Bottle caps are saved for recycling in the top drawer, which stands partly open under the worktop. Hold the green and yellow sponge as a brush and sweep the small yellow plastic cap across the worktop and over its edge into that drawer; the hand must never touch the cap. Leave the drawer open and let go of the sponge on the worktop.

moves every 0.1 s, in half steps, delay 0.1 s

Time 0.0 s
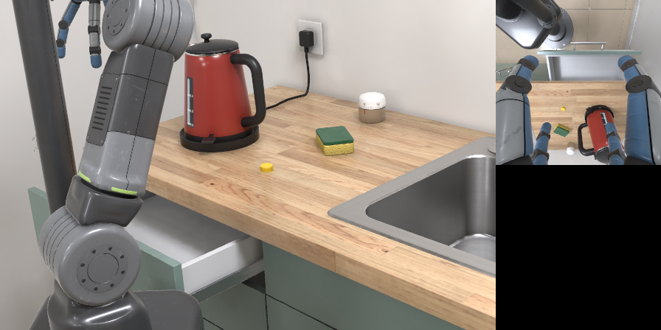C522 R431580604500600500506500600150t500414647i586500647m500586647r414500647e461556526

hold
R506502502500506500500t500506500i494500500m500494500r506500500
R518506505502514498500t500512500i489500500m500489500r511500500
R534512511502528498500t500511500i489500500m500489500r511500500
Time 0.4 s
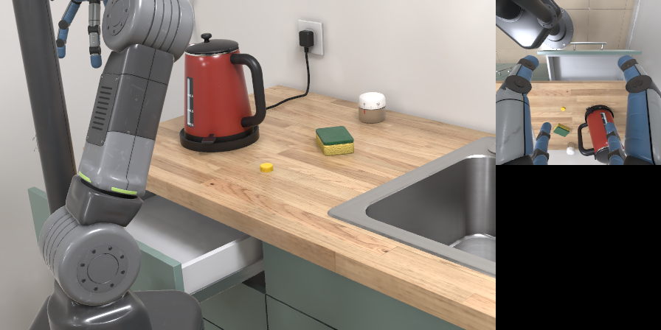C522 R431580604500600500507500600150t500416647i584500647m500584647r416500647e461556526

R549516514504540496500t500509499i490500499m500490499r510500499
R559518518506548496500t500506500i489500500m500489500r511500500
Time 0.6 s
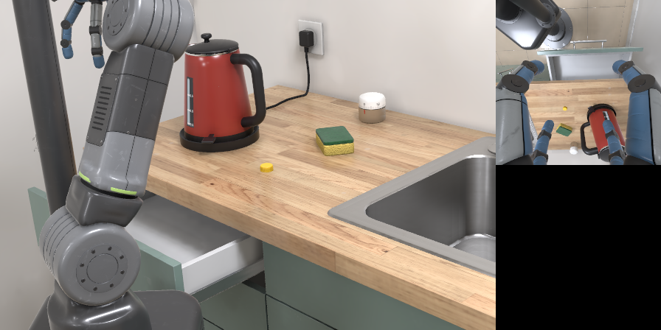C522 R433581604501600500512500599135t500425647i575500647m500575647r425500647e461556525

R563520520508552496500t500505500i489500500m500489500r511500500
R567522521508554496500t500505500i488500500m500488500r512500500
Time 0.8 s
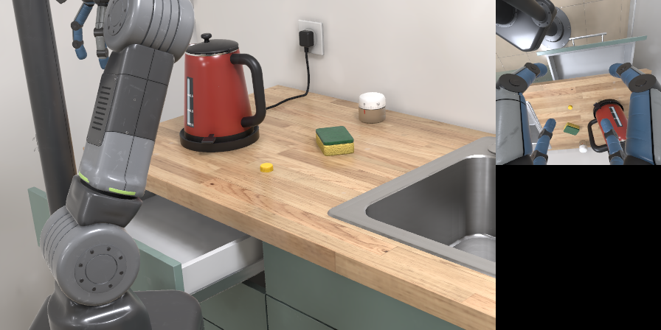C522 R437582606502600501523498597124t500429647i569500647m500569647r431500647e462555524

R567522521508554496500t500507500i489500500m500489500r511500500
R567522521508554496500t500508500i489500500m500489500r511500500
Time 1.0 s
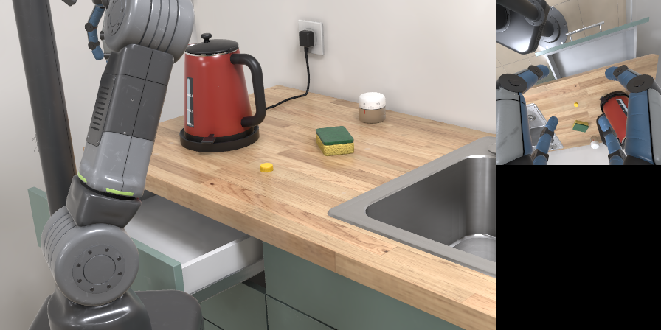C522 R442584607503600503536496593114t500432647i562500647m500562647r438500647e462555523

R567522521508554496500t500508500i488500500m500488500r512500500
R567522521508554498500t500508500i488500500m500488500r512500500
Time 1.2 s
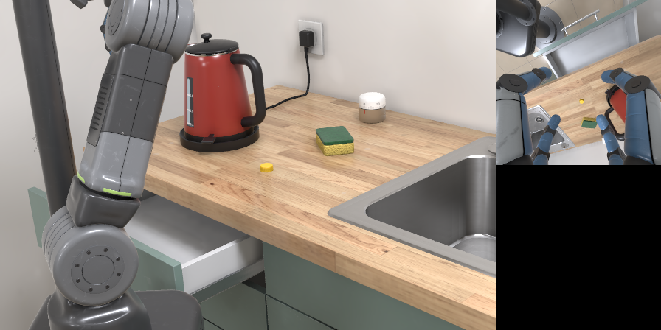C522 R447586609505600504549494587103t500437647i556500647m500556647r444500647e462555522

R567522521510554498500t500509500i488500500m500488500r512500500e510502496
R567522521510554498500t500509500i488500500m500488500r512500500e516506497
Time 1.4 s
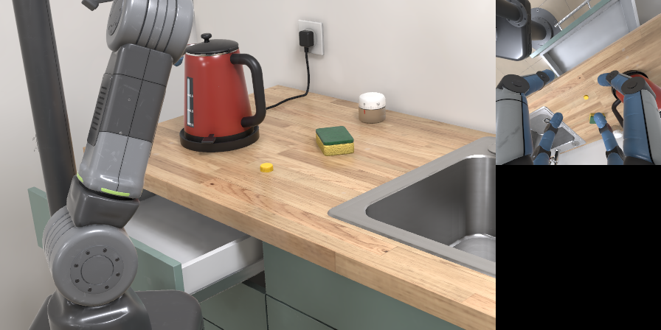C522 R452587610506600505561492579090t500442647i549500647m500549647r451500647e462555522

R567522519510554498500t500511500i488500500m500488500r512500500
R567522521510554498500t500512500i488500500m500488500r512500500
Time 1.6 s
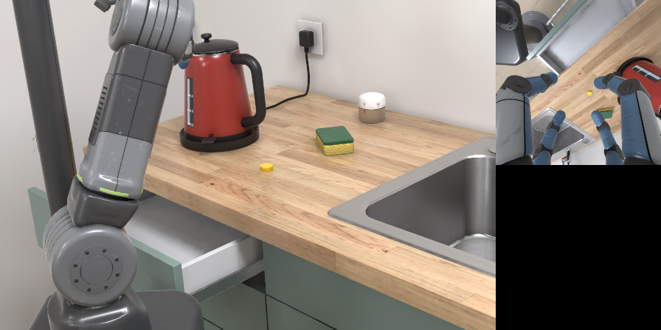C522 R457589612508599507571490569078t500448647i542500647m500542647r458500647e463555521

R567522519512554500500t500512500i494500500m500494500r506500500
R567520521512554500500t500512500i495500500m500495500r505500500
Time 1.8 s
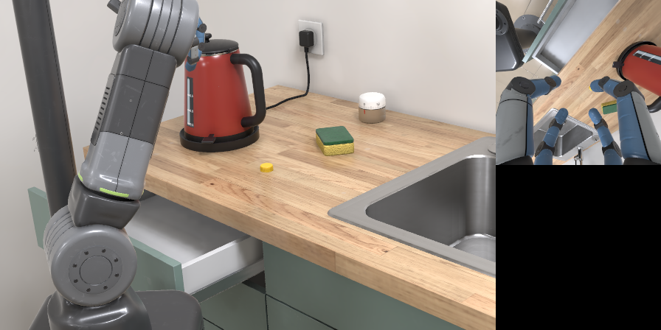C522 R462591613509599508580488558063t500455647i535500647m500535647r465500647e464555521

R567520521512554500500t500502499i497500499m500497499r503500499
R567522521512554500500t500507498i487500496m500487496r513500496
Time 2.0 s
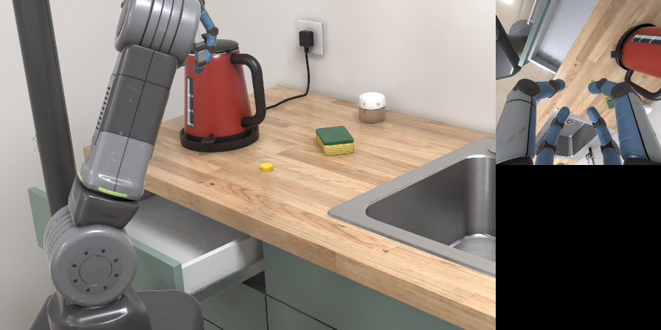C522 R467592615511599510588486546053t500463647i532500647m500532647r468500647e465556521

R567522521512554500500t500503500i499500500m500499500r501500500
R567524521514554499500i502500501m500502501r498500501
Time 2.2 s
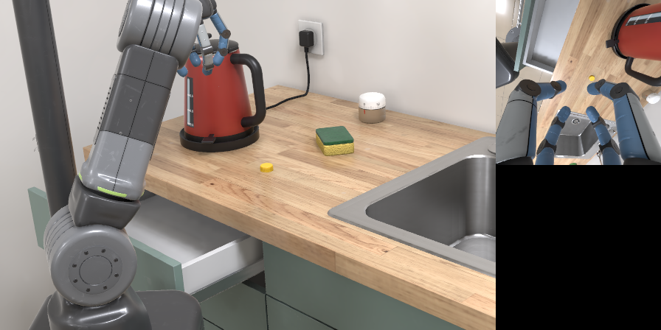C522 R472594617512599511593485533047t500464646i528500646m500528646r472500646e466556522

R565524522514554501500t500503501
R565524524514554501500
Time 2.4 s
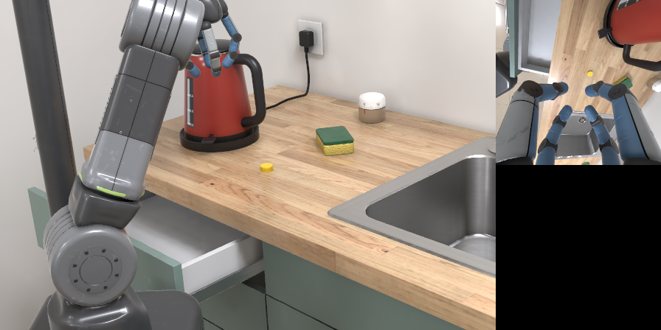C522 R478596618514598512597484519044t500468646i527500646m500527646r473500646e466556522

R565524524514554501500t500502500
R565524526514554501500
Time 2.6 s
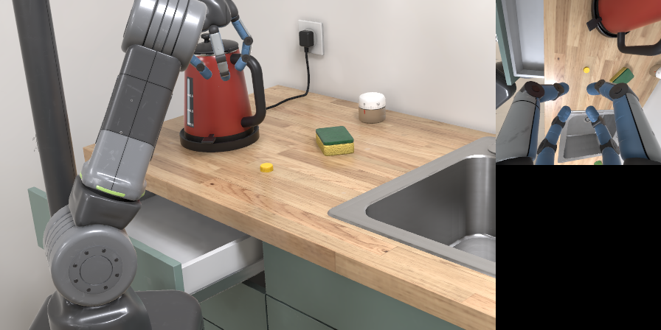C522 R482597620515598514599484505044t500470647i529500647m500529647r471500647e467557522

R563526526516552501500
R563526526516552503500
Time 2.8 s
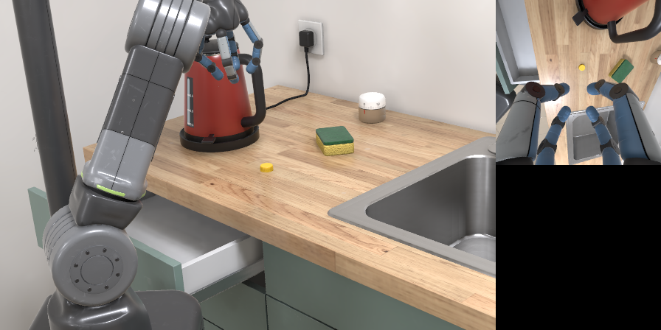C522 R487599622517597515598484490043t500470647i529500647m500529647r471500647e468558523

R561526526516552503500
R561528528516552503500
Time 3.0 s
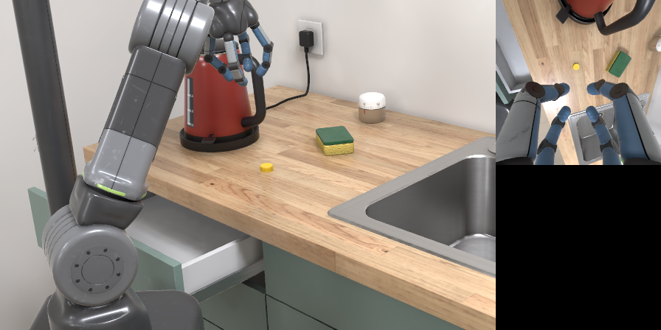C522 R492601624518597516596486476043t500470647i529500647m500529647r471500647e469559524

R561528530516552503500
R561530530518552503500
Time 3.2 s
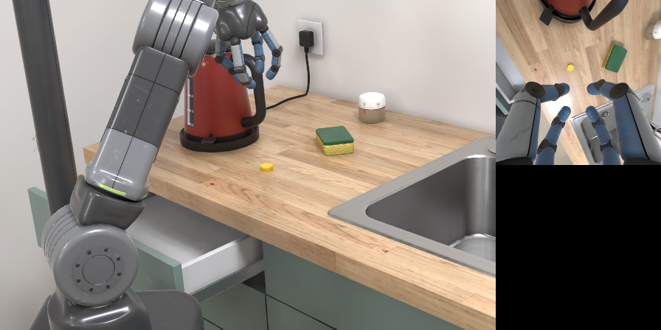C522 R497603626520596518592488463043t500470647i529500647m500529647r471500647e471560526

R559530530518552505500
R559532530518552505500
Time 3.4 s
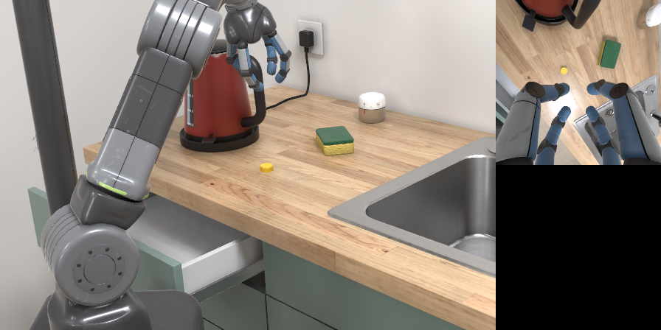C522 R501605628521596519586491451043t500470647i529500647m500529647r471500647e472561527

R557530532518552505500
R557532534518552505500
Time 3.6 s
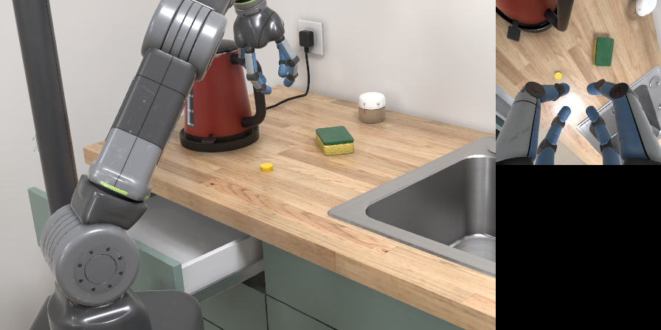C522 R506607630523595521579494439043t500470647i529500647m500529647r471500647e473562529

R555532534520552505500
R553534536520552507500
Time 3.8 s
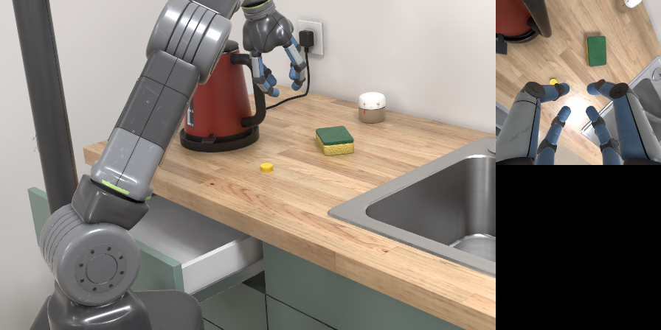C522 R510610632524595522570499429043t500470647i529500647m500529647r471500647e475564531

R553536536520552507500
R552538538520550507500
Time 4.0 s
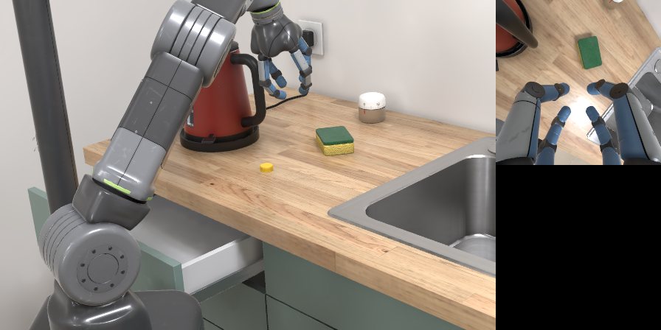C522 R515612635526594523560503420043t500470647i529500647m500529647r471500647e476566533

R550538538520550507500
R548538540520550507500
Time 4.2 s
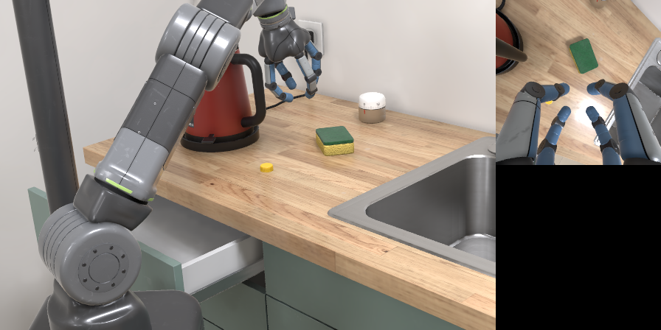C522 R519615638527593524548509413043t500470647i529500647m500529647r471500647e477568535

R546538542522550507500
R544540542522550509500
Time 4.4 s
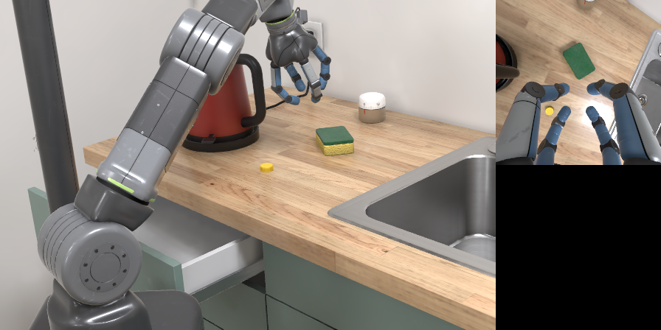C522 R522618641528592526536514408043t500470647i529500647m500529647r471500647e478570538

R542542544522550509500
R540544547520544507500
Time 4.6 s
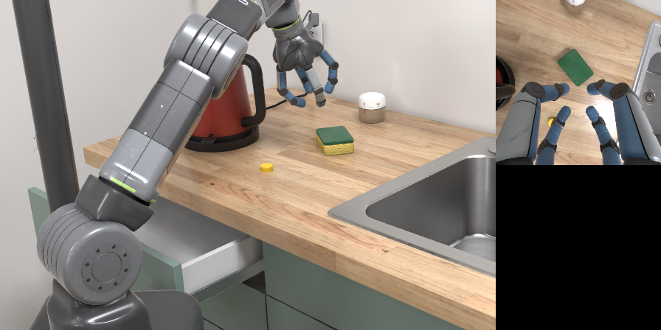C522 R526621644530592527524520405043t500470647i529500647m500529647r471500647e479573540

R540548550516536505500
R534546549512524504500
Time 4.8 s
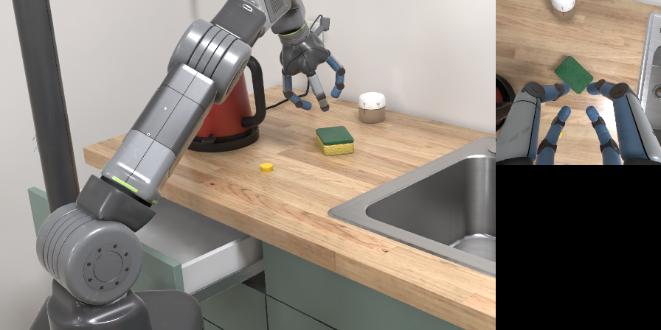C522 R529624647531591528511526404043t500470647i529500647m500529647r471500647e480575543

R528540543
R519528531
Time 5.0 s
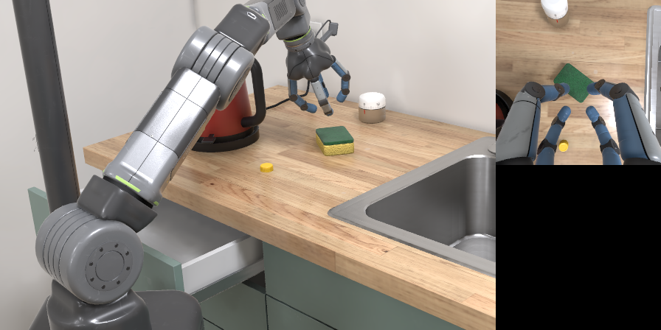C522 R532627651532590529503530405043t500470647i529500647m500529647r471500647e481579547

R511516520
hold
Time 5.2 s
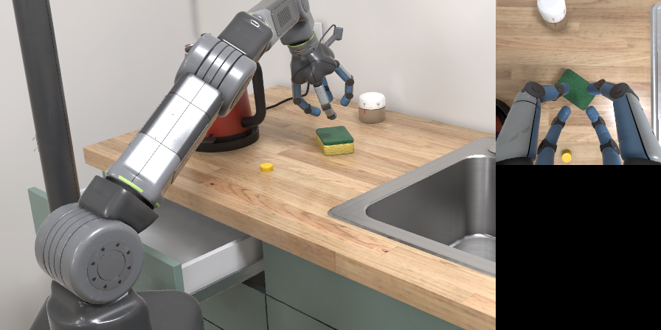C522 R534630654532590529500531405043t500470647i529500647m500529647r471500647e481583550

hold
hold
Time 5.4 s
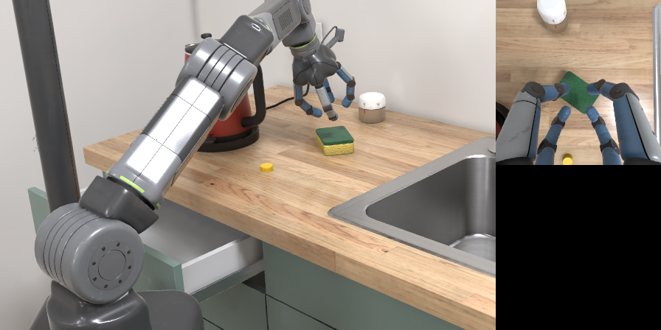C522 R534631655532590530500531405043t500470647i530500647m500529647r471500647e481584551

R500500500
hold
R504506504
R510514512500502500500
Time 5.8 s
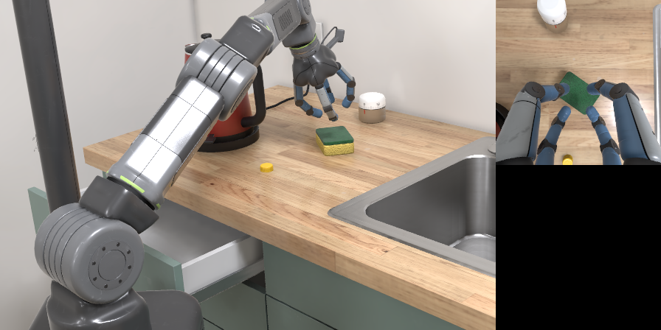C522 R534631655533590530500531405043t500470647i530500647m500529647r471500647e481584551

R519532521
R527550531
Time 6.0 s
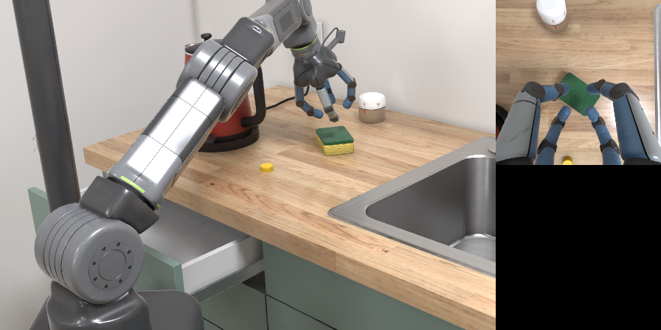C522 R535632656533590530500531405043t500470647i529500647m500529647r471500647e482585552

R527560529
R519558523
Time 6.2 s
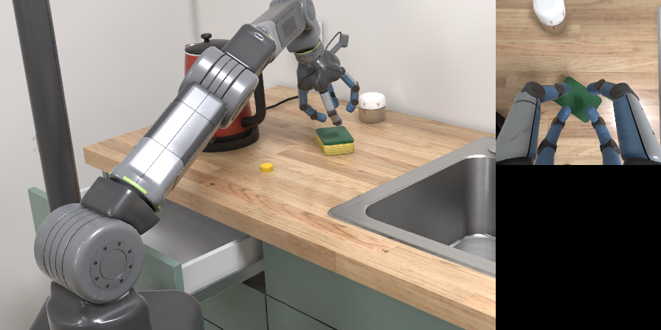C522 R537635658533590529500531405043t500470647i530500647m500529647r471500647e482588555

R508544506498496500500
R494528490496488502500
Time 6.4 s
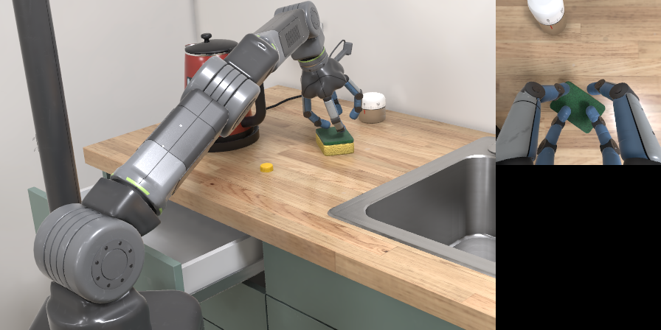C522 R539640660533590529500531405043t500470647i529500647m500529647r471500647e482593558

R483512471494478504500
R470506455492466506500e524444437
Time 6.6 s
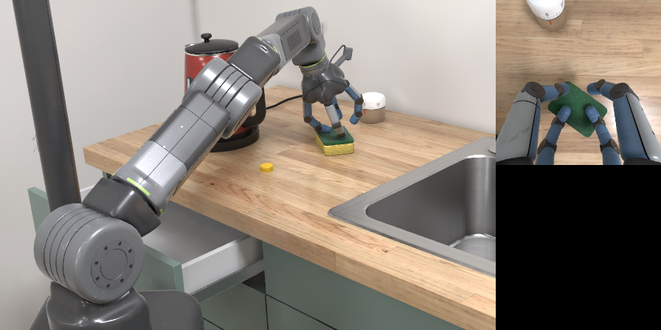C522 R538642659532590529502530405043t500470647i530500647m500529646r471499647e483594557

R466504447492462506500r499501500
R466502451494464506500m499502500
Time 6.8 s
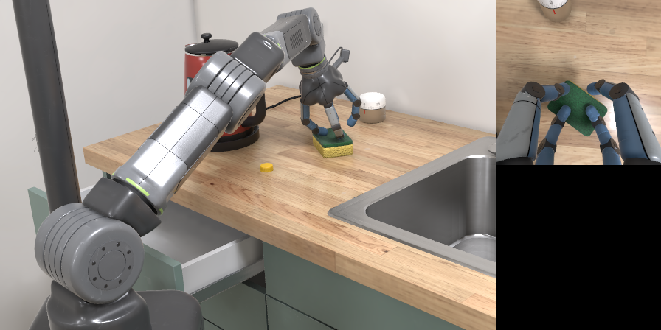C522 R536642656528591530510528405042t500470647i530500647m501528646r471499646e484590554

R475496463494474506500r498502500
R485486479496484504500m499503501
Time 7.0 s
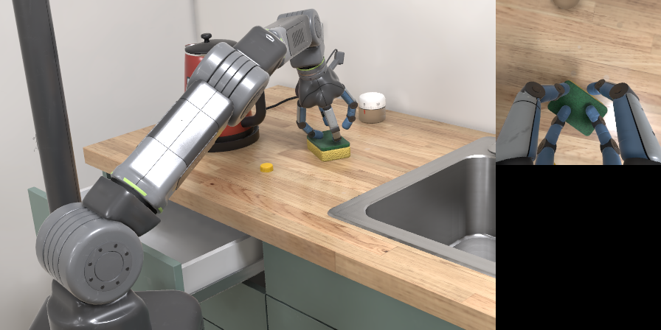C522 R533642652524592531518527406043t500470647i530500647m501529646r471499646e486586548

R492472490498494502500m499503501r497502501
R498462496498504502500r498501501
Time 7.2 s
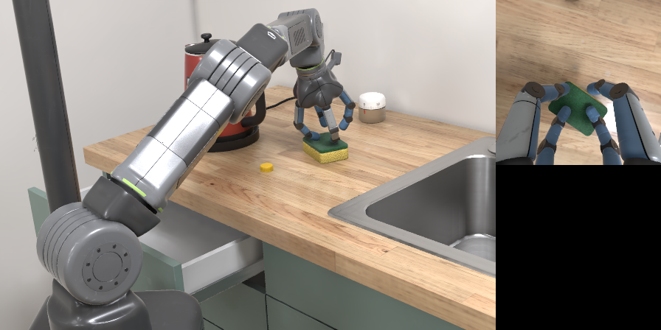C522 R532642651521593531522526406044t500470647i530500647m500530647r470500646e487584546

R500462498500516502500m500499500r500499500
R500468500498528502500t500499500i501500500m500499500
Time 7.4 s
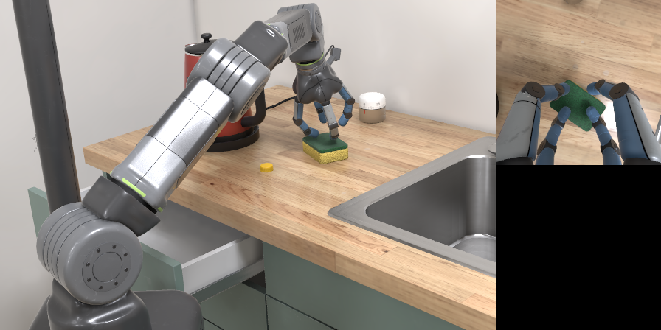C522 R532639650521593531521526406045t500470647i530500647m500531647r469501647e486583545

R500476500498538502500t500494500i507500500m500505500r495499500
R500480500498542502500t500488500i512500500m500511500r489500500
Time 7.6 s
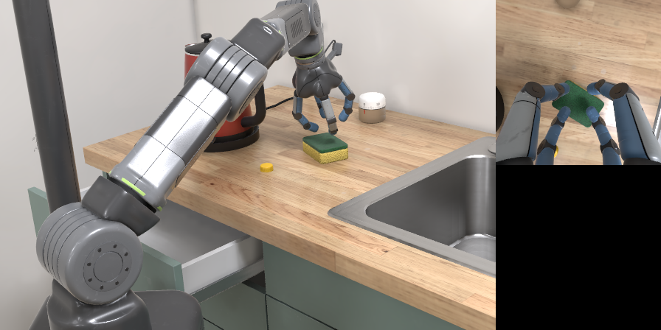C522 R532636650523593529514526405045t500469647i530500647m500530647r469500647e485583546

R500482498498546500500t500484500i516500500m500516500r484500500
R502484496498546500500t500483500i518500500m500518500r482500500
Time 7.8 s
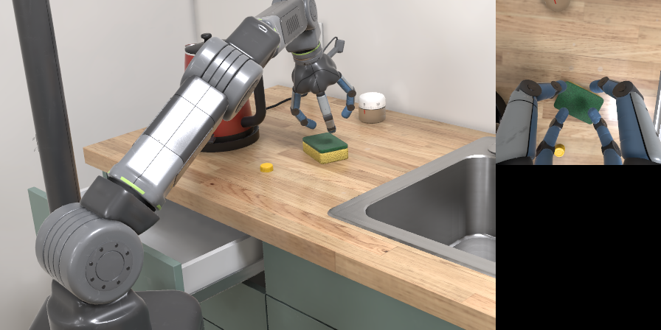C522 R532635650525593526504526403060t500461647i537500647m500537647r463500647e484583548

R502486494500546498500t500483500i519500500m500519500r481500500
R504486494500546498500t500483500i519500500m500519500r481500500
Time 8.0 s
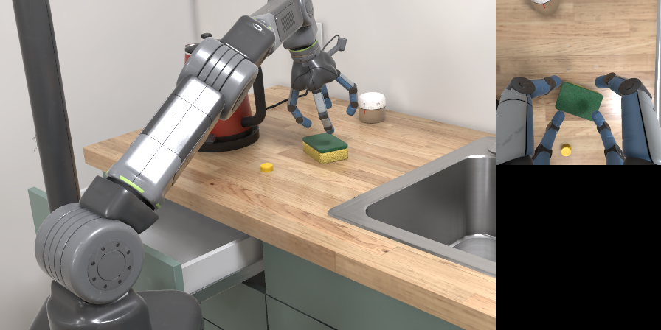C522 R532634650528593522492525404081t500451647i548500647m500548647r452500647e482584550

R502488494502544498500t500482500i519500500m500519500r481500500
R504488494502542498500t500484500i518500500m500519500r482500500
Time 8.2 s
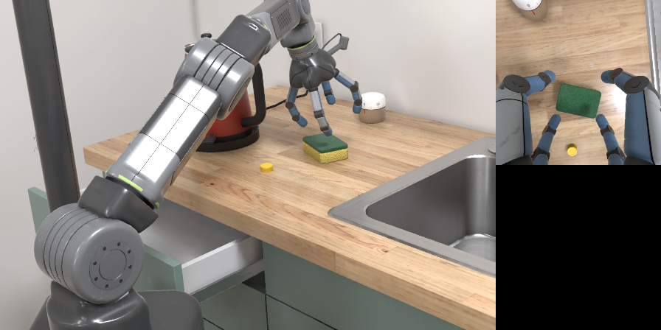C522 R533633649531593519481525405104t500440647i560500647m500560647r440500647e480584552

R502492494502532498500t500482499i518500499m500518499r482500499
Rt500485500i518500499m500517499r482500499
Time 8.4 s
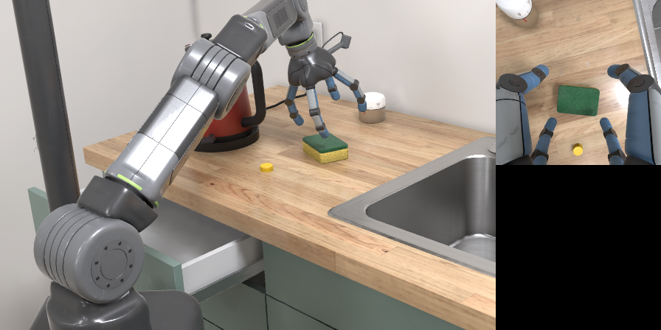C522 R533632649533593516471526408127t500429647i571500647m500572648r429500647e479584554

R500496498m500512499
Rt500495501i506500500r494500500
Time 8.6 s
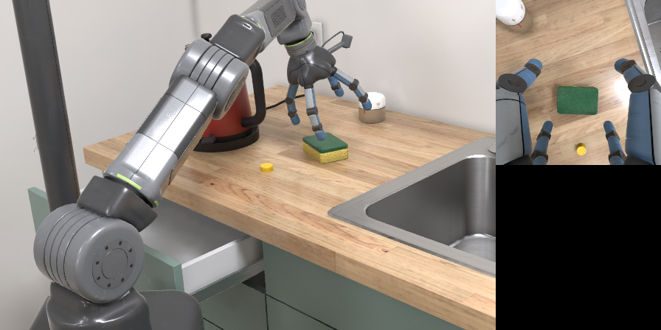C522 R533631648534593514466526410149t500418647i583500647m500583647r417500647e478585555

Rt500496499
Rt500498499
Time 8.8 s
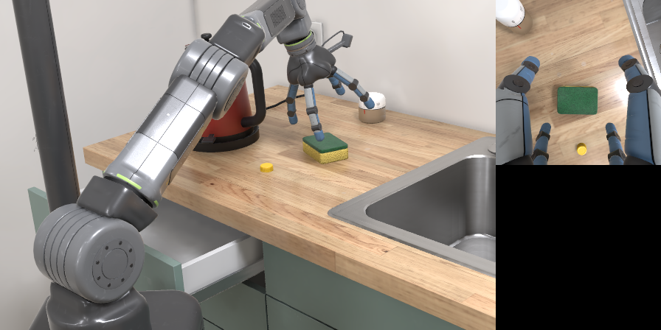C522 R533631648534593514465527410150t500415647i586500646m500586646r414500646e478585555

hold
R504508502500502500500
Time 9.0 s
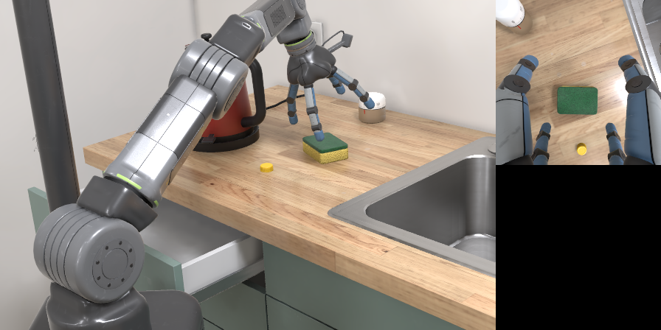C522 R533631648535593514465526410150t500414646i586500647m500586646r414500647e478585555

R508520506
R516538509500504500500
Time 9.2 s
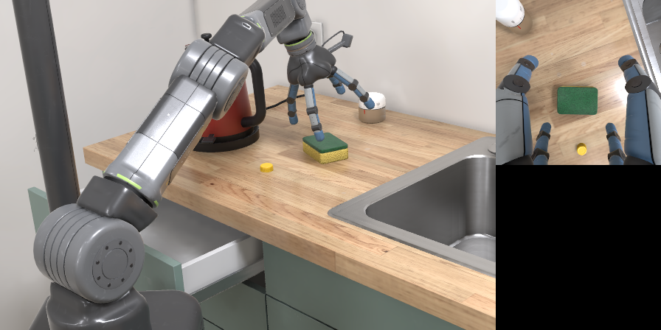C522 R533631648535593514465527410150t500414646i586500647m500586646r414500647e478585555

R522556511
R526564511498504498500
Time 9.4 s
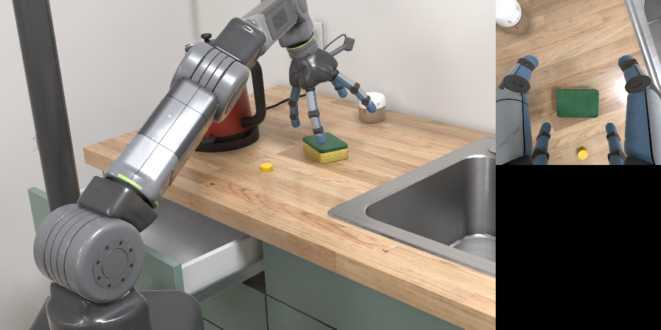C522 R534634649535593514464526410150t500414646i586500647m500586646r414500647e479586556

R524560509t500501500i499500500m500499500r501500500
R518546507t500507500i494500500m500493500r506500500
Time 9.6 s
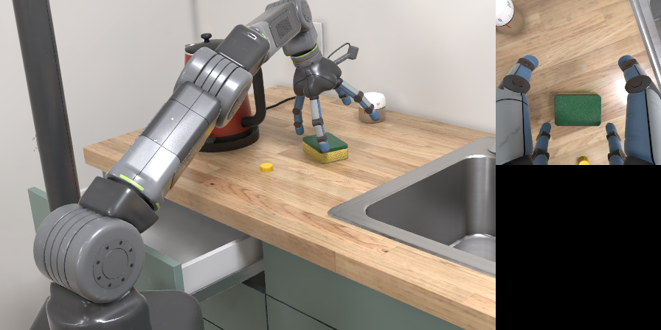C522 R536639650535593513463526411150t500414646i586500647m500586646r414500647e479589557

R510528506500500500500t500513500i488500500m500488500r512500500
R506516504t500512501i489500500m500488500r511500500
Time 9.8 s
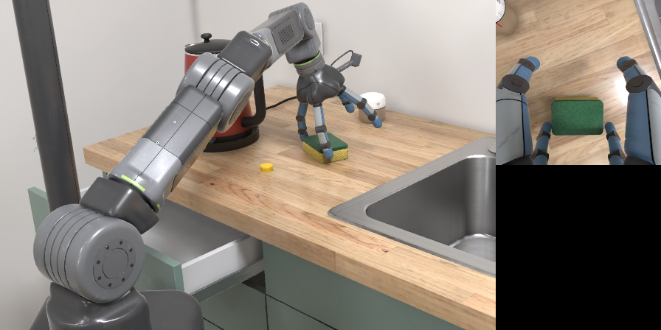C522 R538643650535593512463526411147t500419646i582500647m500582647r418500647e480591558

R502506502t500509500i490500499m500489500r510500499
Rt500506500i490500500m500488500r511500500
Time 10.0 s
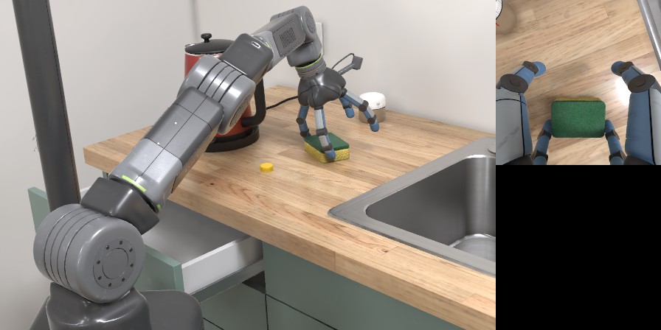C522 R538644650535593512463526411131t500427647i574500647m500574647r425499647e480592559

Rt500504500i489500500m500488500r512501500
Rt500505500i489500500m499488500r512501500
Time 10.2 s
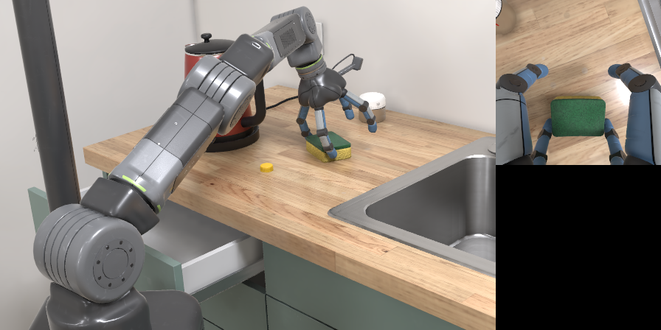C522 R538644650535593512463526411122t500431647i568500647m501569646r430498646e480592559

Rt500506500i489500500m498487500r512502500
Rt500507499i489500499m498487500r513502500
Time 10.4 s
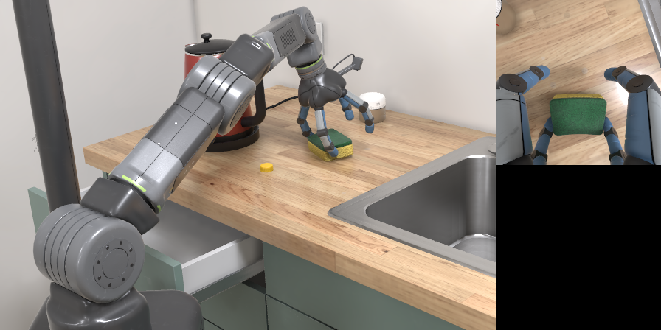C522 R538644650535593513463526411115t500434647i561500647m502564646r435498646e480592559

Rt500508500i488500500m498487501r513502501
Rt500508500i488500500m498488500r513502500
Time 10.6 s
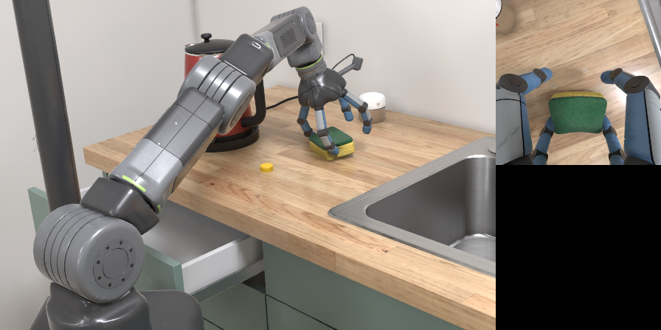C522 R538644650535593513463526411105t500438646i554500646m503559646r439498646e480592559

R498496500t500508500i488500500m497488500r512503500
R494484498t500507500i488500500m497501500r499503500
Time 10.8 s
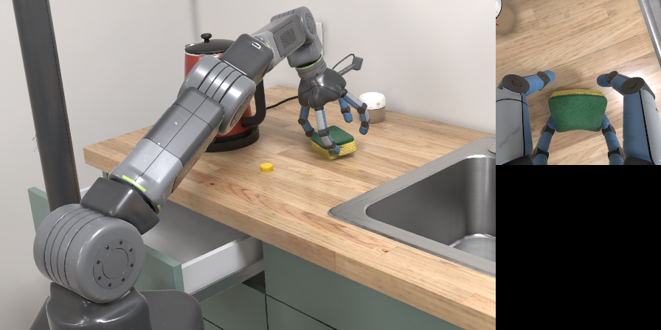C522 R538644650535593513463526411096t500443647i547500647m503556647r444497647e480592559

R484468495502498498500t500508500i488500500r497503500
R461448487504488496500t500511500i488500500
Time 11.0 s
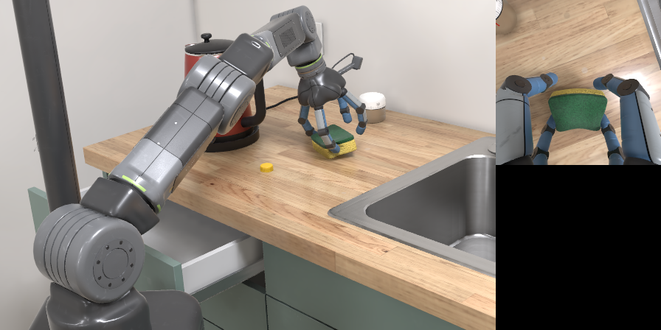C522 R538643650535593512463526411093t500448647i540500647m503557647r442497647e480592558

R437442478506478492500t500512500i488500500m497500500r500503500e481396429
R415460471508470488500t500512500i488500500m497500500r500503500
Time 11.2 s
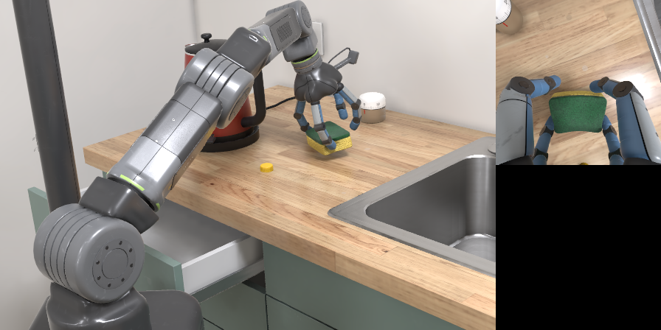C522 R535639650536592514466527410089t500455647i533500647m503560647r439497647e480589557

R401484466507468486500t500512500i488500500m497500500r500503500
R409506467507472486500t500512500i487500500m497500500r500503500
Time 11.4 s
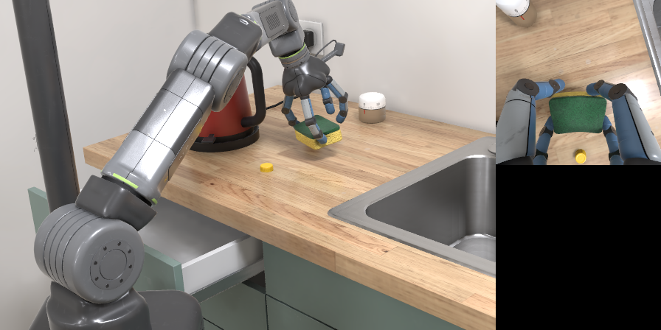C522 R529635648538591519474530408084t500462647i526500647m503562647r437497647e478580551

R423514473506478490500t500512500i494500500m497500500
R449514482504486494500t500512500i494500499r501502500
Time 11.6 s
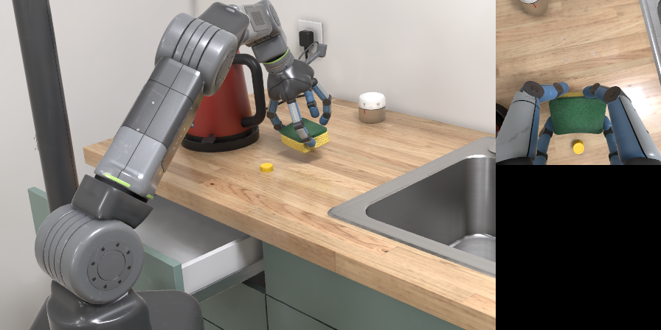C522 R522636646540589524482533407078t500470647i519500647m502564647r435498646e475572544

R472510489t500512500i496500499m498500500r501502500
R488504496500496498500t500503500m498496501r504502501
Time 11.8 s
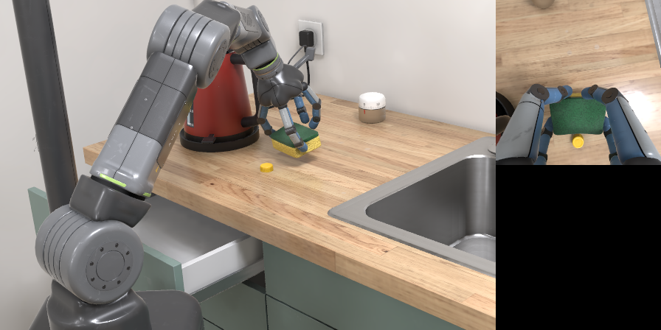C522 R518637644541588526486534407071t500478647i517500647m502565646r434498646e473568540

R496502498t500501499i493500498m498490501r510502501
Rt500504500i499500500m498495500r505502500
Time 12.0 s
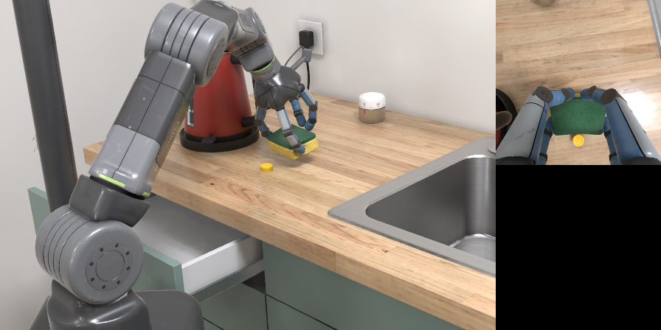C522 R517637644541587527487534407068t500481647i515500646m502565647r434498646e472567539

Rm498491500r509502500
Rm498489500r512502500
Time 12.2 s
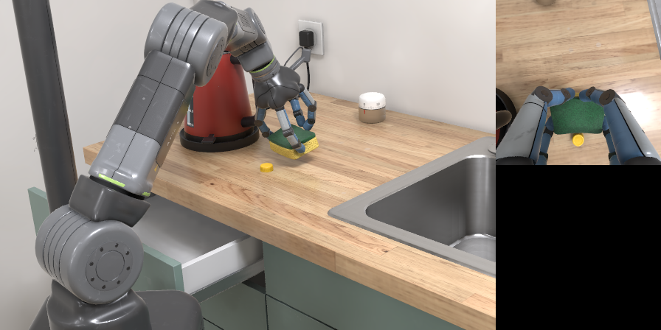C522 R517637644541587527488534407064t500483647i513500646m502563647r436498647e472567539

Rt500502500m498488500r512502500
Rm498500500r506502500
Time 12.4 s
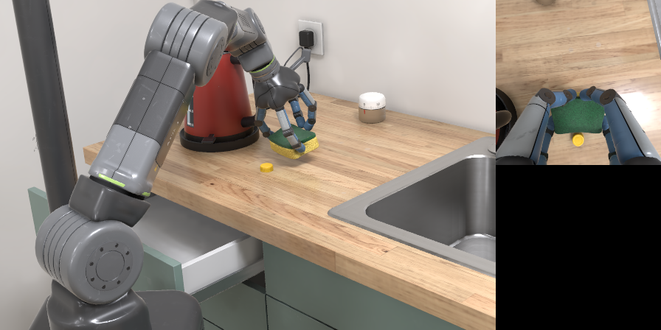C522 R517637644541587527488534407059t500485647i514500646m502560647r440498647e472567539

Rt500504498i495500498m498496500
R500504498t500504498i494500498m498495500r504502500
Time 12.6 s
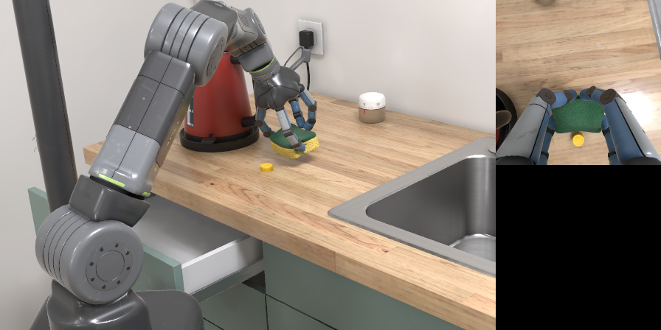C522 R517637644541587527488534407059t500485647i514500646m502561647r441498647e472567539

R498514498
R492526494
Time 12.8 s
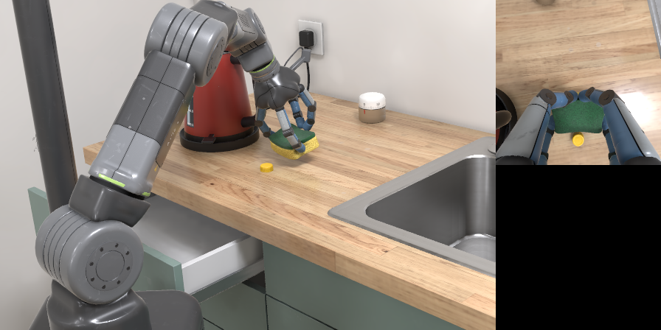C522 R517638644541587527488534407057t500488646i511500645m502561647r440498646e472567539

R484536489
R473538483
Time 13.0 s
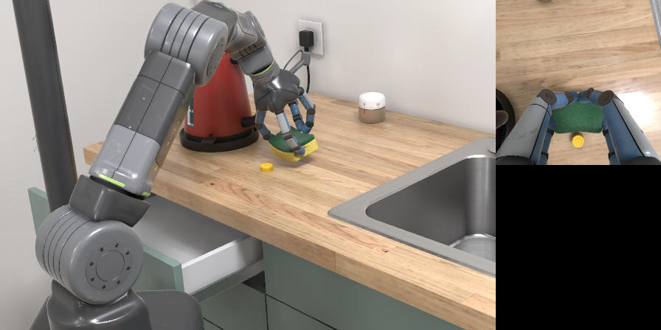C522 R516640644541587527488534407056t500488645i510499645m502560647r440498646e472567539

R461528473
R451516466
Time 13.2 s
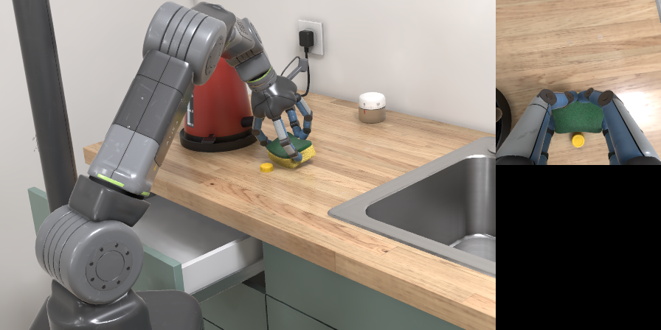C522 R515642642541587527488534407056t500488645i510499645m502560647r440498646e472566539

R440506458
R434504455498500502500r505503500
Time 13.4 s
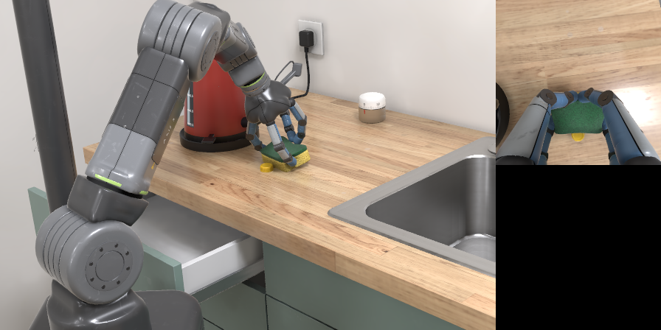C522 R511643640541587527488534407056t500488645i510499645m503560647r440497646e470565537

R432502453
R432502453
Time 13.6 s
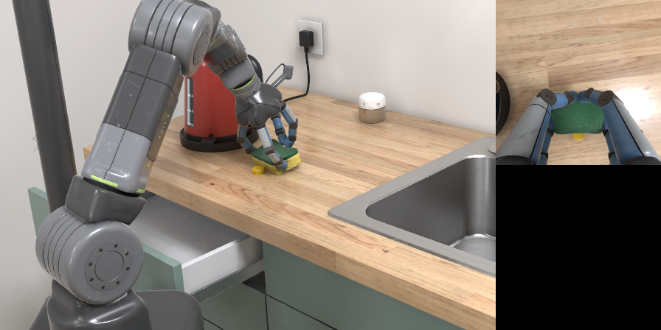C522 R506644637541587527488534407056t500488645i510499645m503560647r440497646e468562534

R430500453
R430500453500500500500
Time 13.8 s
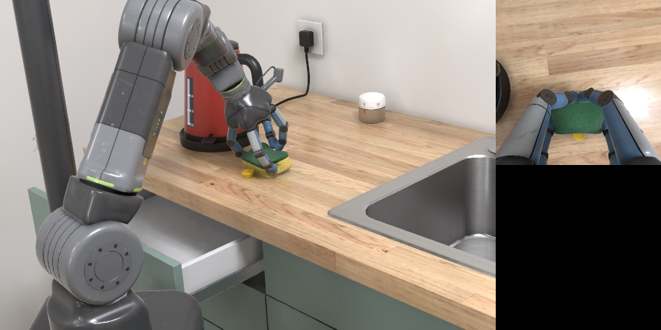C522 R501644633540588526488534407056t500488645i510499645m503560647r440497646e465559532

R432500453
R432502453
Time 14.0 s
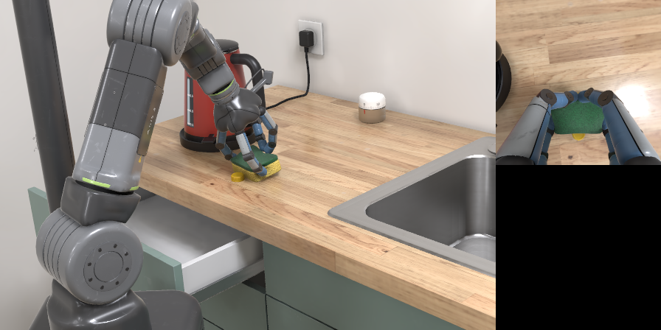C522 R496644630540588526488534407056t500488645i510499645m503560647r440497646e461557529

R430502453
R430502451
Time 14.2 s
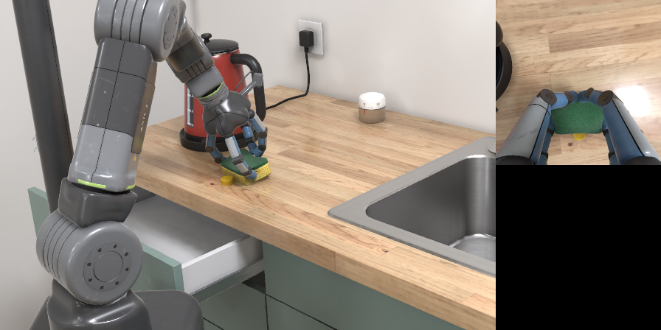C522 R490644626541587527488534407056t500488645i510499645m503560647r440497646e458555526

R430500451
R430500453
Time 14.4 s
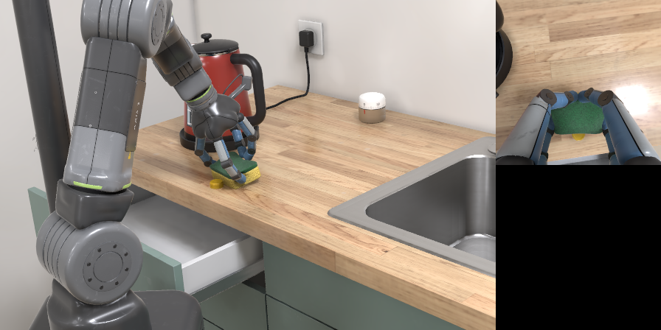C522 R485644623541587526488534407056t500488645i510499645m503560647r440497646e454553523

R432500453
R434502455
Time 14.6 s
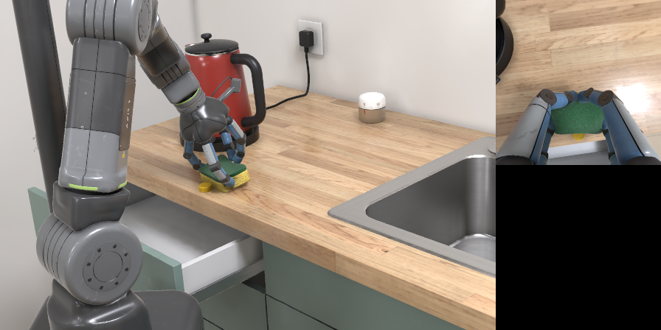C522 R480644619541587527488534407056t500488645i510499645m503560647r440497646e450551520

R444502462
R459502472
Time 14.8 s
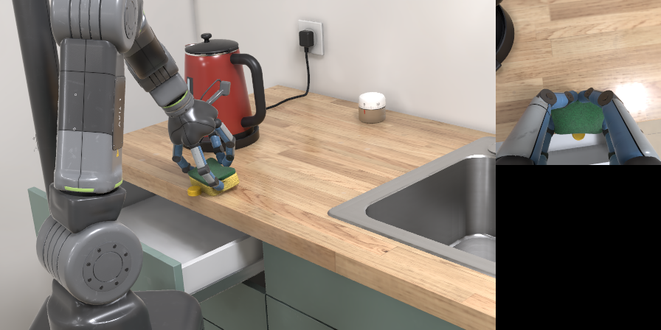C522 R475644616541587527488534407056t500488645i510499645m503560647r440497646e445550517

R475500483
hold
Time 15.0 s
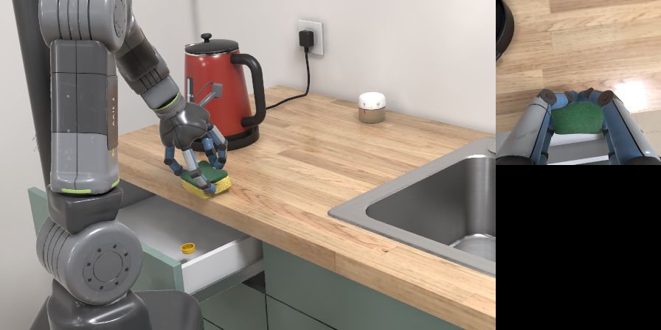C522 R472644614541588526488534407056t500488645i510499645m503560647r440497646e442549515

hold
hold
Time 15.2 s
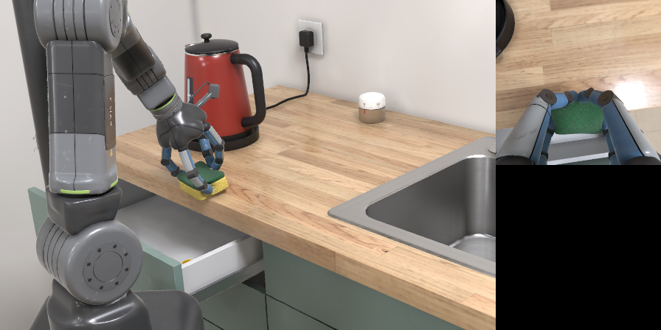C522 R471644613541588526488534407056t500488645i510499645m503560647r440497646e441549514

hold
R510498508498500504500
R523496517496500506500
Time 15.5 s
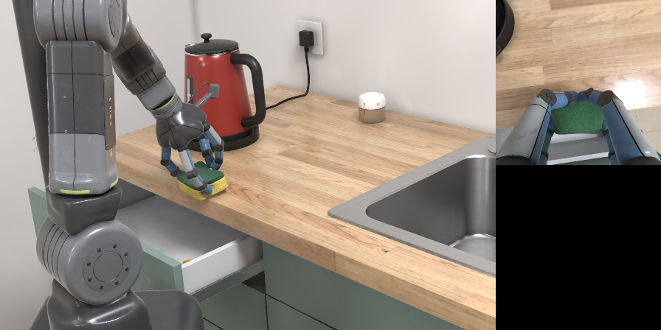C522 R471644613540588526488534407056t500488645i510499645m503560647r440497646e441549514

R545498532490500512500
R562500544489500516500
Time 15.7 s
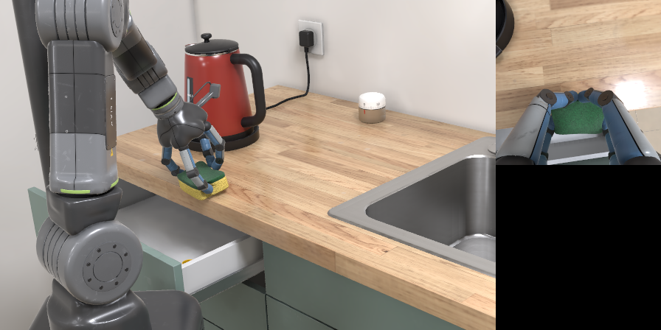C522 R472644614539588526487533406056t500488645i510499645m503560647r440498646e442549515

R564506544489500518500
R553508536491500514500
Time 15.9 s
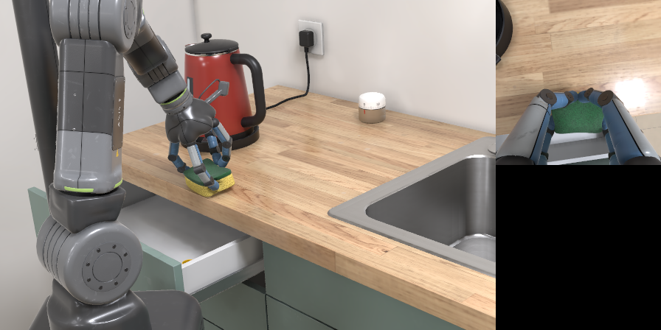C522 R475643616536590523486530406056t500488645i510499645m503560647r440498646e447550518

R535508523
hold
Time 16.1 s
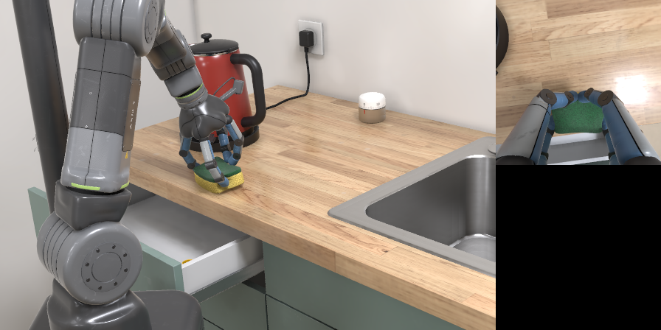C522 R480644619532593521485526405056t500488645i510499645m503560647r440498646e453552522

hold
hold
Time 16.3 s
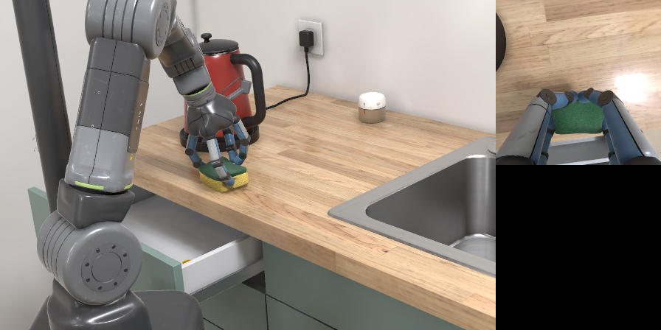C522 R482645621530593519484525404056t500488645i510499645m503560647r440498646e456553523

hold
hold
R500498500t500495503i505501502m497498501r503502501
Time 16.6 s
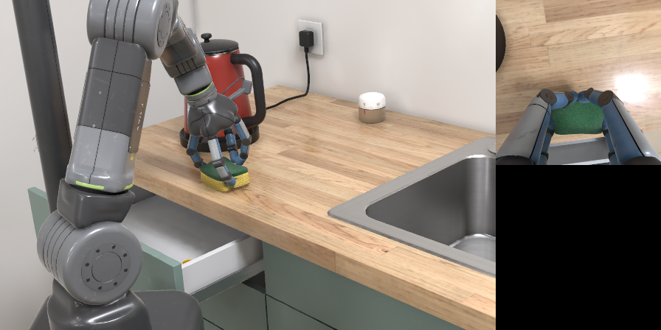C522 R482645621530593519484525404056t500488645i510499645m503560647r440498646e456553524

Rt500468508i533501508m497509502r491502502
Rt500444506i561501506m497521501r480502501
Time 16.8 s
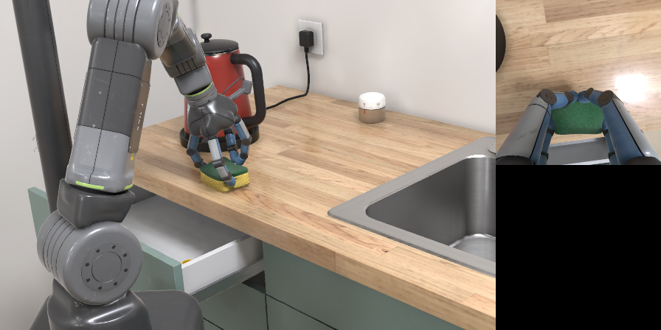C522 R482645621530593519484525404057t500487646i511499646m503560647r440498647e456553524

R500496500t500438498i565500499m498522499r479502499
R496486498t500457493i548500493m498518497r481502497
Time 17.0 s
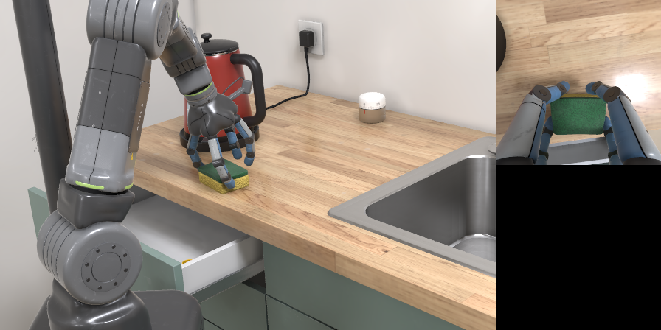C522 R482644621530593519484525404097t500458654i538500653m502571648r430498648e456553523

R490470494t500478494m499508498r490501498
R477438487m500502499r497501499
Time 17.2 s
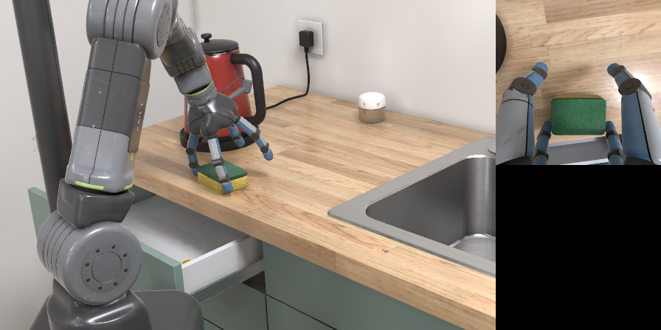C522 R482644621530593519484525404146t500422649i576500650m500584647r417499647e456553523

R465410477i503500499r501500501
R453392466
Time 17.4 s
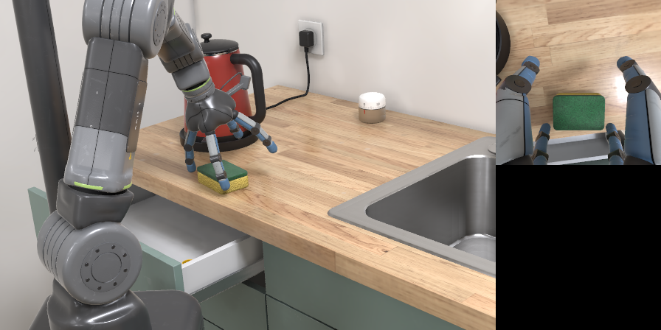C522 R481641620530593520484525404150t500415647i585500647m500587646r413500646e454552522

R442390458
R448408460
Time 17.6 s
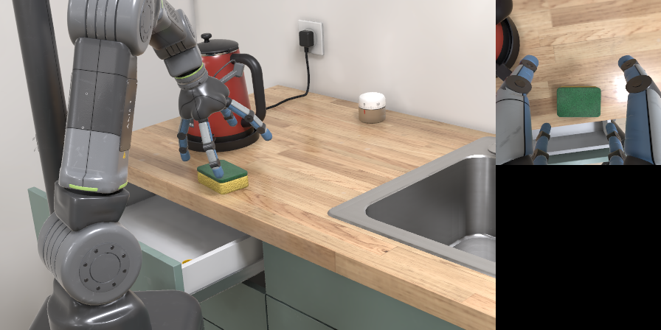C522 R478633618530593520484525405150t500414647i586500647m500586646r413500646e449550518

R459432468
R475460481
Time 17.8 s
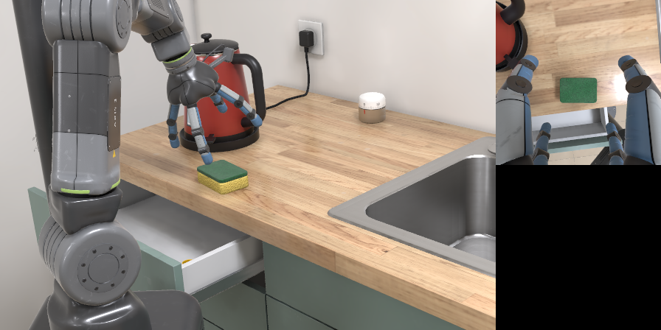C522 R474625615530593520484525405150t500414647i586500647m500586646r414500647e442549514

hold
hold
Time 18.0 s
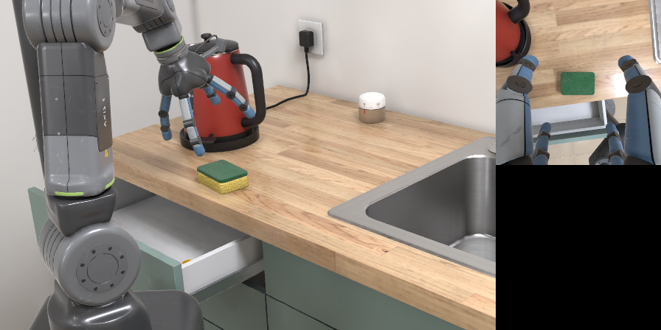C522 R471621613530593520484525405150t500414647i586500647m500586646r414500647e438548511

hold
hold
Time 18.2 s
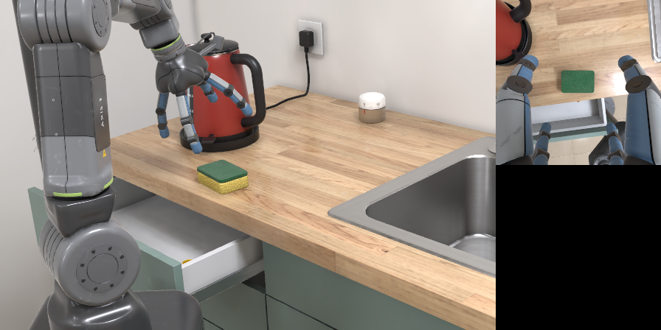C522 R471620613530593520485525404150t500414647i586500647m500586646r414500647e437548511

hold
hold
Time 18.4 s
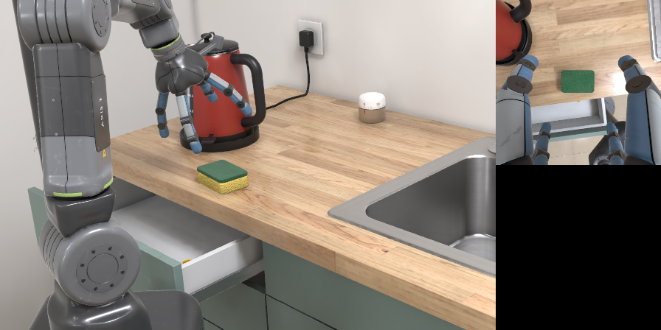C522 R471620613530593520485525404150t500414647i586500647m500586646r414500647e437548511

hold
hold
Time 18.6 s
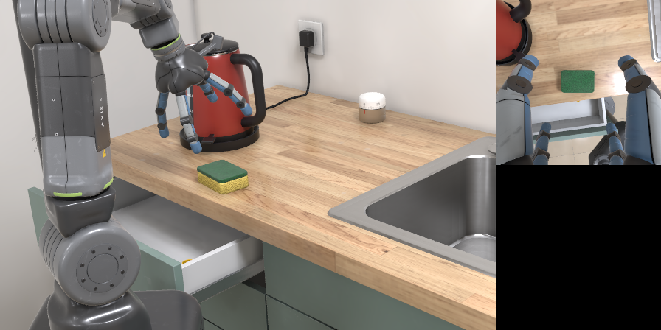C522 R471620613530593520484525404150t500414647i586500647m500586646r414500647e437548511

hold
hold
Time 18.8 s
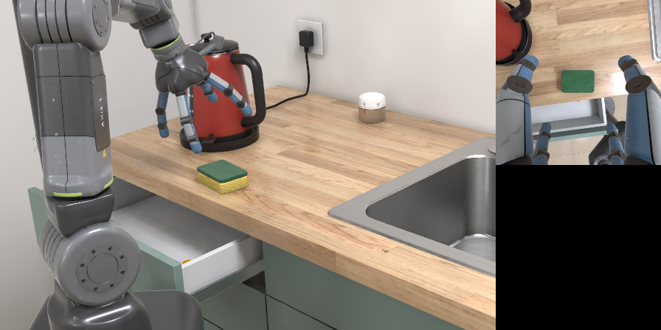C522 R471620613530593519484525404150t500414647i586500647m500586646r414500647e437548511

hold
hold
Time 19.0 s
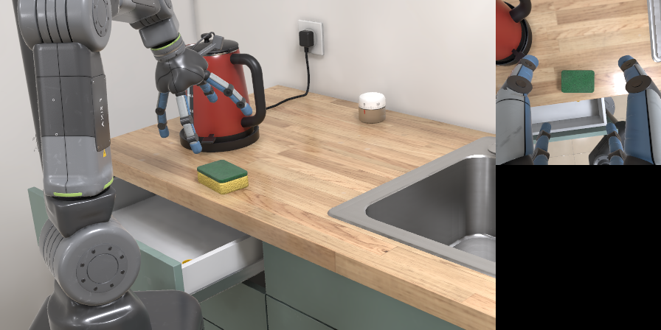C522 R471620613530593519484525404150t500414647i586500647m500586646r414500647e437548511

done
